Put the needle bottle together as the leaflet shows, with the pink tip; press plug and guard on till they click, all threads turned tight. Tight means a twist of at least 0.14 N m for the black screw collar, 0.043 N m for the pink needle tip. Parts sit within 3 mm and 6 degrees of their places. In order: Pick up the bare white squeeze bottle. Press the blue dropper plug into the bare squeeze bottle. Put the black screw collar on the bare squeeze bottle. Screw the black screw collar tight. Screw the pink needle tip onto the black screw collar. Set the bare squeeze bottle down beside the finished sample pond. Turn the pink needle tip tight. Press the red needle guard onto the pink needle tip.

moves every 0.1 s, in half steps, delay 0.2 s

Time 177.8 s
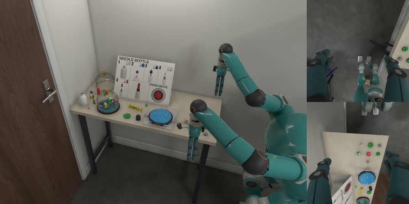C538 R596697542499600500481500402126t500425646i512574647m488574647e625674482 L548719444500600500519500598126t500575645i512426647m488426647e593677386

hold
R500494500 L500494500
R503482500e501486501 L503480500e490506499
R503466500e503470500 L503464500e487502499
R501454499e507458501 L500456500e490488505
R500448500e509452505 L500448500e493482510
R500448500e509454505 L500448500499500501500e495478509
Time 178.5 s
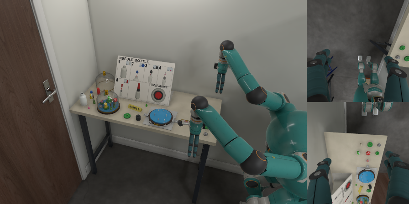C538 R597690542499600500481500402126t500425646i512574647m488574647e626668483 L548711444500600500520500598126t500575645i512426647m488426647e591676387

R500454500500500503500e506456503 L500454500e497474506
R500456500e506456503 L500456500500500500500e499470507
R500456500500500500500e507456504 L500458500e499470507
R499462501e504460504 L500462500e499474507
R499468501e503466503 L499468501e499478507
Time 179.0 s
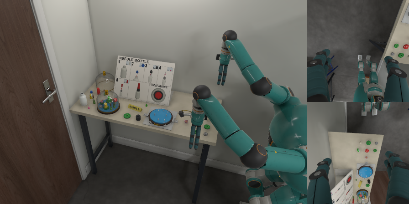C538 R597677542498600500481500402126t500425646i512574647m488574647e628655484 L548698444499600500520500598126t500575645i512426647m488426647e590669389

R497476500e501470499 L497478500e497482506
R497490500499500499500e499482499 L499492499499500499500e496494502
L500502500e497504500
hold
R500500500
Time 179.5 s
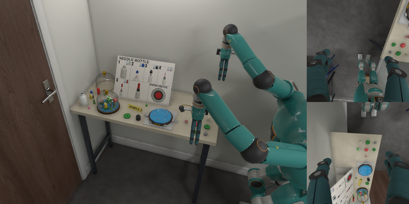C538 R596672542499600500481499402126t500425646i512574647m488574647e628649484 L548693444500600500520500598126t500575645i512426647m488426647e590666390

hold
Lt500497500i500503500m500503500
L508498497500494500500t500488500i500512500m500512500
L521500492500486500500t500488500i500512500m500512500e511494474
L542500482500474500500t500490500i500511500m500511500e521480454
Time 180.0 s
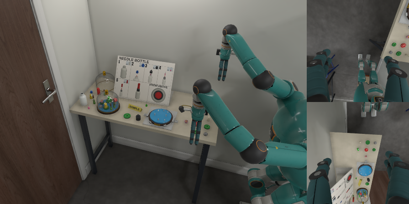C538 R596672542499600500481499402126t500425646i512574647m488574647e628649484 L548693443500600500518500598123t500571646i512431647m488431647e590666389

L561498473501462501500t500493500i500511500m500511500e532472437
L581498467501450501500t500494500i500511500m500511500e546464425
L594500462501440499500t500494500i500511500m500511500e550470424
L601500460501436499500t500494500i500511500m500511500e550482426
L601502460501436499500t500493500i500511500m500511500e548492432
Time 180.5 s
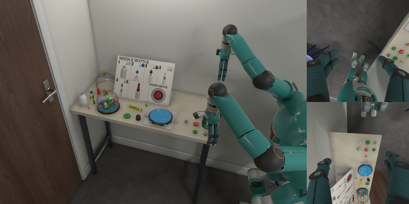C538 R596672542499600500481499402126t500425646i512574647m488574647e628649484 L567693436499600500478500597091t500557646i512449647m488449647e599659372

L602500459501436499500t500492500i500511500m500511500e551492438
L601500460501436499500t500491500i500512500m500512500
L591500465500442497500t500491500i500512500m500512500
L574500471500452497500t500491500i500512500m500512500
L552500480501466499500t500491500i500506500m500506500
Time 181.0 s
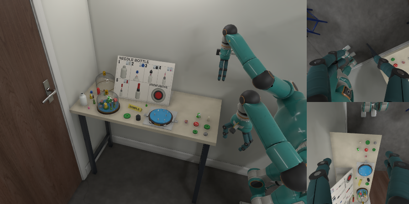C538 R596672542499600500481499402126t500425646i512574647m488574647e628649484 L594694425499600500427499568062t500545646i512466647m488466647e613657355

L532498486501478499500t500489500i500505500m500505500
L517498494t500488500
L504500498499498499500t500497499i500505499m500505499
Lt500488496i500511497m500511497
Lt500496500i500500499m500500499
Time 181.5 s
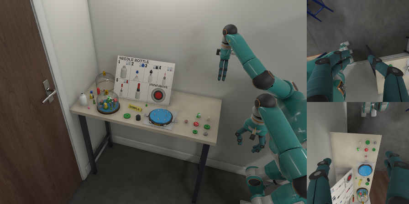C538 R596672542499600500481499402126t500425646i512574647m488574647e628649484 L603694422499600501416499554040t500531646i512474647m488474647e617658351

Li500497501m500497501
B501502500
Lt500501500i500497501m500497501 B504505500
B507510499
B510514499
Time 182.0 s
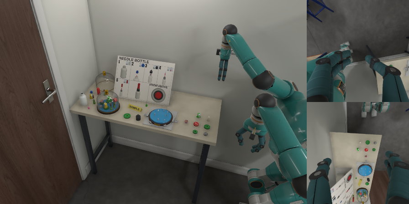C538 R596672542499600500481499402126t500425646i512574647m488574647e627649483 L602694421499600500416499554035t500527646i512475647m488475647e616658351

B513518499
B515521498
B518524498
B520527498
B522530498
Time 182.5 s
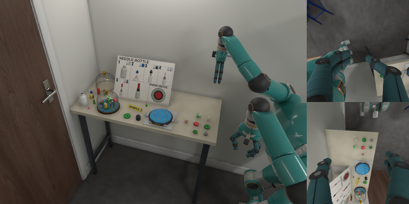C538 R587672533499600500480499402126t500425646i512574647m488574647e618649475 L592694413499600500416500554036t500527645i512474647m488474647e606658342

B523533497
B525534497
B526535497
B526537498
B527538498
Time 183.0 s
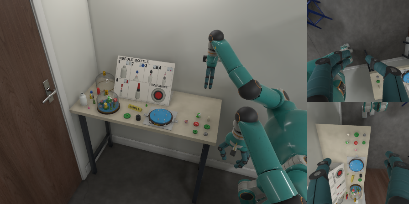C538 R571672519499600500479499402126t500425646i512574647m488574647e602649460 L575694398500600500417500555036t500527645i512474647m488474647e589658328

B527537497
B527536497
B526536497
B525535497
B523533498
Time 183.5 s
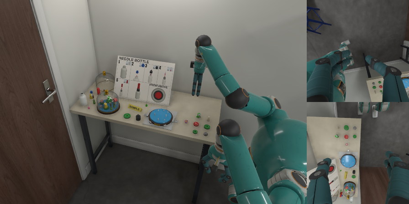C538 R553672503499600500478499402126t500425646i512574647m488574647e583649444 L556694382500600500417500556036t500527645i512474647m488474647e569658312

B522530498
B521528498
B518525498
B515522498
B513518498
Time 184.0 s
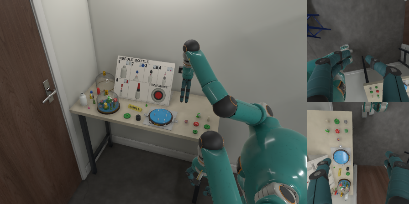C538 R538672490499600500477500403126t500425646i512574647m488574647e568649431 L540694370500600500418500557036t500527645i512474647m488474647e553658299

B511515499
B508510500
B505506500
hold
B503502498
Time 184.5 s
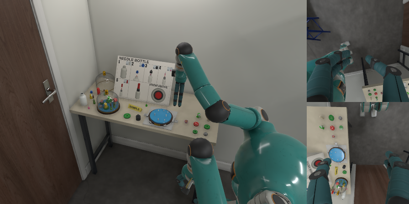C538 R531672485499600500477500403126t500425646i512574647m488574647e562649425 L533694364500600500418500557036t500527645i512474647m488474647e546658293

B509503494
B516505490
R493502499501500499500 B522508486
B528510483
B534511479
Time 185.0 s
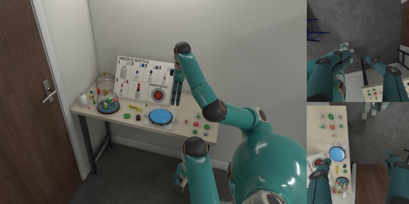C538 R528672487499600500474500403126t500425646i512574647m488574647e556649427 L526694366499600500420499559036t500527645i512474647m488474647e536658295

B540513475
B545514472
R496502502 B549515470
B554517467
B558518464
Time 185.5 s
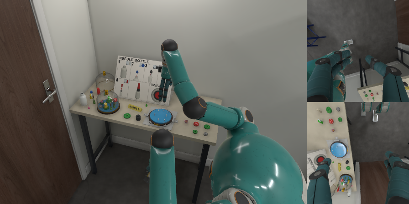C538 R513672495499600500465500406126t500425646i512574647m488574647e535649432 L499694375500600500426499567036t500527645i512474647m488474647e502658304

B560519463
B563519461
B566520459
B568521458
B568521458
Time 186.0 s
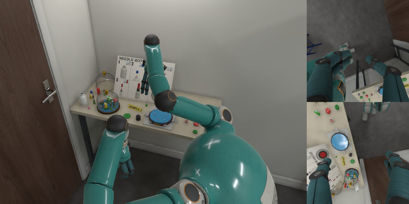C538 R493672510499600501451500413126t500425646i512574647m488574647e505649445 L462694393500600500436499577036t500527645i512474647m488474647e454658322

B569520458
B568520458
B567520458
B565520460
B563520462
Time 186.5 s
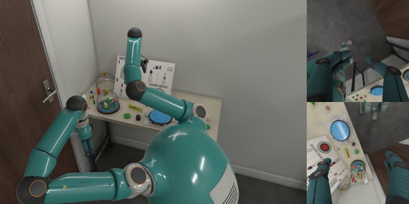C538 R473672530499600501438500422126t500425646i512574647m488574647e475649464 L423694420500600500450500586036t500527645i512474647m488474647e405658351

B559519463
B556517465
B553516467
B548515470
B543514473
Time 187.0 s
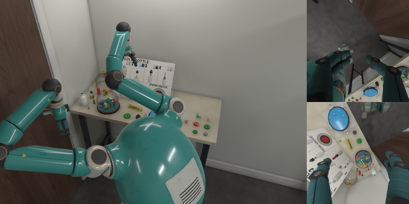C538 R459672550499600501428500431126t500425646i512574647m488574647e451649484 L394694448500600500462500593036t500527645i512474647m488474647e366658382

B539513476
B533511480
B527508483
B521507487
B514505491
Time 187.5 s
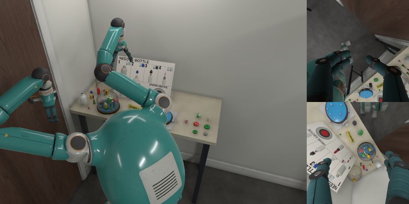C538 R451672563500600501422500438126t500425646i512574647m488574647e438649498 L378694467500600500471500596036t500527645i512474647m488474647e344658404

B508503495
hold
hold
hold
hold
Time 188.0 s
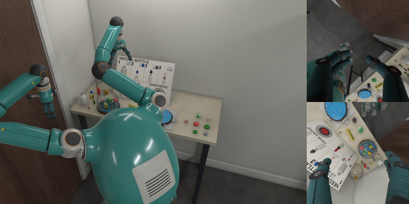C538 R450672566500600501421500439126t500425646i512574647m488574647e436649501 L375694471500600500472500596036t500527645i512474647m488474647e340658408

R500500503
R504500504501502499500
R509498505503504497500
R511498505503504497500
R513496507504504496500e497506509
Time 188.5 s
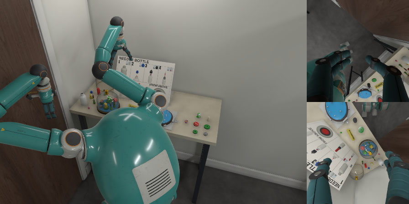C538 R451672567501600502420502440126t500425646i512574647m488574647e436650501 L375694471500600500472500596036t500527645i512474647m488474647e340658408

R513496510505504494500e495512511
R516496512505506494500e495514511
R522494512507508493500e497508511
R524492512507508493500e496512510
R524492512508508491500e495514514
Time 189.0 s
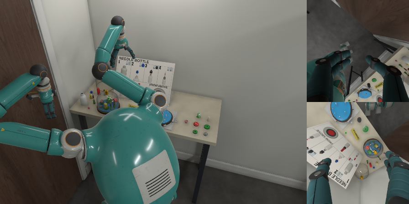C538 R456670569506600506417509445126t500425646i512574647m488574647e435652504 L375694471500600500472500596036t500527645i512474647m488474647e340658408

R526492513510510490500e495516514
R529490513511510488500e495516514
R531488513511510488500e495518517
R533486512512512487500e495520520
R534484510512512484500e495522520
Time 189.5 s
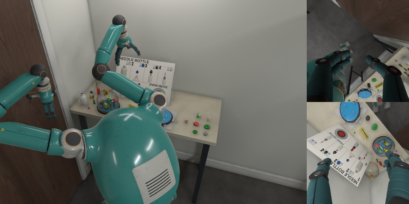C538 R464667573517598515414522454126t500425646i512574647m488574647e433656508 L375694471500600501472499596036t500527645i512474647m488474647e340657408

R534482510514512483500e495524520
R534478508515514481500e495524520
R534476505514514480500e495526520
R533474503515514478500e495530523
R530472501516514477500e495534523
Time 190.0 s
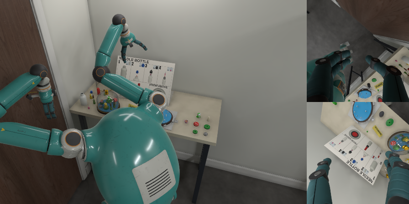C538 R474662576535591524414541469126t500425646i512574647m488574647e432663513 L375694471500600501472499596036t500527645i512474647m488474647e340658408

R528470496516512477500e496534524
R527468492516512474500e496538524
R522466488518514473500e496538521
R517464485519514471500e496542518
R511462483518514470500e498544520
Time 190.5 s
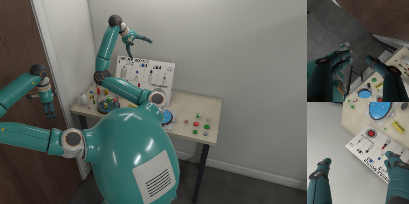C538 R482652574558575531424564488126t500425646i512574647m488574647e431672520 L375694471500600500472500596036t500527645i512474647m488474647e340657408

R504462479517514467500e501542523
R496460475519514466500e502546524
R489462471519512466500e503554523
R482464467519512463500e503552520
R473464461520512461500e506556520
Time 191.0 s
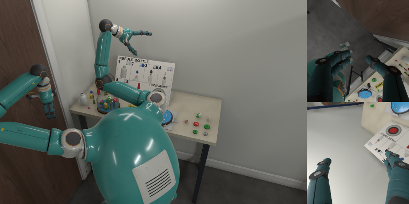C538 R483641568582547534448585510126t500425646i512574647m488574647e431685526 L375694471500600500472500596036t500527645i512474647m488474647e340658408

R462470459520510461500e508558518
R454474456519510460500e509558514
R448480456519508457500e512558517
R448480465514506459500e522550532
R454476481506508459500e535532553
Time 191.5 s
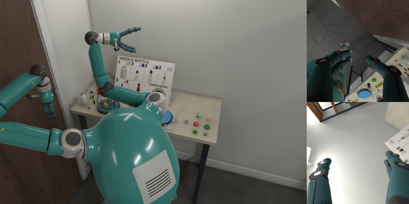C538 R472632556595506531485594530126t500425646i512574647m488574647e433701530 L375694471500600500472499596036t500527645i512474647m488474647e340657408

R459476497499510458500e547520567
R456482505493512455500e556516569
R448490511489516451500e563518568
R442500517487518449500e565514565
R443510520490516449500e571514562
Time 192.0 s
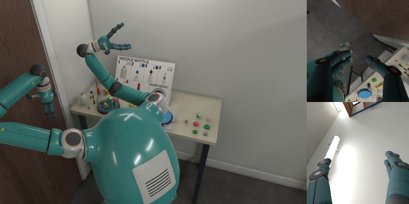C538 R458625554591465522528592528126t500425646i512574647m488574647e446707547 L375694471500600501472499596036t500527645i512474647m488474647e340657408

R448516517499504455500e568506553
R449524513503492459500e565502545
R448532514503488456500e565500542
R447540518504490455500e568498539
R456534505517484461500e563480535
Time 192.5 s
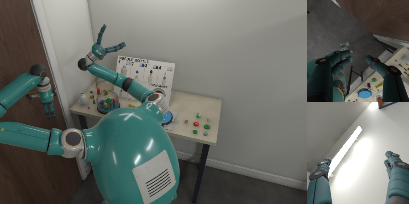C538 R442630558568429520566571525126t500425646i512574647m488574647e465709561 L375694471500600500472500596036t500527645i512474647m488474647e340658408

R475512471543470475500e556452531
R493494444563456486500e549430527
R503492442568448487500e549422521
R509500453565448481500e556426517
R516506466562448478500e563426512
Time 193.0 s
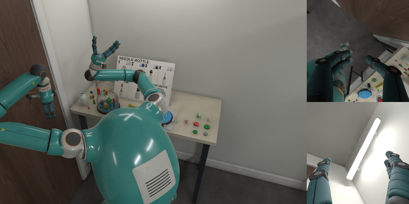C538 R435633550544410501565533569126t500425646i512574647m488574647e480696569 L375694471500600500472500596036t500527645i512474647m488474647e340658408

R521512478556450473500e562430507
R527514489549452469500e567434502 Le500500500
R533518501542454468500e571446498
R543516504537456466500e571446492
R555512483546472480500e566450488
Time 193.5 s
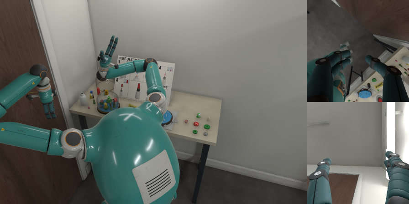C538 R441637544525407472525478594126t500425646i512574647m488574647e499677571 L375694471500600500472500596036t500527645i512474647m488474647e340658408

R557508449558498511500e539458488
R545514432560514535500e514472491
R533522433559520548500e500474492
R524532440555520552500e496478493
R515538446551518559500e490480493
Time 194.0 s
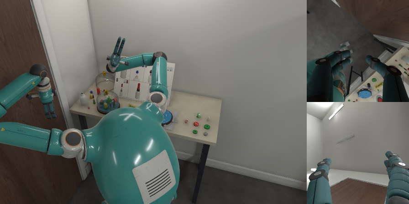C538 R454642531532436430530437572126t500425646i512574647m488574647e508667568 L375694471500600500472500596036t500527645i512474647m488474647e340658408

R504544455546516571500e480484495
R492546462539512578500e474486495
R482546472533506581500e473484494
R477546481531502581500e473486494
R474548487525498573500e477488495
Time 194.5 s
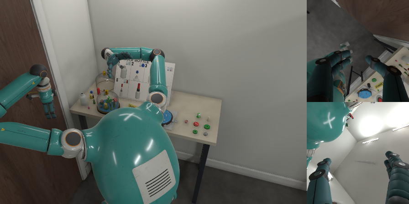C538 R455655518543497410579453539126t500425646i512574647m488574647e503663566 L375694471500600500472500596036t500527645i512474647m488474647e340658409

R474552489517492566500e480490495
R474552492514486560500e483490495
R476552496513484556500e486490495
R477550498511480555500e489490495
R477548501511478552500e486492495
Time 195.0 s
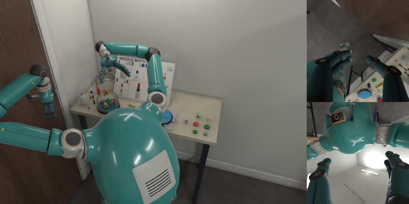C538 R447671516539539417590502543126t500425646i512574647m488574647e497660565 L375694471500600500472500596036t500527645i512474647m488474647e340657408

R476544505513476551500e489492495
R475542509514472549500e489492495
R476540511514470546500e486492495
R475536512514468543500e489492495
R475534515512466542500e489492495
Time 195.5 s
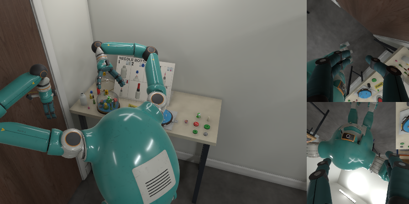C538 R440684518533566432568533566126t500425646i512574647m488574647e494658563 L375694471500600500472500596036t500527645i512474647m488474647e340658408

R474530516512466539500e489492495
R474528519514466535500e489492495
R474524519515464534500e489494495
R475520518514464532500e491494495
R475518518512466528500e491494495
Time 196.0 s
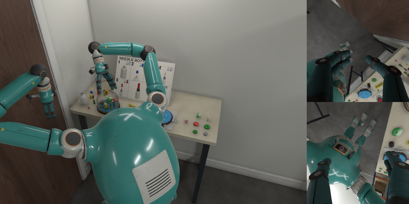C538 R433692524525584452527541587126t500425646i512574647m488574647e490656562 L375694471500600500472500596036t500527645i512474647m488474647e340658408

R476516519515466525500e491492495
R476514519513466524500e491492495
R476510519513466521500e493496496
R478508518515468519500e493496496
R476506516513470518500e493496496
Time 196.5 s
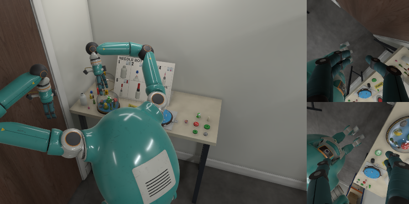C538 R426697529516594471488531594126t500425646i512574647m488574647e488654561 L375694471500600500472500596036t500527645i512474647m488474647e340658409

R479504516512472517500e493494496
R481504515512474514500e496494496
R482502513512474511500
R483502512510476510500
R483502512510480510500
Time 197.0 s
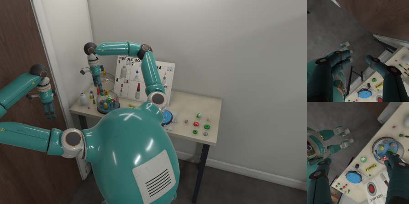C538 R420698534508599486459516590126t500425646i512574647m488574647e486653560 L375694471500600500472500596036t500527645i512474647m488474647e340658408

R486502512509482508500
R488500510509482505500e498494496
R489498509509484505500e500492494
R492498506506488505500e500496497
R493500504504490504500
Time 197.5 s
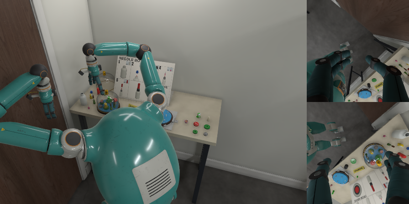C538 R416698537503600496443505582126t500425646i512574647m488574647e485653559 L375694471500600500472500596036t500527645i512474647m488474647e340658409

R493498504504492504500
R494500503504492501500
R496500502
R499500501501498501500
R500500500
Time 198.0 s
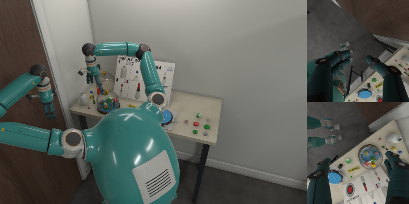C538 R414698538501600500437501577126t500425646i512574647m488574647e484653558 L375694471500600500472500596036t500527645i512474647m488474647e340658409

hold
hold
R496504504503498500500t500504500i500496500m500496500
R492508509506496500500t500512500i500488500m500488500
R486514515510492498500
R479520519514486500500t500510499i500489499m500489499
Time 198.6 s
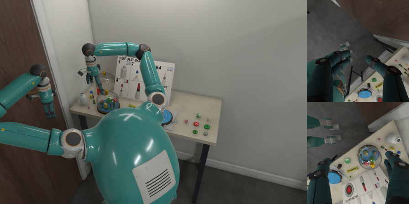C538 R414699539500600502435499576126t500428646i512571647m488571647e483653558 L375694471500600500472500596036t500527645i512474647m488474647e340658409

R474528525518482498500t500507500i500489500m500489500
R470532529523480497500t500506500i500489500m500489500
R465534531525478496500t500506500i500488500m500488500
R465532528525478496500t500506500i500490500m500490500e466502487
R465532528525478494500t500507500i500495500m500495500
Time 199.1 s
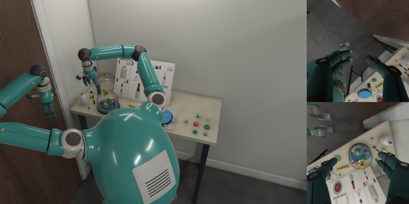C538 R407705546501598518425488565093t500442646i512552647m488552647e476655557 L375694471500600500472500596036t500527645i512474647m488474647e340658409

R467530526525478494500t500508500i500497500m500497500
R467532526527480492500t500501500i500499500m500499500
R465532525525480491500t500506500i500491499m500491499
R465530522525480491500t500501500i500499500m500499500
R468530522525480491500t500503500i500499500m500499500
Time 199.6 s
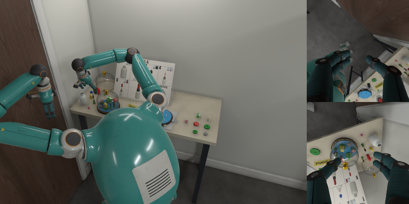C538 R397714554501591542412481544077t500450646i512545647m488545647e465657553 L375694471500600500472500596036t500527645i512474647m488474647e340658409

R468530522525480488500t500502499i500503500m500503500
R467530521524482487500t500502500i500502500m500502500
R467530521527482487500
R468530519527482487500t500501500
R469528518525484485500
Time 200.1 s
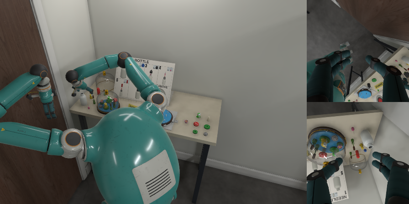C538 R388722561502578562404484523072t500454645i512543646m488543646e454662547 L375694471500600500472500596036t500527645i512474647m488474647e340658409

R468526519524484484500
R471524516522486485500
R473524513521488487500
R482520510515492490500
R489518509510494493500
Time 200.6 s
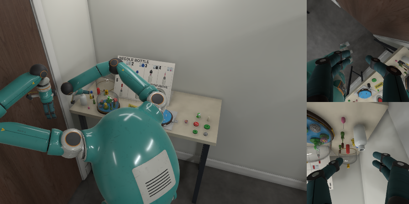C538 R380729567502562579400496506071t500455645i512544647m488544647e444669540 L375694471500600500472500596036t500527645i512474647m488474647e340658409

R496520510
R500520508
R500512506
hold
hold
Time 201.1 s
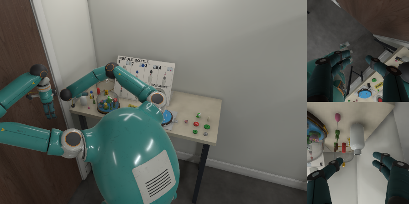C538 R378735569502557582400500502071t500455645i512544647m488544647e442672539 L375694471500600500472500596036t500527645i512474647m488474647e340658409

hold
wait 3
R500508503
R502518507
R502534513
R502546518
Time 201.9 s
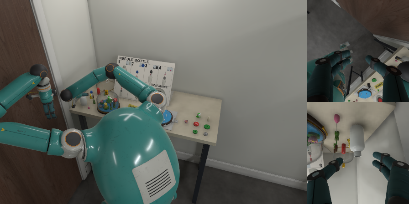C538 R378736570502557582400500502071t500455645i512544647m488544647e442673539 L375694471500600500472500596036t500527645i512474647m488474647e340658409

R501548520
R499544518
R500532514501498501500
R502522510
R500510506500500500500
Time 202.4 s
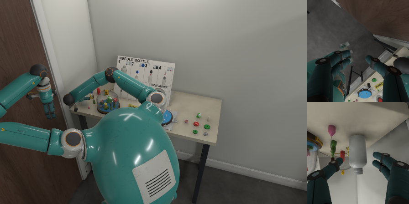C538 R378748575502556583400500502071t500455645i512544647m488544647e441681541 L375694471500600500472500596036t500527645i512474647m488474647e340658409

hold
hold
hold
R500502500t500505500i500495500m500495500
R500504503
Rt500505500i500495500m500495500
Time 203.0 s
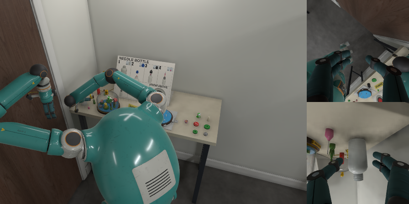C538 R378749576502556583400500502070t500456645i512543647m488543647e441682541 L375694471500600500472500596036t500527645i512474647m488474647e340658409

Rt500505500i500495500m500495500
Rt500505500i500495500m500495500
Rt500505500i500495500m500495500
Rt500505500i500495500m500495500
Rt500505500i500495500m500495500
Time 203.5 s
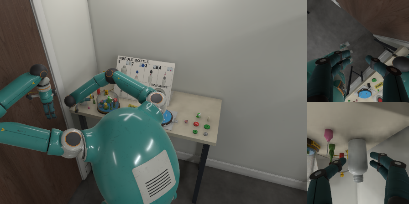C538 R378750576502556583400500502054t500464645i512535647m488535647e441682541 L375694471500600500472500596036t500527645i512474647m488474647e340658409

Rt500505500i500495500m500495500
Rt500505500i500495500m500495500
R500490500t500505500i500495500m500495500 L501500501500504500500
R500480500500502503500t500501500i500499500m500495500 L503498503500508500500
R501470499495510520500t500503499i500497499m500498499 L503496506500516500500
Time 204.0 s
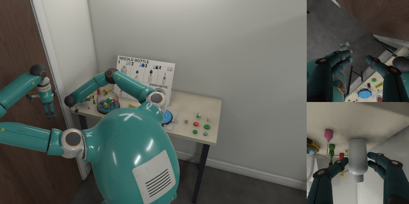C538 R378749576502556583400500502042t500470646i512530647m488529647e441682541 L375694471500600500473500596036t500527645i512474647m488474647e340658409

R501464499490520540500t500511497i500492498m500493498 L504496507500524500500
R503460497482532563500t500519494i500486496m500488496 L506496511500534500500
R504462493475544581500t500521493i500485496m500486496 L507494513500542500500
R505462489471552586500i500484496m500485496 L510492515499550501500
R507462481467556584500 L512490517499558501500
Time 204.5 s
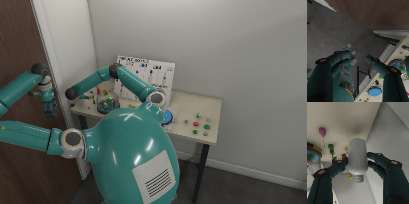C538 R378740575492565575414457528039t500472645i512528646m488527646e449675548 L377693473500600500500500600036t500527645i512474647m488474647e340657412

R508464477464560584500 L510490518500562500500e502492524
R509466473460562583500 L510490518500562500500
R508468469456564579500 L512490517500560500500
R509472467453566573500 L512490517500558500500
R508474466450566568500 L510490515500552500500
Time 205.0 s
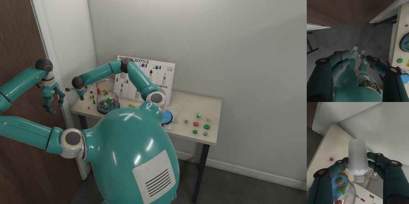C538 R380730567474577558494438578039t500472645i512528646m488527646e464674559 L380690478500600500555500584036t500527645i512474647m488474647e340656420

R506474462445568567500 L507492513500544500500
R506476459442568564500e536516520 L506494511500534500500
R504478457438568560500 L504496507500526500500e503496511
R503478456434570556500 L504498504500518500500e503496506
R504478455431570550500 L503498503500510500500
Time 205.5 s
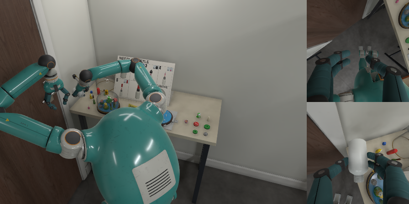C538 R381723556455581538568503573039t500472645i512528646m488527646e474679565 L382688482500600500582500557036t500527645i512474647m488474647e340656426

R503480453428568547500 L499500501500504500500
R499478452425568545500 L500498500500502500500
R496480449422566539500 L500500500
R494480448418566535500e509538505
R491480448416562531500e501536501
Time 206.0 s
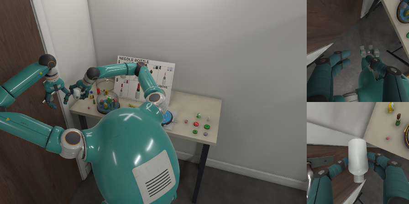C538 R381717542438576517577564494039t500472645i512528646m488527646e480689569 L382688482500600500585500552036t500527645i512474647m488474647e340656426

R487478444413562528500
R486478442409558524500
R483476445409554521500
R482478452420546515500
R485480458432536510500
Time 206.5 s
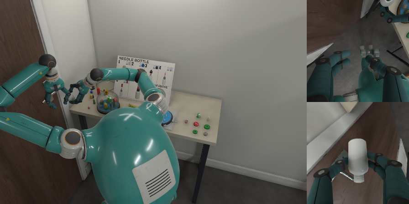C538 R377710526423564496534536413039t500472645i512528646m488527646e478702568 L382688482500600500585500552036t500527645i512474647m488474647e340656426

R488486469452526507500
R492492482472514504500
R497496492484506502500
R499500499
hold
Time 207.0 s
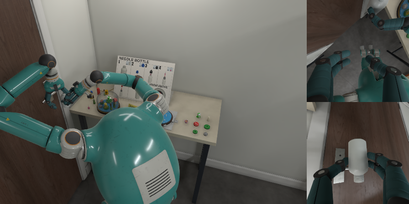C538 R374707519418556489514500401039t500472645i512528646m488527646e474709565 L382688482500600500585500552036t500527645i512474647m488474647e340656426

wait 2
R500500500
B498499495
B493496481
B485493464
B478490450
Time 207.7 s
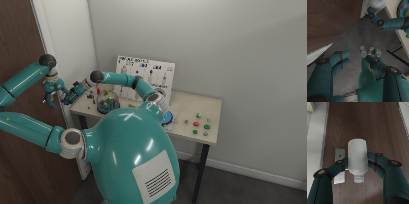C538 R375707520418557489512499401039t500472645i512528646m488527646e478709565 L383688483500600500586500551036t500527645i512474647m488474647e341656429

B474488443
B475488443
B479490452
B485493467
B494497485
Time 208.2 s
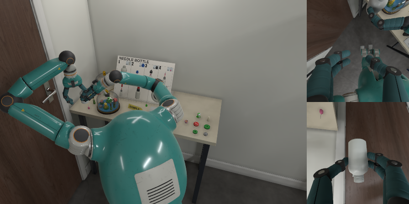C538 R406707530417556506493499400039t500472645i512528646m488527646e516709554 L406687492500600500594500534036t500527645i512474647m488474647e354656448

B500499492
B502498485
B502496471
B502494458
B503492448
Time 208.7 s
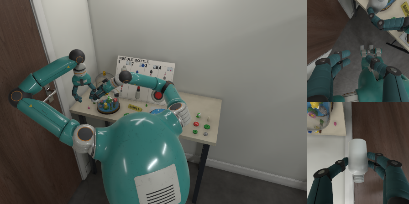C538 R416707535418557512485499401039t500472645i512528646m488527646e527709551 L413688497500600500596500526036t500527645i512474647m488474647e358656457

B503490438
B503489432
B503489428
B504489426
B504489426
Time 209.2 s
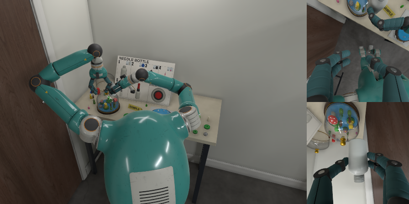C538 R446707551423556530464499407039t500472645i512528646m488527646e559709541 L435688515500600500600500504036t500527645i512474647m488474647e373656490

B503489428
B503490433
B503491440
B503492448
B502494459
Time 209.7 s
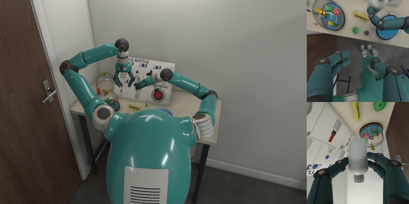C538 R486707561434556550440499420039t500472645i512528646m488527646e591709522 L465688529500600500597500477036t500527645i512474647m488474647e398656522

B501496470
B501498483
hold
hold
hold
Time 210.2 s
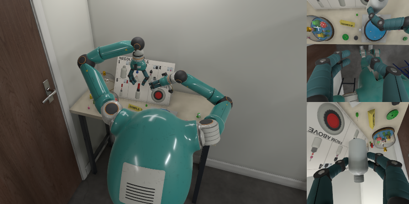C538 R504707562440556557431499428039t500472645i512528646m488527646e602710513 L479688533500600500594500465036t500527645i512474647m488474647e410656532

hold
hold
hold
L493504510500488500500
L484510520503476500500
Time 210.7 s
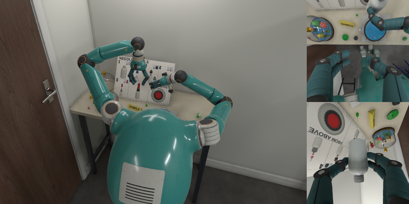C538 R503707562440556557431499428039t500472645i512528646m488527646e601709513 L479688533500600500594500466036t500527645i512474647m488474647e409656532

L473516532504462501500
L464522543506448500500
L454528558507430498500
L445532567508416497500
L440536572510408495500e458516471
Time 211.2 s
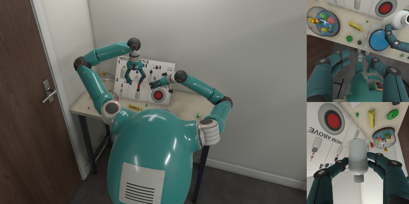C538 R503707562440556557431499428039t500472645i512528646m488527646e601709513 L471693544499600504600500508036t500527645i512474647m488474647e402660528

L437536572510408495500
L434536570511408494500
L433538568513408493500
L430538566514408491500
L428536564512406490500
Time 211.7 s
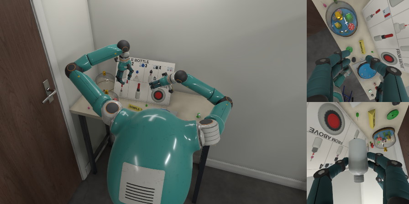C538 R503707562440556557431499428039t500472645i512528646m488527646e601710513 L453703564498599512557491582036t500527645i512474647m488474647e392665521

L425536562512406487500
L424536560514406485500
L422536556515406484500
L421538552514406483500
L418538549514408480500
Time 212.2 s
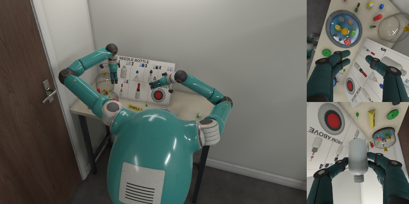C538 R503707562440556557431499428039t500472645i512528646m488527646e601709513 L432713581496598521469479593036t500527645i512474647m488474647e385670515

L416538545514408480500
L413538542515408478500
L415538541516408477500
L412540538516408474500
L413544534518408473500
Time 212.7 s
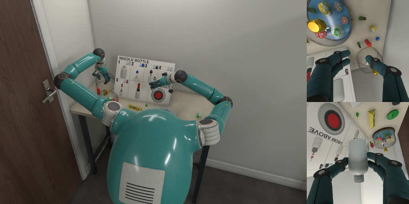C538 R503707562440556557431499428039t500472645i512528646m488527646e601709513 L409724594494596529406485531036t500527645i512474647m488474647e380673509

L416548531516408471500
L423550529516414471500
L443552526515428476500
L465550522512446481500
L484538517507472490500e506502511
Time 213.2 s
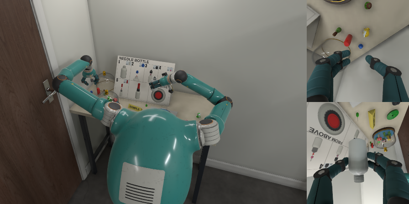C538 R503707562440556557431499428039t500472645i512528646m488527646e601709513 L388737603492593536413512451036t500527645i512474647m488474647e379675508

L493526510
L500510506
L500506500500500500500
hold
hold
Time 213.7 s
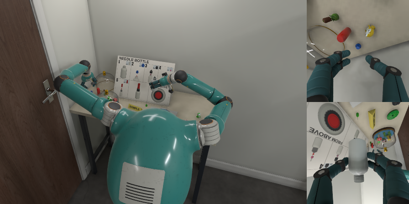C538 R503707562440556557431499428039t500472645i512528646m488527646e601709513 L385743605492592538421517441036t500527645i512474647m488474647e380676510

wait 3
L500506503
L499514507
L496526513
L492538517
L493546519
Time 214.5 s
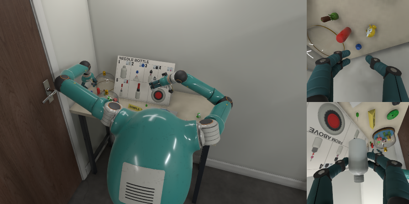C538 R503707562440556557431499428039t500472645i512528646m488527646e601709513 L385746607492592538421517441036t500527645i512474647m488474647e380677512

L495542517
L499530513
L499518507
L499508504
hold
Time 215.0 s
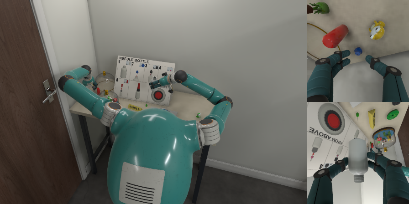C538 R503707562440556557431499428039t500472645i512528646m488527646e601709513 L384756611492592538421517441036t500527645i512474647m488474647e383680517

L500500500
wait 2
L500502500
L500506500
L500508500
L500506500
L500506500
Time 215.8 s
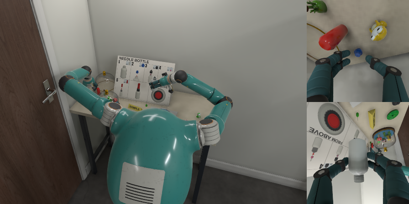C538 R503707562440556557431499428039t500472645i512528646m488527646e601709513 L384757611492592538421518441036t500527645i512474647m488474647e383681517

L500506500
L500506500
L500500500
hold
hold
hold
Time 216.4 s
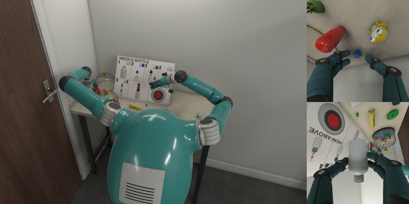C538 R503707562440556557431499428039t500472645i512528646m488527646e601709513 L384758611492592538421517441036t500527645i512474647m488474647e383681517

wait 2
L499496499t500496501i500506500m500506500
L500492497
Lt500495500
Lt500494500i500506500m500506500
Lt500494500i500506500m500506500
Lt500494500i500506500m500506500
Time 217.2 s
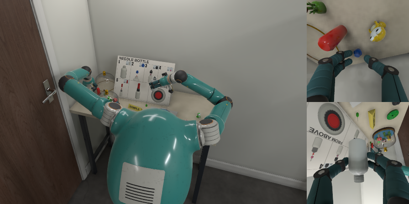C538 R503707562440556557431499428039t500472645i512528646m488527646e601709513 L384757610492592538421518441024t500522646i512480647m488480647e383681517

Lt500494500i500506500m500506500
Lt500494500i500506500m500506500
Lt500494500i500506500m500506500
L500498500t500494500i500506500m500506500
R494504503 L500490500t500499499i500501499m500506499
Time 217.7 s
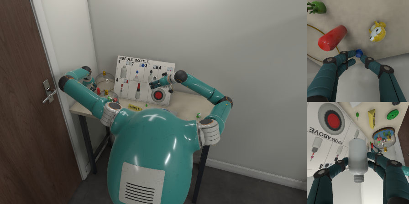C538 R503707562440556557431499428039t500472645i512528646m488527646e601709513 L384757610492592538421518441008t500513646i512488647m488489647e383681517

R487508507 L501480499t500497498i500504498m500502499
R478516512500498500500 L504462496499504501500t500493497i500508497m500503498
R465522517500496500500 L513446493497508500500t500488495i500510496m500505497
R454532523500496500500 L533436482497514500500t500488495i500511496m500506497
R444538527500496500500 L553434473497520500500i500512495
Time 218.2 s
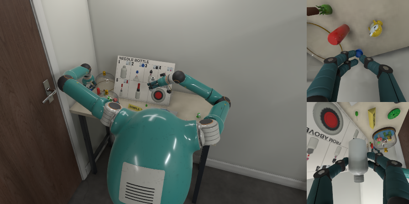C538 R498710565439557556432499427039t500472645i512528646m488527646e597711514 L385749609493592538419517443002t500511645i512488648m488495645e382678515

R439544527500494500500 L567440467497522500500t500491496i500513495m500502499
R437546529500494500500 L575448464497524500500
R434550529500494500500e448516511 L581454464499524499500
R434550526501494501500 L584460467499524499500
R434550523503494500500 L588464468499526499500
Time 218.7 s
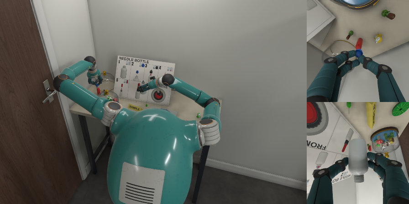C538 R481722573437557552436499423039t500472645i512528646m488527646e583717518 L404733600500593537409516461000t500509645i512488647m488498644e379674508

R437552520500494500500 L590470466497528500500
R437554520500492500500 L591474468499528499500
R440556517501492501500 L593476469500528497500
R445552514501494501500 L593482469500528497500
R454548511500494500500 L594488470500530500500
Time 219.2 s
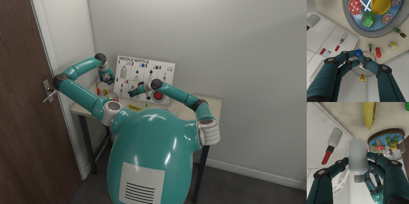C538 R464737579433556548441500419039t500472645i512528646m488527646e568722519 L429725591510593535402516486000t500509645i512488647m488498644e380673509

R468540508500494500500 L588494473501528499500
R480534503e484506499 L581500478503526497500e516494524
R490528502 L560508483501520499500
R497520500 L539514490501516499500
R500518500 L517522497
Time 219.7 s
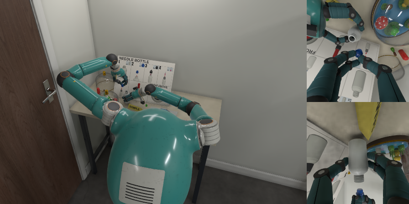C538 R456748581431556546444500417039t500472645i512528646m488527646e560725518 L452724584519592533402517510000t500509645i512488647m488498644e384672515

R500514500 L506522500
R500508500500498500500t500519495 L500512500
hold
hold
Rt500522493i500481495m500482495 Lt500492497i500513494
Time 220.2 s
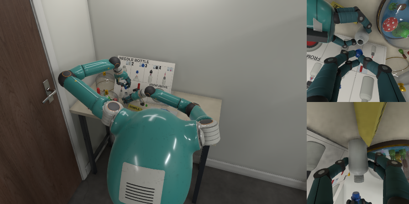C538 R455750581431556546445500416039t500472645i512528646m488527646e560726518 L454727583521592533402517514000t500509645i512488647m488498644e384673516

Rt500530488i500475492m500475492
Rt500531487i500474491m500475491
Rt500532486i500474491m500474491
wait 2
L498502496500500497500
L498502493500500492500
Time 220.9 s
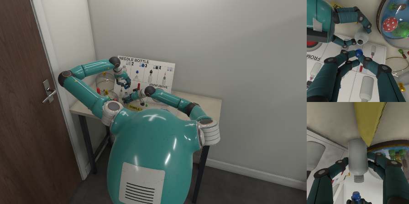C538 R455750581431556546445500416038t500472645i512528646m488527646e560726518 L454727584521592533402517514000t500509645i512489647m488498644e384673516

L498506493498500490500
L498510493498500490500
L498516493497502492500
L498518493497502492500
L497518497
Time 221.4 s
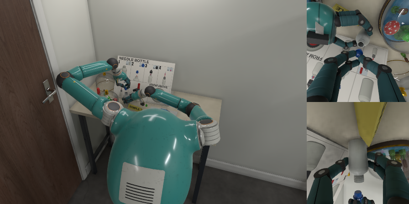C538 R455750581431556545445500416038t500473645i512528646m488527646e560726518 L454729582528591532404525514000t500509645i512489647m488498644e382673512

L500518500
L501518501
L500516500
L500514500
L499516501
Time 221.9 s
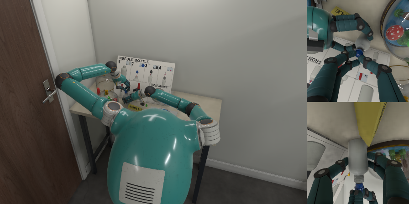C538 R455750581431556545445500416038t500473645i512528646m488527646e560726518 L454734581530590530405527514000t500509645i512489647m488498644e381674512

L499520501
L500524500
L500530500t500495499
L500536500t500493497i500513496
L501538499
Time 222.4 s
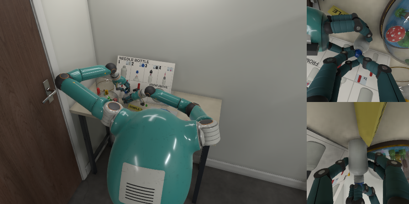C538 R455750581431556546445500417038t500472645i512528646m488527646e560726518 L453736581531590532405528514000t500507643i512486647m488498644e381674512

L501536499
L501526499
L501514499
L503506500
L503498500
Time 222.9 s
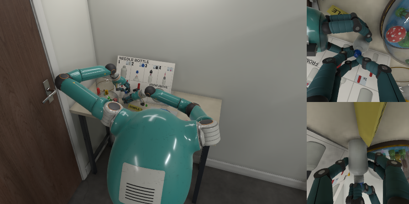C538 R455750581431556546445500416038t500472645i512528646m488527646e560726518 L453736581531590532405528514000t500505642i512485648m488497644e381675512

L501498499
hold
L500500500
hold
Lt500494498i500509497
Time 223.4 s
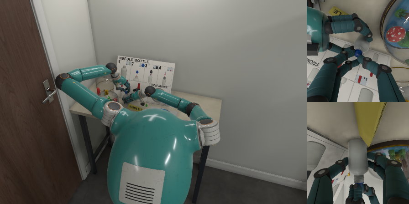C538 R455750581431556545445500416038t500473645i512528646m488527646e560726518 L454736581531590530405527514000t500507644i512486648m488498644e381675512

L500500500t500498499i500503499m500501500
L500498500t500501500i500499500m500499500
Lt500502500i500498500m500497500
L500498500t500503500i500497500m500496500
L497490497t500503499i500496499m500495500
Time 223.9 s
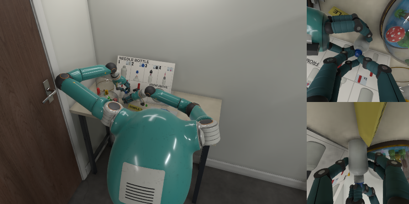C538 R455750581431556545445500416038t500473645i512528646m488527646e560726518 L453735581530590530405527514001t500509645i512485648m488498644e381674512

L493478490501502501500t500513500i500490499m500485502
L490460479502516510500t500522501i500484499m500476503
L491448466501532520500t500519501m500478502
L503450445501546525500i500492499m500485501
L521462426499556527500
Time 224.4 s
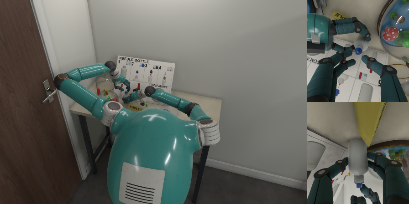C538 R455750581431556545445500416038t500472645i512528646m488527646e560726518 L452729577528592529405522522033t500526645i512473647m488479646e380673509

L539482413497562530500
L553500409497564530500
L561516415494566527500m500499500e535490550
L567528417491568524500e550490564
L569540427489564523500e560494573
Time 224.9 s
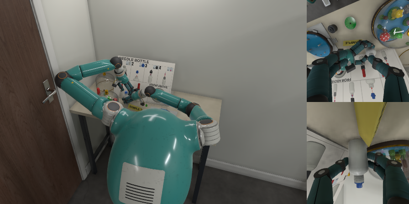C538 R455750581431556545445500416038t500473645i512528646m488527646e560726518 L460723555515598516429500570048t500533645i512468647m488469646e385671516

L566550436489562520500
L548558458489554514500
L528560477490540510500
L512548490495522506500
L504532498
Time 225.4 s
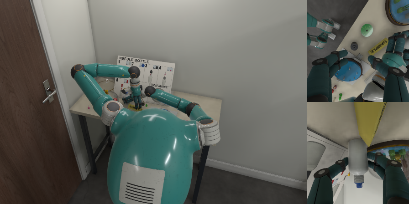C538 R455750581431556545445500416038t500473645i512528646m488527646e560726518 L476736538502600502479498598048t500533645i512468647m488468646e401673533

L500516500
hold
hold
hold
hold
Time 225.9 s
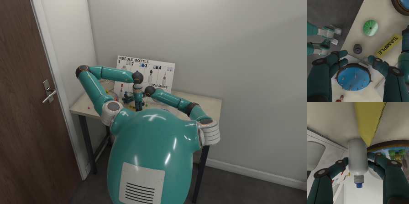C538 R455750581431556545445500416038t500473645i512528646m488527646e560726518 L477742537500600500485500599048t500533645i512468647m488468646e402675535

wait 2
L499508501
L499518501
L499532501
L500542503497502500500
L499546501
L499544501500500500500
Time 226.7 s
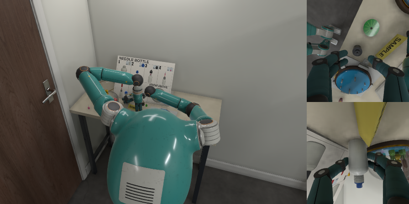C538 R455750581431556545445500416038t500473645i512528646m488527646e560726518 L477748537500600500485500599048t500533645i512468647m488468646e402678536

L500534500
L500522500
L499510501
hold
hold
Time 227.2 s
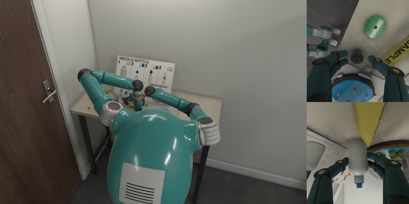C538 R455750581431556545445500416038t500473645i512528646m488527646e560726518 L476756537500600499485501599048t500533645i512468647m488468646e403682537

hold
L500502500t500495500i500505500m500505500
L499504499
Lt500495500i500505500m500505500
Lt500495500i500505500m500505500
Lt500495500i500505500m500505500
Lt500495500i500505500m500505500
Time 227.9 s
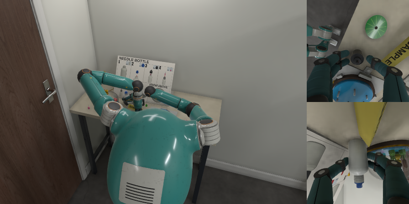C538 R455750581431556545445500416038t500473645i512528646m488527646e560726518 L476756537500600500485500599038t500528645i512473647m488473646e403682537

Lt500495500i500505500m500505500
Lt500495500i500505500m500505500
L500492500t500495500i500505500m500505500
L499478501500496500500t500501500i500505500m500499500
L493460502500480500500t500497499i500502499m500503499e490474488
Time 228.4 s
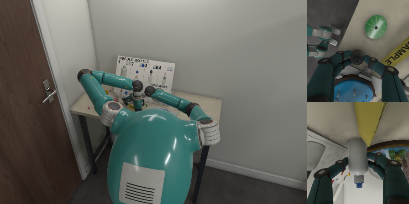C538 R455750581431556545445500416038t500473645i512528646m488527646e560726518 L476756537500600499485501599025t500521646i512480647m488479647e403682537

L485446505500460500500t500490496i500506497m500508497e484466479
L465436511500436500500t500486495i500508497m500510497e466466463
L444434521500418500500e449470446
L434436534500412500500
L433442547500414500500t500487496i500510497m500511497
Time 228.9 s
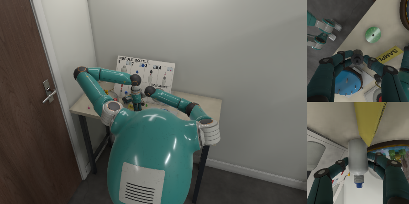C538 R455750581431556545445500416038t500473645i512528646m488527646e560726518 L470743539500600500449500586022t500520645i512481646m488480646e395674528

L441452562500420500500t500485494i500511496m500512496
L451458575500424500500i500512496m500513496
L463466586499428501500t500484494
L476474593499432501500
L488484594501440501500e531494532
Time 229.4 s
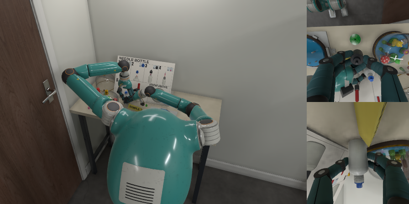C538 R455750581431556546445500416038t500473645i512528646m488527646e560726518 L455728556501600500403501525021t500519645i512481646m488480646e389672521

L498490589501448501500
L506496572501460501500
L509504552501472501500
L506512528503486500500
L503516508
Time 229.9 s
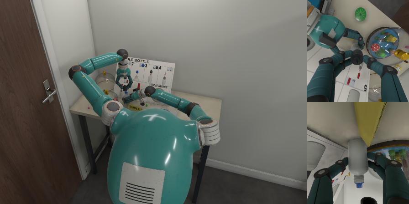C538 R455750581431556545445500416038t500473645i512528646m488527646e560726518 L453725578500600499403500476021t500519645i512481646m488480646e398671530

L500512500
hold
hold
hold
hold
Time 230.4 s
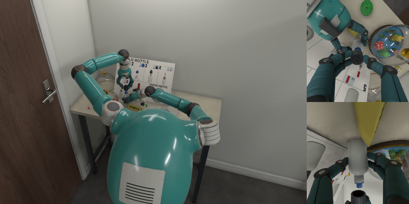C538 R455750581431556545445500416038t500473645i512528646m488527646e560726518 L454727580500600500404500472021t500519645i512481646m488480646e398672531

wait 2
L500504500t500479491i500517494m500518493
L500508497t500478490i500518493m500519493
L498512496
L499516499t500478490i500518493
L500518500
L500518500
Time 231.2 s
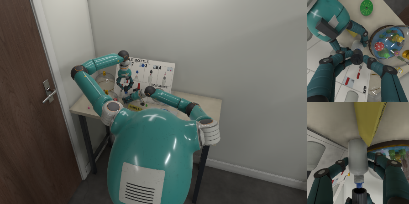C538 R455750581431556545445500416038t500473645i512528646m488527646e560726518 L454730580500600500404500472021t500519645i512482646m488481646e397673530

L500516500
L500514500
L500512500
L499512501
L499508501
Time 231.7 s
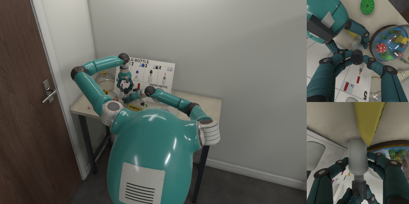C538 R455750581431556545445500416038t500473645i512528646m488527646e560726518 L454734580500600500404500472021t500519645i512482646m488481646e397674531

L500506500501504501500
L500504503501528501500
L500504503499556501500
L500504503499582501500
L500504503499604501500e501500501
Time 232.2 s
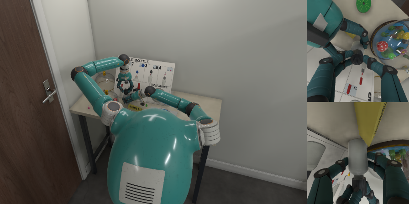C538 R455750581431556546445500417038t500472645i512528646m488527646e560726518 L454735580500600501400500493020t500519645i512482646m488481646e397675531

L500504503499614501500
L501504501499614501500
L501504501499614501500
L501504501500614500500
L501504501500616500500e500500500
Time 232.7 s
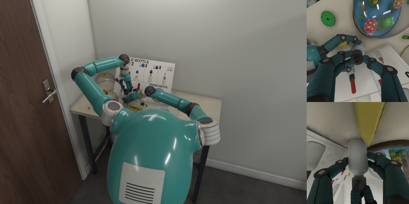C538 R455750581431556546445500417038t500472645i512528646m488527646e560726518 L454735580500600501443499582020t500519645i512482646m488481646e397676531

L500504500500616503500
L501504499500614503500
L501504499499614501500
L501504499499614501500
L501504499500616500500e499500499
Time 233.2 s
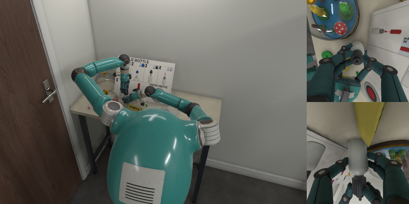C538 R455750581431556546445500416038t500473645i512528646m488527646e560726518 L454735580500600501546499589020t500519645i512482646m488481646e397677531

L501504499500614500500
L499504499499614501500
L499504499499614501500
L499504499499614501500
L499504499499616501500e499500499
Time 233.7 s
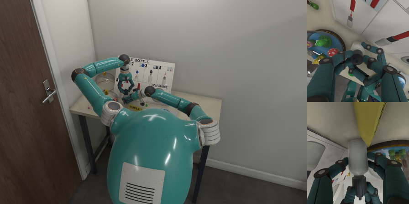C538 R455750581431556546445500416038t500473645i512528646m488527646e560726518 L454735580500600501600500501020t500519645i512482646m488481646e397678532

L499504499500616500500
L497504500500614500500
L497504500499614501500
L497504500499614501500e500500500
L497504500499614501500
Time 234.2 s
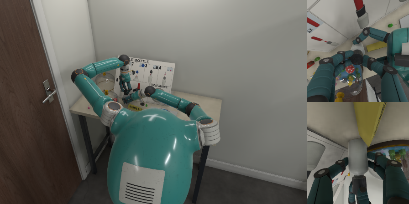C538 R455750581431556546445500417038t500473645i512528646m488527646e560726518 L454736579500600501548501412020t500519645i512482646m488481646e396679531

L496504502499614501500
L497504503499612501500
L499504501499594501500
L499504501499570501500
L499504501500538500500
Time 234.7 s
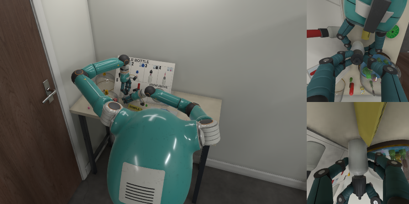C538 R455750581431556546445500417038t500473645i512528646m488527646e560726518 L454736579500600501450500414020t500519645i512482646m488481646e396680532

L499504501500512500500
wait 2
L499502501t500488496i500509497m500510497
Lt500499500i500501500m500501500
Lt500501500i500499500m500499500
L499502501499494501500t500502500i500497500m500497500
L499502501500472500500t500503500i500496500m500496500e501490499
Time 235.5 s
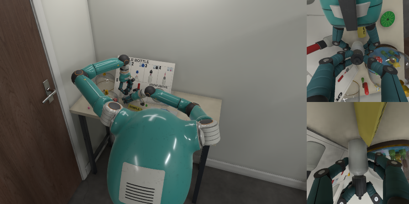C538 R455750581431556546445500417038t500473645i512528646m488527646e560726518 L454736579500600501435500424023t500521645i512481646m488480647e396680532

L500502500499444499500t500505500i500494500m500494500
L501498501499416499500t500506500i500494500
L501500501500396500500t500504500i500497500m500497500
Rt500531487m500473490 L501500501501388499500
L501500501501386499500
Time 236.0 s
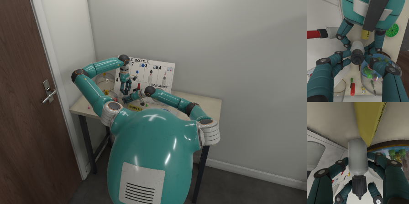C538 R455750581431556545445500416038t500473645i512528646m488527646e560726518 L454736580500600500480500402036t500527645i512474646m488474647e396679532

L501500501500386500500e501490499
L501500501500386500500
L500500500501386499500
L499502501501386499500
L500500503500386500500
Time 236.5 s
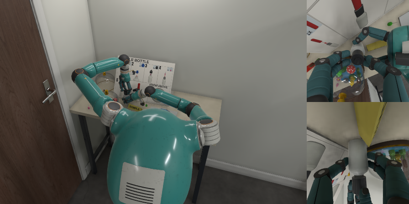C538 R455750581431556545445500416038t500473645i512528646m488527646e560726518 L454736580501600500577500437037t500528645i512474646m488474647e396678531

L501500501500386500500
L500500500501386499500e500490497
L499500501501386499500
L499500501500386500500
L499502501500386500500
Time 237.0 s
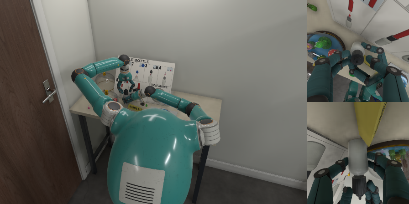C538 R455750581431556545445500416038t500472645i512528646m488527646e560726518 L454736580501600501592499539037t500528645i512474646m488474647e396677531

L499500501501386499500
L499500501501386499500e501492499
L499500501500388500500
L499500499500386500500
L499502499501384499500
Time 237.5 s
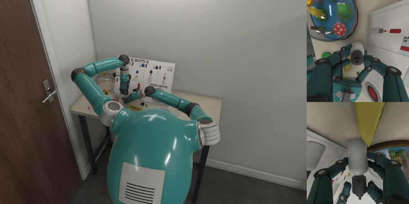C538 R455750581431556545445500416038t500472645i512528646m488527646e560726518 L454736580500600502509499600037t500528645i512474646m488474647e397676531

L497502500501386499500e503492500
L500500500499386499500
L500500500499386499500
L499502499500386500500
L499500499500390500500
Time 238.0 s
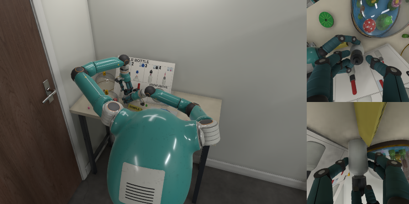C538 R455750581431556545445500416038t500473645i512528646m488527646e560726518 L454736580499600501416499554037t500528645i512474646m488474647e397675531

L501500499501408499500
L500500500501430499500e501492499
L500500500500460500500
hold
hold
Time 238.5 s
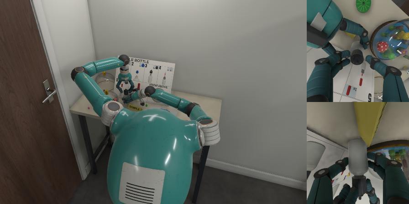C538 R455750581431556545445500416038t500472645i512528646m488527646e560726518 L453736580499600500404499472037t500528645i512474646m488474647e397674531

L499502501500500500500
Lt500496500i500504500m500504500
Lt500495500m500505500
L500502500t500495500i500504500m500505500
Lt500495500i500504500m500505500
L500502500500504500500t500495500i500504500m500505500
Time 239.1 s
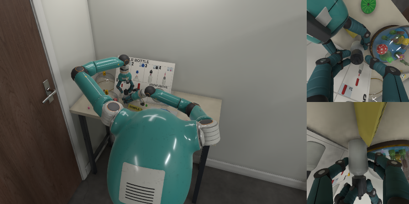C538 R455750581431556545445500416038t500472645i512528646m488527646e560726518 L453736580499600500405499470030t500524645i512477646m488477647e397674531

L501500501500528500500t500495500i500504500m500505500
L501500501500556500500t500496499i500503499m500503499
L499502501500584500500t500487495i500509497m500510497
L499502501499604501500t500478490i500516494m500516494
L501500501499614501500t500476488i500518493m500518492
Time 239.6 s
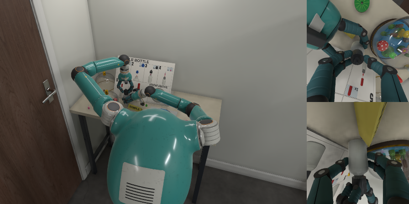C538 R455750581431556545445500416038t500473645i512528646m488527646e560726518 L454736580499600501400499499023t500520646i512480646m488481647e397675531

L501500501499614501500t500476489i500519493m500520492e503500503
L501500501500614500500t500477489
L501500501500614500500
L500500500500614500500
L501500501500616503500e500500500
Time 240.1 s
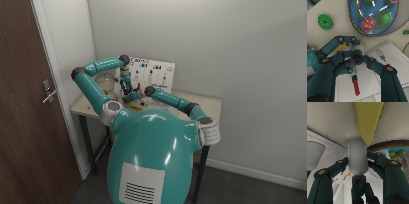C538 R455750581431556546445500416038t500473645i512528646m488527646e560726518 L454736580500600501451499587020t500519645i512481646m488481646e397676531

L500500500500614503500
L500500500500614500500
L500500500500614500500
L500500500500614500500e500500500
L501500499499614501500
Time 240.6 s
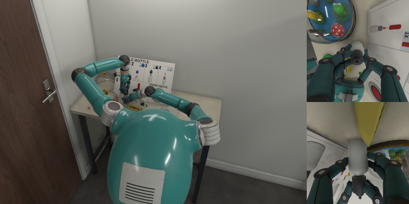C538 R455750581431556546445500416038t500473645i512528646m488527646e560726518 L454736580500600501556499583020t500519645i512481646m488481646e396678531

L500500500499614501500
L500500500500616500500
L499500499500616500500e499500499
L499500499500614500500
L500500500500616500500
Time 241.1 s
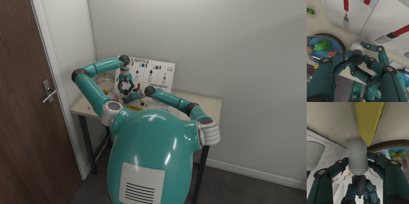C538 R455750581431556546445500416038t500472645i512528646m488527646e560726518 L454737580501600500599499490020t500519645i512481646m488481646e396678531

L497500500500616500500
L497500500499616501500e500500500
L499500501499614501500
L500500500500614500500
L499500501500614500500
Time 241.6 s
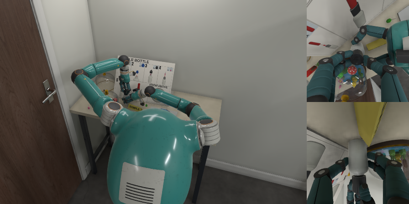C538 R455750581431556546445500417038t500472645i512528646m488527646e560726518 L454737579500600500536500407020t500519645i512481646m488481646e396679532

L499500501499612501500e501500501
L499500501499594501500
L499500501500570500500
L500500500500540500500
hold
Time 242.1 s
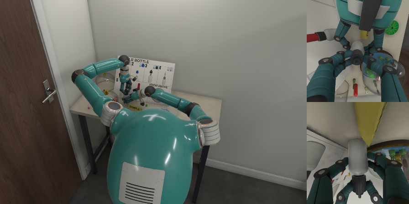C538 R455750581431556546445500417038t500472645i512528646m488527646e560726518 L454737579500600500443500418020t500519645i512481646m488481646e396680532

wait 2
L499498501t500488496i500509497m500510497
Lt500499500i500501500m500501500
L500498500t500501500i500499500m500499500
L500498500500496500500t500502500i500497500m500497500
L500498500500472500500t500503500i500496500m500496500
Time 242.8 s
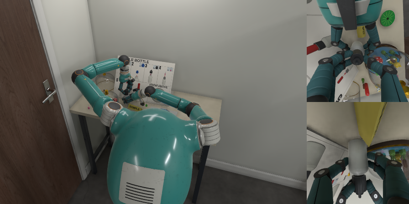C538 R455750581431556546445500416038t500473645i512528646m488527646e560726518 L454737579500600500434500425023t500520646i512480646m488480647e396680532

L500500500501444499500t500506500i500494500m500494500
L500500500501416499500i500496500
L501502499500396500500e500490497
L503502500500388500500
L501500501501388499500
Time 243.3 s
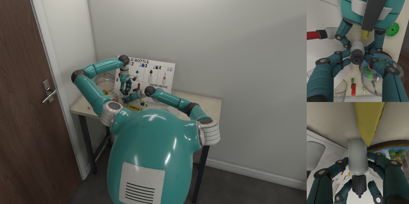C538 R455750581431556545445500416038t500472645i512528646m488527646e560726518 L454736579500600500479500402035t500526646i512474646m488474647e396679531

L501500501501386499500
L501500501500388500500
L501502501500406500500
L500502500500430500500
L500500500500462500500
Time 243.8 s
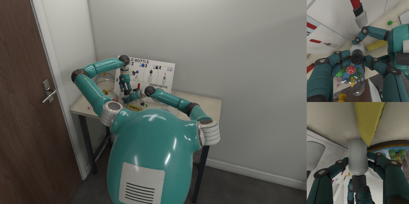C538 R455750581431556545445500416038t500473645i512528646m488527646e560726518 L454736580500600500574500433037t500527646i512474646m488473647e396679532

L500500500500488500500
hold
hold
Lt500495500i500504500m500505500
L500502500m500506500
Lt500495500i500505500e501490499
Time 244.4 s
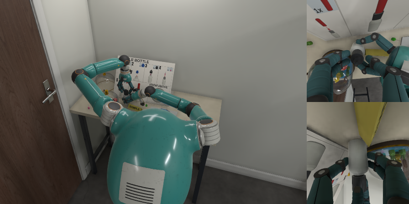C538 R455750581431556545445500416038t500472645i512528646m488527646e560726518 L454736579500600500588500453036t500527646i512474646m488473647e396679532

Lt500495500i500504500m500506500
Lt500495500i500504500m500506500
L499502501500502500500t500499500i500501500m500503500
L499502501500520500500t500491496i500506498m500507497
L500502500500542500500t500482492i500513495m500514494
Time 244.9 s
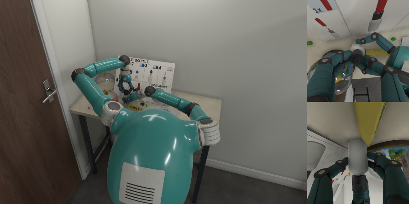C538 R455750581431556545445500416038t500472645i512528646m488527646e560726518 L454737579500600500588500453025t500521646i512479647m488480647e397678531

L500500500500564500500t500475488i500518493m500519492
L500500500500576500500
L499500501500566500500
L499498501500550500500t500477490
L500498500500538500500
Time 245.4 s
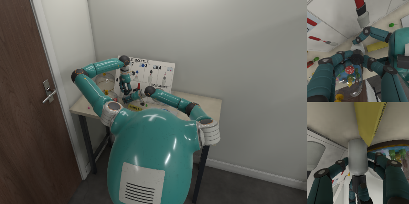C538 R455750581431556546445500416038t500472645i512528646m488527646e560726518 L454737579500600501554501416021t500519645i512481646m488481646e396679531

L500500500500532500500
L499500501500532500500
L499498501500532500500
L500498500500530500500
L500500500499530501500
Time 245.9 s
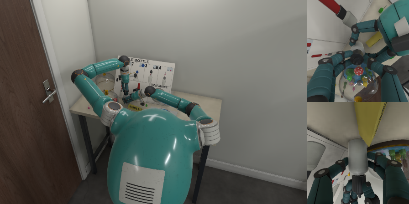C538 R455750581431556546445500417038t500472645i512528646m488527646e560726518 L454737579500600501522501402021t500519645i512481646m488481646e396680531

L500500500499530501500
L499500501500532500500
L499500501500532500500e501492499
L500498500500530500500
L500498500500524500500
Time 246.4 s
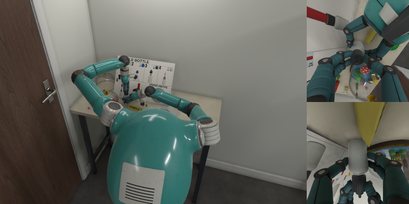C538 R455750581431556546445500417038t500473645i512528646m488527646e560726518 L454737579500600501493501400021t500519645i512481646m488482646e396679531

L500500500499516499500
L500500500499512499500
L500498500500512500500
R500500500500500500500 L500500500500498500500
hold
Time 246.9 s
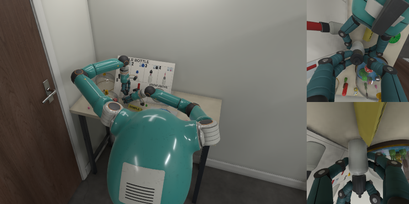C538 R455750581431556546444500417038t500473645i512528646m488527646e560727518 L454737579500600501476501403020t500519645i512481646m488482646e396679531

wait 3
Lt500485494i500512496m500512496
L500498500t500496499i500503499m500503499
Lt500501500i500499500m500499500
L500496500t500502500i500498500m500498500
L500488500t500503500i500497500m500497500
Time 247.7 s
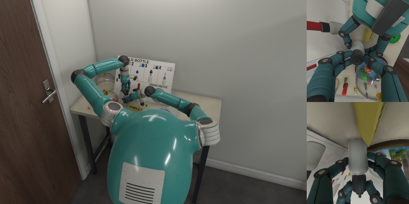C538 R455750581431556546444500417038t500473645i512528646m488527646e560727518 L454737579500600501478501402022t500520645i512480646m488481646e396679531

L500478500500498500500t500505500i500495500m500494500
L497464500500490500500t500506500i500494500m500494500
L493452502500480500500t500505500i500496500
L475450509500452500500
L454456517499426499500
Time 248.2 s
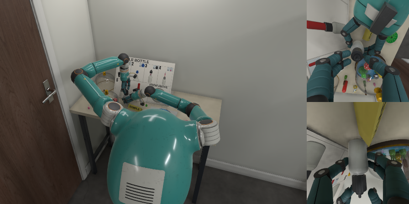C538 R455750581431556546444500417038t500473645i512528646m488527646e560727518 L453731579500600501483501401035t500526645i512474646m488474647e396677531

L435466519499408499500
L427476516500402500500
L423484512500400500500e475490471
L421490505500400500500e474488467
L421496499500400500500
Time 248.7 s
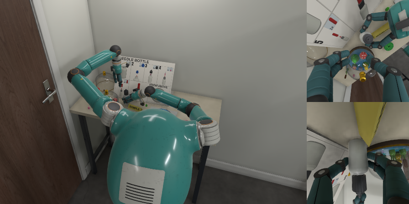C538 R455750581431556546444500417038t500473645i512528646m488527646e560727518 L438721584501600500557500418038t500528645i512473646m488473647e391675525

L421502494500400500500
L422508487499400501500
L424512481499400501500
L427516475500400500500
L431520471500400500500
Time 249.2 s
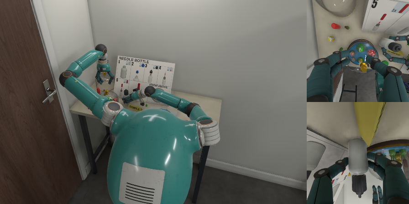C538 R455750581431556546444500417038t500473645i512528646m488527646e560727518 L416721582500600500600500500038t500528645i512473646m488473647e383674514

L435524466500398500500
L438528464500398500500
L444534461500400500500
L451538459500400500500
L459542459500402500500e485500455
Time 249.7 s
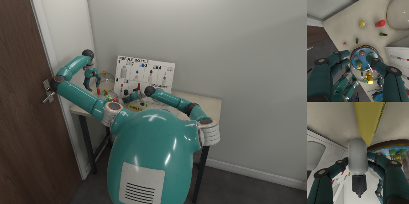C538 R455750581431556546444500417038t500472645i512528646m488527646e560727518 L398727573500600501557499582038t500528645i512473646m488473647e376672499

L466546463500406500500
L478546477500422500500
L487544485497442500500
L496536493500470500500
L499526499500490500500
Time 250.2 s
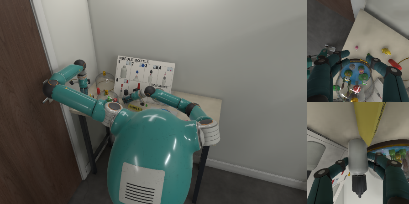C538 R455750581431556546444500417038t500472645i512528646m488527646e560727518 L388740564500600500477500597038t500528645i512473646m488473647e373672491

L500512500
L501504501
hold
hold
hold
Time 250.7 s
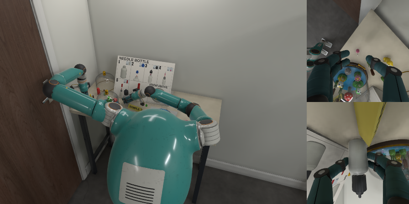C538 R455750581431556546444500417038t500473645i512528646m488527646e560727518 L388744563500600500468500595038t500528645i512473646m488473647e373672491

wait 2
L500508500t500495500i500504500m500505500
L499518501
L499530501t500495500m500505500
L500540503t500496500i500504501m500504500
L500544503i500504501
L499542501i500501500
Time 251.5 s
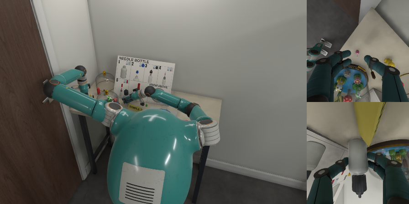C538 R455750581431556546444500417038t500473645i512528646m488527646e560727518 L388749564500600500468500595029t500523645i512476646m488478647e374672493

L500532500t500495499i500503499m500504499
L500520500t500500501i500501500m500501500
L500510500t500501500i500501500
Rt500531488i500475492m500473489 Lm500499500
Lm500499500
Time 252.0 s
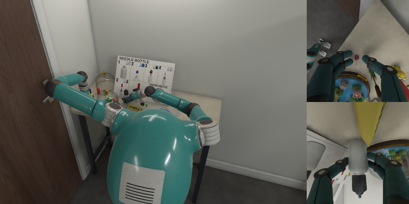C538 R455750581431556546444500417038t500472645i512528646m488527646e560727518 L388758564500600500468500595022t500519645i512480646m488481646e374673495

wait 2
L500502500
L500506500
L500508500
L500506500
L500506500
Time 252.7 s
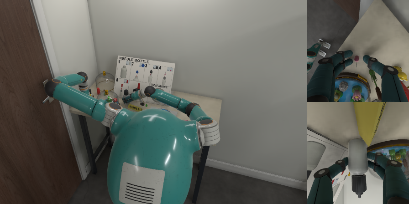C538 R455750581431556546444500417038t500472645i512528646m488527646e560727518 L388759564500600500468500595024t500521645i512480646m488480646e374673495

L500506500
L500500500
hold
R500500500
hold
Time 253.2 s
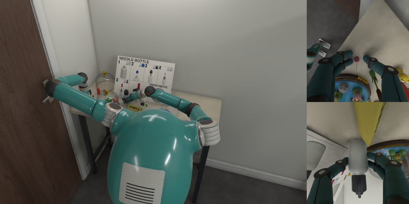C538 R455750581431556546444500417038t500472645i512528646m488527646e560727518 L388759564500600500468500595024t500521645i512480646m488481646e374673495

hold
hold
L501500501t500496500i500504500m500504500
L503498500
Lt500496500i500504500m500504500
L500500500t500496500i500504500m500504500
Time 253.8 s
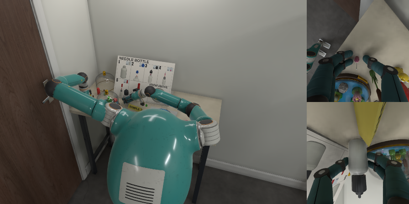C538 R455750581431556546444500417038t500472645i512528646m488527646e560727518 L389759564500600500468500595019t500518645i512482646m488483646e374673495

Lt500496500i500504500m500504500
Lt500496500i500504500m500504500
Lt500496500i500504500m500504500
Lt500496500i500504500m500504500
Lt500501500i500505500m500499500
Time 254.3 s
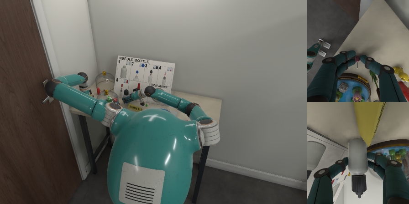C538 R455750581431556546444500417038t500472645i512528646m488527646e560727518 L389759564500600500468500595008t500513645i512488646m488488647e374673495

L500498500i500505500m500499500
L500490500i500505500
L499478501500498500500t500499500i500500499m500501500
L499458507500482500500t500495499i500501499m500504499
L498438514500464500500t500492497i500503498m500507498
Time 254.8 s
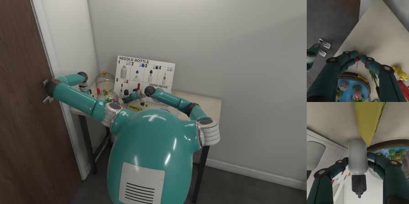C538 R455750581431556546444500417038t500472645i512528646m488527646e560727518 L388757564500600500468500595006t500514645i512494646m488487647e374673495

R500502500 L501420525499448501500t500491496i500505498m500507497
L510410537499438501500t500493497m500507497
R500504500 L527412542500434500500m500508497
R500506500 L544416541500436500500m500509497
L563428535500440500500
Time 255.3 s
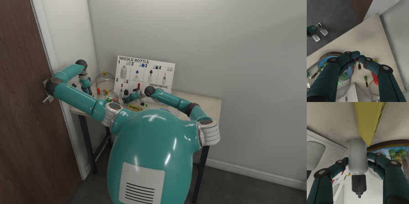C538 R455750581431556546444500417038t500472645i512528646m488527646e560727518 L391735572500600500426500568000t500510644i512498644m488488647e375673498

L580442532500442500500
L591456526500446500500
L597468517499450499500
L604480510499454499500e531498549
L605492506500458500500
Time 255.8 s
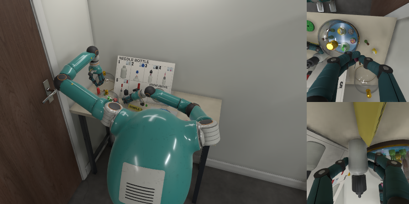C538 R455750581431556546445500417038t500472645i512528646m488527646e560727518 L413720579500600500402500521000t500510644i512498644m488488647e382674513

L608498503500460500500
L605506500500464500500
L599512497500468500500
L593516495500472500500
L575518494500480500500
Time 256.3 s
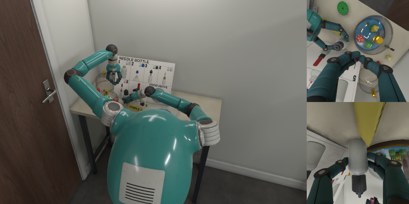C538 R455750581431556546444500417038t500472645i512528646m488527646e560727518 L442720579499600500401499485000t500510644i512498644m488488647e392675526

L554520496500488497500
L527522498500494497500
L507520498
L500512500
L499504501
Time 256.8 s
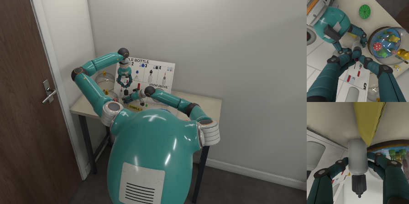C538 R455750581431556546445500417038t500472645i512528646m488527646e560727518 L454725578500600499403500475000t500510644i512498644m488488647e397676531

Lt500496499m500510496
hold
hold
Lt500494498
hold
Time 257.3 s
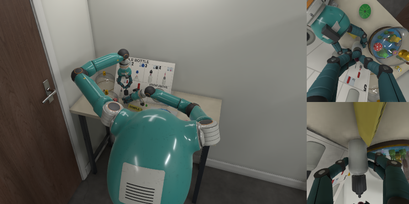C538 R455750581431556546445500417038t500472645i512528646m488527646e560727518 L454726578500600500403500475000t500511645i512498644m488489647e397677531

hold
L499504501503498500500t500495498m500508497
L499506501504500498500t500498499i500498501m500506497
L499508501506500497500t500499500i500497502m500506498
L500508503
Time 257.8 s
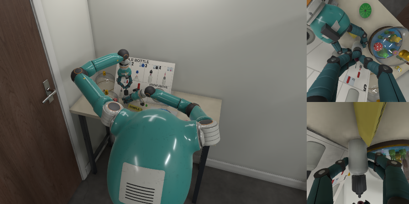C538 R455750581431556546445500417038t500472645i512528646m488527646e560727518 L454726578501600501403501475001t500511645i512498644m488488647e396677530

L500508503m500505498
L499510501t500497499
L500510500
L500510500e498492496
L500508500e498492496
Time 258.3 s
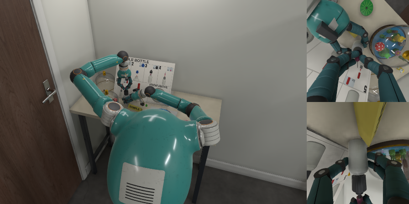C538 R455750581431556546445500417038t500472645i512528646m488527646e560727518 L454729579502600503403502474003t500512646i512495646m488489646e395677530

L500504500500504500500e500500500
L499504501500522500500
L499504501500544500500t500496499
L497504503500568500500t500496498i500501499
L496502502499586501500t500495498i500502499m500506498
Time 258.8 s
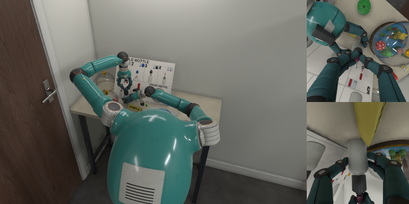C538 R455750581431556546445500417038t500472645i512528646m488527646e560727518 L454730579502600503400503491002t500512646i512495646m488489646e395677529

L497502503499590501500t500494498
L499502504499590501500t500494498i500502499m500507498
L499502501500576500500t500493497i500502499m500508497
L499502501500558500500
L499502501500532500500i500502499m500509497
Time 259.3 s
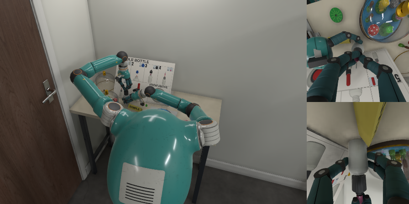C538 R455750581431556546445500417038t500472645i512528646m488527646e560727518 L453730579503600500424502564000t500510645i512498644m488489646e395679530

Lt500496498i500499500m500507498
L500502500t500497499i500498501m500506498
Lt500498499m500505498
L500502500499504501500t500496499
L499502501499526501500t500492497i500502499m500508497
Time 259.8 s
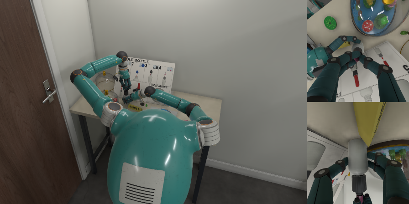C538 R455750581431556546445500417038t500472645i512528646m488527646e560727518 L453730579503600500433502575001t500511645i512497645m488489646e395679530

L500502503500550500500t500488494i500506497m500511496e503498503
L500502503500576500500t500486494i500507497m500512496
L502502504499594501500t500486493i500506497m500514494
L502502504499602501500t500488495i500503499m500513495
L502502504499604501500t500487493i500504498m500515494e507502507
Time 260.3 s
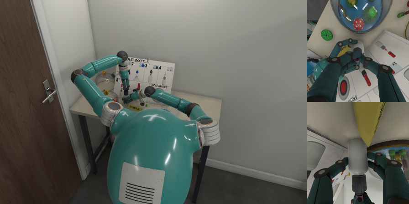C538 R455750581431556546445500417038t500472645i512528646m488527646e560727518 L453730580502600498483502598000t500509645i512501643m488489646e396679532

L503502503500604500500t500485492i500505497m500516493
L504502501500604500500
L504502501499604501500
L504502501499604501500t500485493
L503502500500606500500e506496503
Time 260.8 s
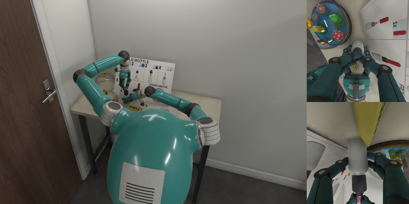C538 R455750581431556546445500417038t500472645i512528646m488527646e560726518 L454730581499600497572503569000t500509644i512502642m488489646e399681534

L503502500500604500500
L503500497499604501500
L503502497499604501500
L503502497500604500500
L501500496500604500500
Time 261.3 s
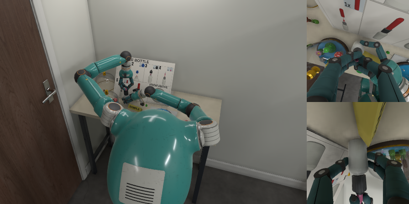C538 R455750581431556546445500417038t500472645i512528646m488527646e560727518 L455731580496600499597504476000t500509645i512502642m488489646e399681534

L500500497499604501500
L500502497499604501500e494496495
L500502497499600499500
L497500497499592499500
L497500497499570501500t500488494i500503499m500514494
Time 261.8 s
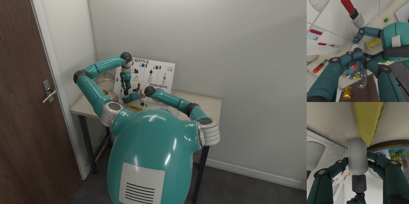C538 R455750581431556546444500417038t500472645i512528646m488527646e560727518 L455731579497600503535504406000t500509645i512502642m488489646e398682533

L500500500499546501500t500493497i500499501m500510496
L500500500500524500500t500494498m500509497
Lt500492497m500511496
Lt500490495i500502499m500512495
Lt500488494i500504498m500514494
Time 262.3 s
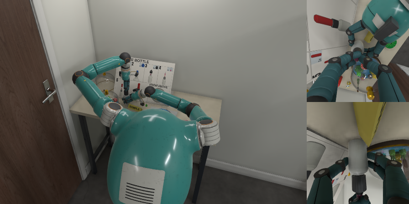C538 R455750581431556546444500417038t500472645i512528646m488527646e560727518 L455731579498600504496504400000t500510645i512500644m488489647e397682532

L500502500500502500500t500486492i500506497m500516493
L500502500500516500500t500485492
L500500500500530500500
L500500500499536501500t500488494i500503498m500515494
L499502501497536500500t500489495i500502499m500511496
L499502501499536499500t500495498i500497502m500507498
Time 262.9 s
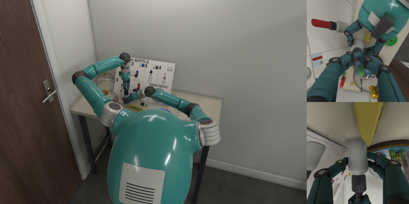C538 R455750581431556546444500417038t500472645i512528646m488527646e560727518 L455731579498600504482504402000t500508644i512502643m488489646e396683532

L500502500500534500500t500493497i500498501m500508497
L500502500500522500500t500491496i500501500m500509497
Lt500489495i500502499m500511496
Lt500488494i500504498m500512495
Lt500486493i500504498m500514494
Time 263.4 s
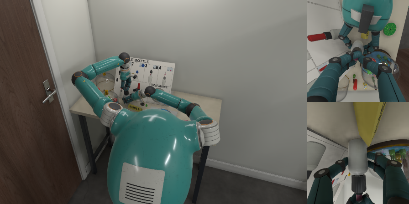C538 R456750581431556546444500417038t500472645i512528646m488527646e560727518 L455731579499600504456503410000t500508644i512501643m488490646e396683532

L500502500500502500500m500515494
L499502501500516500500t500485492i500504498
L499502501500530500500
Rt500532487m500474490 L499502501499536501500e497496497
L501502501499534501500
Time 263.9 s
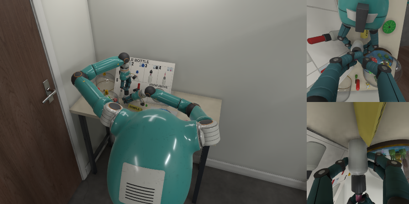C538 R456750581431556546444499417038t500472645i512527646m488526646e560727518 L454731579500600505446504416000t500506643i512504642m488492646e395683531

R497506500 L501500501500520500500t500488494
Li500504498
R500500500500500500500 L500500503500498500500t500489494
L500500503500498500500i500505498m500504498
Lt500489494
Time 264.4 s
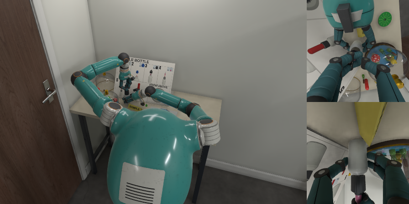C538 R456750581431556546444499417038t500472645i512527646m488526646e560726518 L454731578500600504434503425000t500503643i512503642m488501642e395682531

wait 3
L500496500500502500500
L500492500
L501486501t500488494
L501480501m500505498
L500476500t500492496i500503499m500503499
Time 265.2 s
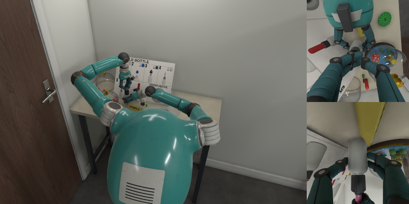C538 R456750581431556546444499417038t500472645i512527646m488526646e560726518 L454730578500600504433503426000t500503643i512503642m488501642e395682531

L499472499i500503499m500502499
L499470499t500492496i500504499m500503499
L500470500t500491495m500504498
L500474500t500490495i500505498m500505498
L500478500t500495498i500501500m500501500
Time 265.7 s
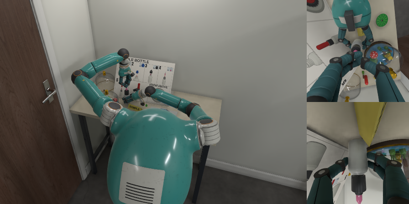C538 R456750581431556546444499417038t500472645i512527646m488526646e560726518 L454722578500600504433503426000t500503643i512503643m488500643e396680532

L500488500t500502500i500495502m500496502
Lt500503501m500495503
Li500495502
Lt500502500i500495502
Lt500503500i500494502m500496501
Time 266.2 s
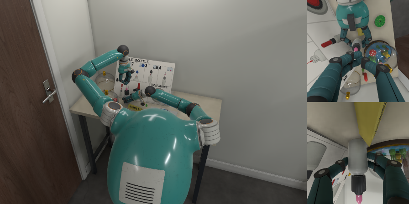C538 R456750581431556546444499417038t500472645i512527646m488526646e560726518 L454718579499600504433503426000t500504644i512501643m488498645e397679532

L500498500t500507501i500490503m500492502
Lt500514502i500482504m500484503
Lt500519502i500476504m500481502
hold
Lt500507500i500491500m500493500
Lt500501500i500497500
Li500500499
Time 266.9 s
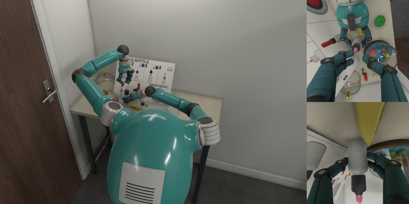C538 R456750581431556546444499417038t500472645i512527646m488526646e560726518 L454718579499600504433503426026t500523645i512479647m488480647e397679532

Li500501500
Lt500499500m500501500
L500502500501496499500
L503512500501476499500i500501500
L503522500501450499500t500499500
L504526501504422498500i500501500
L506526503506404500500e501500501
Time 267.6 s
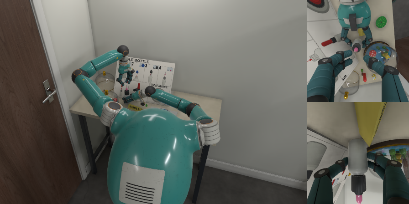C538 R456750581431556546444499417038t500472645i512527646m488526646e560726518 L454720578500600505444504418026t500522645i512479647m488480647e397680532

L506528503503398500500e506502505
L506526505503396500500e509504508
L504528507504394501500
L502526507504394501500
L499518507503396500500
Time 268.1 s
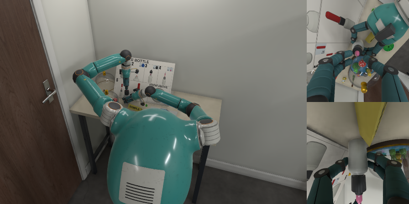C538 R456750581431556546444499417038t500472645i512527646m488526646e560726518 L456727579494600505531507405024t500521645i512480647m488480647e399681534

L497510506501396501500
L496504504500394500500
L497500503501400499500e506494503
L497498503503416500500
Rt500533486m500475491 L497498503501436501500
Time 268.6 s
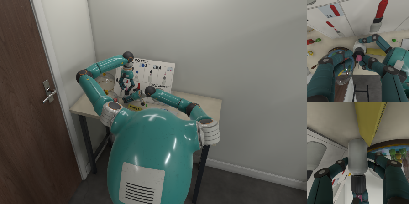C538 R456750581431556546444499417038t500472645i512527646m488526646e560726518 L455731581491600499596508475024t500521645i512480647m488480647e401682536

L499500501500464500500
hold
hold
hold
hold
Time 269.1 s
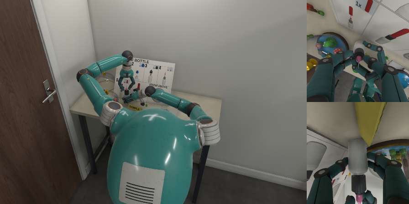C538 R456750581431556546444499417038t500472645i512527646m488526646e560726518 L455731581492600496599508514024t500521645i512480647m488480647e402682536

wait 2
L504502501t500496500i500505500m500505500
L509502503
L506500503t500496500i500505500m500506500
Lt500496500i500506500m500506500
Lt500496500i500505500m500506500
Lt500496501i500506500m500506500
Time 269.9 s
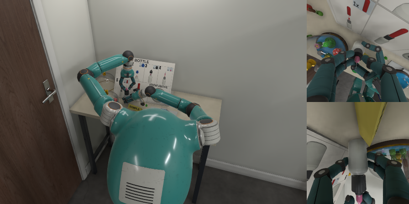C538 R456750581431556546444499417038t500472645i512527646m488526646e560726518 L456731582492600496599508514015t500517645i512485647m488485647e403682537

Lt500496500i500506499m500500499
Lt500495500i500506500
Lt500499500i500505500
Lt500494497i500503498m500508497
Lt500489494i500507495m500515495
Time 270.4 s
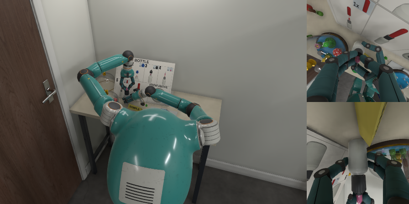C538 R456750581431556546444499417038t500472645i512527646m488526646e560726518 L456731582492600496599508514005t500512646i512493647m488486647e403682537

Lt500483491i500510494m500518493
Lt500485492
Lt500486493i500505498
hold
Lt500489495i500501499m500516494
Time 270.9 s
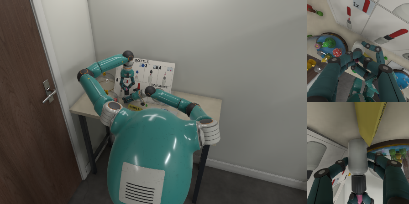C538 R456750581431556546444499417038t500472645i512527646m488526646e560726518 L456731582492600496599508514000t500509644i512501642m488488647e403682537

Lt500494498i500498501m500512496
Lt500496499i500496502m500510497
L500500500500502500500t500495498
L501500501500516500500
L503500500500530500500
L504500498500536500500
L501500499500536500500t500494497i500501499m500510496
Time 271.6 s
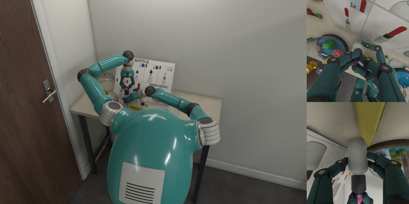C538 R456750581431556546444499417038t500472645i512527646m488526646e560726518 L456731582492600497600508503001t500510645i512497644m488488647e403682537

L501500499500536500500
L501500499500536500500t500493497m500510496
L501500499499536501500i500501500m500511496
L501500499499534501500t500491496i500502499m500512495
L503500500500526500500t500490496i500503499m500514495
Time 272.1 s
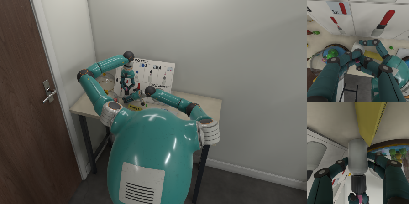C538 R456750581431556546444499417038t500472645i512527646m488526646e560726518 L456731581491600500594509468000t500510645i512498644m488488647e402682537

L501500499500518500500t500488495i500504499m500515494
L501500499500514500500t500487494i500505498m500517493
L501500499500512500500t500486493i500506497m500518492
L500500500499512499500
L500500500499512499500
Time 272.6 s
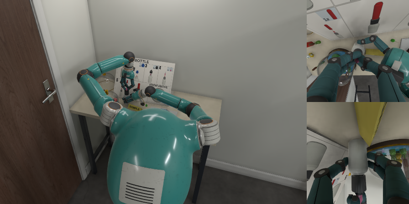C538 R456750581431556546444499417038t500472645i512527646m488526646e560726518 L457731581490600502587509452000t500509644i512500643m488488647e402683537

L500500500501496501500
L500500500501490501500
hold
hold
hold
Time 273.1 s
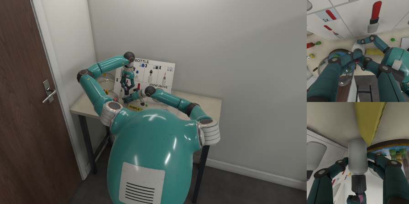C538 R456750581431556546444499417038t500472645i512527646m488526646e560726518 L457731581490600502587509452000t500509644i512501643m488488647e402683537

Lt500493497i500502499m500509496
L500498500t500501500i500501500m500501500
Lt500502500i500498500m500499500
Lt500503500i500497500m500497500
Lt500503500i500496500m500496500
L501498501t500508500i500488502m500493499
L503488500t500516501i500478503m500486499
L501476499i500478503m500488499
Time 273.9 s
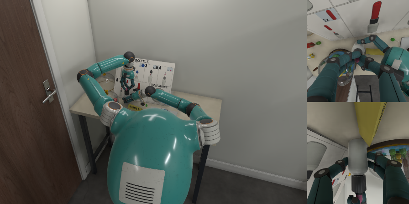C538 R456750581431556546444499417038t500472645i512527646m488526646e560726518 L457730581490600502587509452008t500514645i512496643m488483647e402683537

L504456498i500484502m500492500
L503442500500498500500t500504500
L492442506501490499500e503468494
L472450515500482497500i500498500e495464487
L443468526501474496500
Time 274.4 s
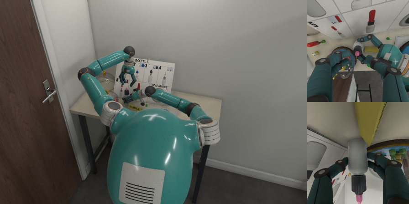C538 R456750581431556546444499417038t500472645i512527646m488527646e560726518 L457719581491600502589509455039t500529646i512474646m488472647e404678537

L419486536501470496500
L406502544501468496500
L402512545503466497500
L401520544503464497500
L404526541501466496500
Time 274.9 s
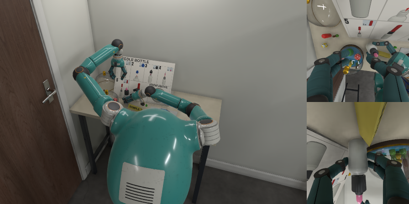C538 R456750581431556546444499417038t500472645i512527646m488526646e560727518 L435715592495600501598505482040t500529646i512472646m488472647e397676532

L406534541501466496500
L406538541503466497500
L409546538501466499500
L419554533500466497500
L441560524500472497500
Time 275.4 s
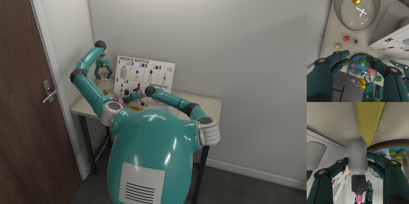C538 R456750581431556546444499417038t500472645i512527646m488526646e560727518 L409725603498600500599502515040t500529646i512472646m488472647e395680531

L466560515501478499500e500516503
L485548508
L497530503
L501514501
hold
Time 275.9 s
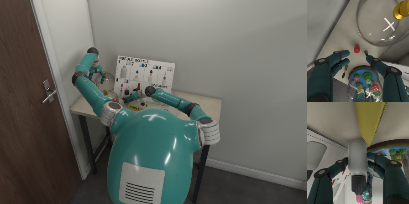C538 R456750581431556546444499417038t500472645i512527646m488526646e560726518 L400739607500600500595500531040t500529646i512472646m488472647e396685532

hold
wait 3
L500508500500498500500
L500518500
L499532501
L499542501
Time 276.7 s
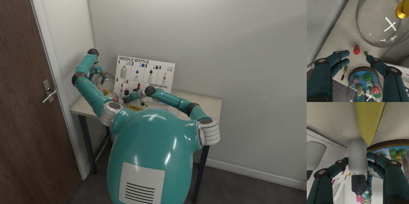C538 R456750581431556546444499417038t500472645i512527646m488526646e560726518 L400740607500600500595500532040t500529646i512472646m488472647e395685532

L499546501
L500542500
L500534500
L500522500
L500510500
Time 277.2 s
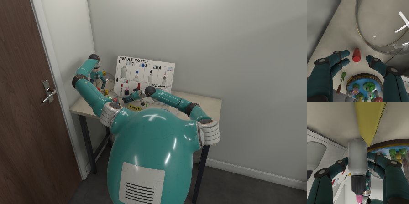C538 R456750581431556546444499417038t500472645i512527646m488526646e560726518 L400751607500600500595500532040t500529646i512472646m488472647e395690532

hold
hold
L497502503t500495500i500504500m500505500
Li500505500m500506500
L499502501t500495500
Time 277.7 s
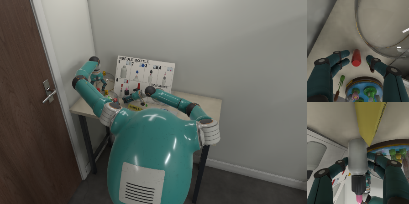C538 R456750581431556546444499417038t500472645i512527646m488526646e560726518 L400754607500600500595500532038t500528646i512473646m488473647e395690532

Lt500495500i500505500m500506500
Lt500495500i500505500m500506500
Lt500495500i500505500m500506500
Lt500495500i500505500m500506500
L500498500t500495500i500505500m500506500
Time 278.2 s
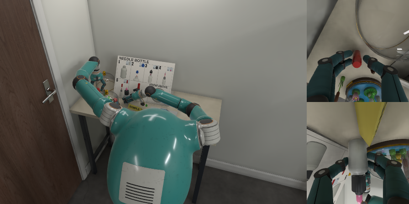C538 R456750581431556546444499417038t500472645i512527646m488526646e560726518 L400754607500600500595500532021t500520646i512481646m488482647e395690533

L500490500t500495500i500505500m500506500
L500478500t500500499i500505500m500501499
L504458496500504500500t500501499i500505500
L510442490500512500500i500505500
L523430475500520500500i500502500
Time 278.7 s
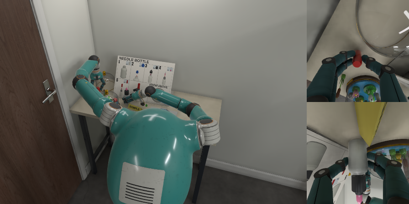C538 R456750581431556546444499417038t500472645i512527646m488527646e560726518 L400749607500600500595500531015t500518646i512487647m488484647e395688532

R500502500 L541426465500524500500t500492497i500504498m500506498
R500504500 L554430457500526500500t500485494i500508496m500511496
Rt500533485m500475492 L562436454499526499500t500480491i500513494m500516494
L570442456499526499500t500482492
L577448457500528500500t500483493
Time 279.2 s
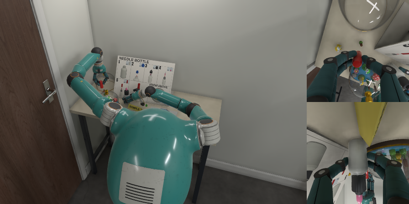C538 R456750581431555546444499417038t500472645i512527646m488527646e560726518 L412730597500600501600500509011t500516644i512490646m488485646e390680526

L581452461499528499500e507478501
R500504500 L585454462499528499500e514482511
L588460465499526499500e520492519
L590466469497526500500e528490523
L587470475499526501500e532492527
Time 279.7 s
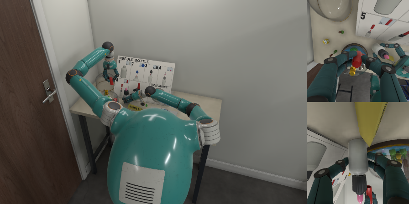C538 R456750581431555546444499417038t500473645i512528646m488527646e560726518 L435716586500600501598500482011t500515644i512490646m488485646e392676527

L586474476500524500500
L569482483499520499500
L549492489499514499500
L527506495500508500500
L510514498
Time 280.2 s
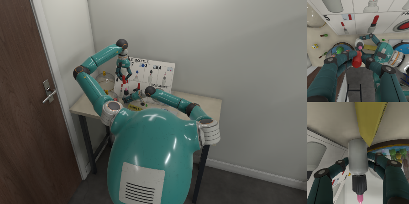C538 R456750581431555546444499417038t500473645i512528646m488527646e560726518 L455710580500600500593500463011t500515644i512490646m488485647e400675534

L501512501
hold
hold
hold
hold
hold
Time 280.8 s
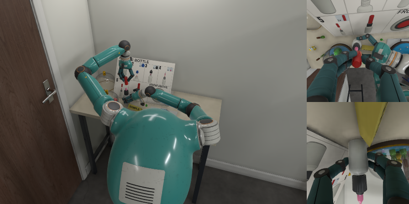C538 R456750581431555546444499417038t500473645i512528646m488527646e560726518 L456712580500600500592500462011t500515644i512490646m488485647e401675534

hold
L497502500504500501500
L496504502507500504500
L496510502509500505500
L497516503507500504500
L499526501
L499532501501500501500
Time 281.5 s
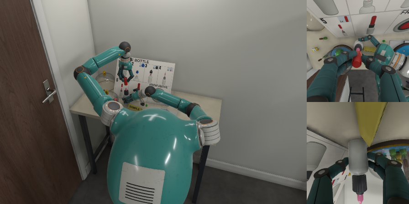C538 R456750581431555546444499417038t500473645i512528646m488527646e560726518 L455715580497600506592505462011t500515644i512490646m488485647e399676533

L499534501
L500532500
L500526500
L500522500
L500518500
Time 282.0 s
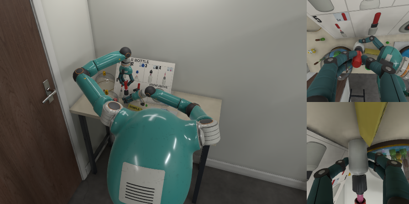C538 R456750581431555546444499417038t500473645i512528646m488527646e560726518 L455723580496600507592506462011t500515644i512490646m488485647e398678533

L500518500
L500518500
L500516500
L500518500
L499522501
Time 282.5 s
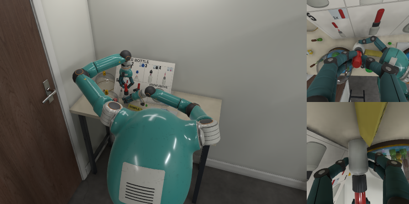C538 R456750581431555546444499417038t500473645i512528646m488527646e560726518 L455727580496600507592506462010t500515644i512490646m488485646e397680533

L499522501
hold
L499516501
L499508501
L499502501
L500496500
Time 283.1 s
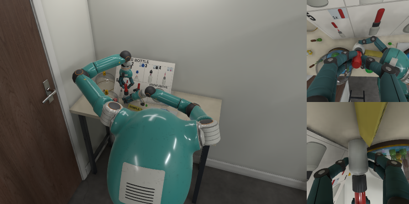C538 R456750581431555546444499417038t500473645i512528646m488527646e560726518 L455727580496600507592506462010t500515644i512490645m488485646e397680533

L500496500
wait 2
Rt500517495i500487497m500486496 L501496501t500491496i500506497m500508497
R500502500t500500499i500499500m500499500 Lt500499500i500501500m500501500
Rt500499500i500501500m500501500 L500496500t500501500i500498500m500499500
Rt500498500i500502500m500503500 L500494500t500502500i500497500m500497500
Rt500498500i500504500m500504500 L500488500t500503499i500496499m500496499
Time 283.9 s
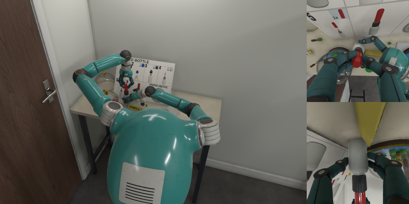C538 R456750581431556546444499417040t500471645i512529646m488528647e560726518 L455727580496600507592506462013t500517645i512489646m488484647e398680533

R500500500t500492500i500508500m500508500 L501480499t500508500i500488500m500492500
Rt500485500i500514500m500514500 L501464496500498500500t500514501i500482501m500487500e506482500
Ri500511500 L501448496499496499500t500511501i500485501e510474501
R501498499m500507500 L503440500499486499500t500507500e514478505
R504494498 L506442503497474497500
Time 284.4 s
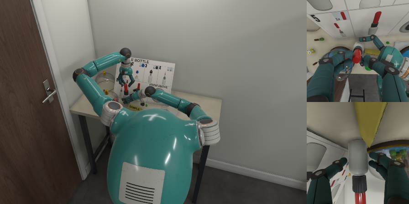C538 R456750581431556546444499417062t500460645i512540647m488539647e560727518 L455720580496600507593506463036t500527645i512475647m488473647e399676533

R510488495t500499501m500501500 L507450504497468497500
R514480491 L507456507497468497500
R525476485 L509462508497468497500e519480507
R536476479 L509468508497468497500e517472502
R549470472 L509470508497468497500e516474501
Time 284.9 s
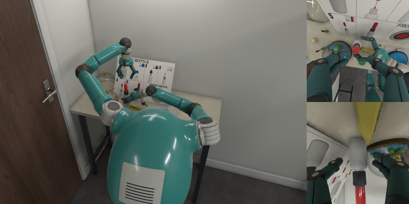C538 R458747579431556546444499417072t500455646i512543646m488544647e565726518 L457706581498600503599503487045t500532645i512470647m488469647e404671535

R554466466 L509474508497470497500e516476501
R550466467 L507480507499474499500e513482501
R542470471 L507486507499480499500e511482500
R528478479500500500500 L503492506499486499500e507486498
R517486488 L502494504500492500500e504490498
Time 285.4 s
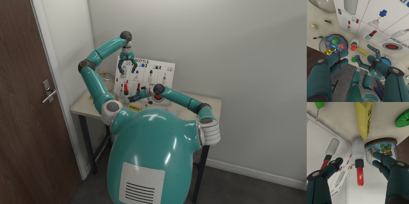C538 R471738571431555546444499417072t500455646i512543646m488544647e579725516 L459698583499600500599501515045t500532645i512470647m488469647e408665535

R507492496 L501498501500496500500
hold
L500500500
hold
hold
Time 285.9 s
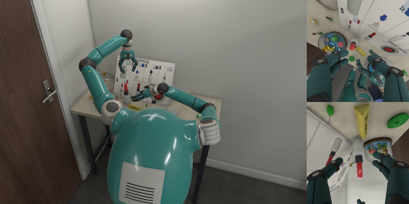C538 R475736569431555546444499417072t500455646i512543646m488544647e581724516 L460697584500600500598500521045t500532645i512470647m488469647e409664535

hold
hold
hold
hold
hold
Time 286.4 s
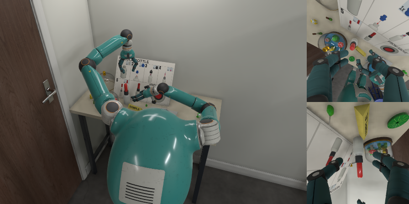C538 R475736569431555546444499417072t500455646i512543646m488544647e581724516 L460697584500600500598500521045t500532645i512470647m488469647e409664535

hold
hold
hold
hold
hold
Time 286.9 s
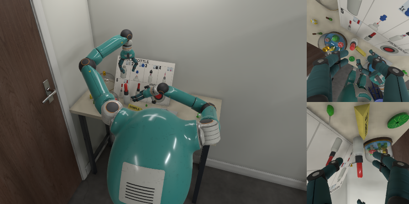C538 R475736569431555546444499417072t500455646i512543646m488544647e581724516 L460697584500600500598500521045t500532645i512470647m488469647e409664535

done
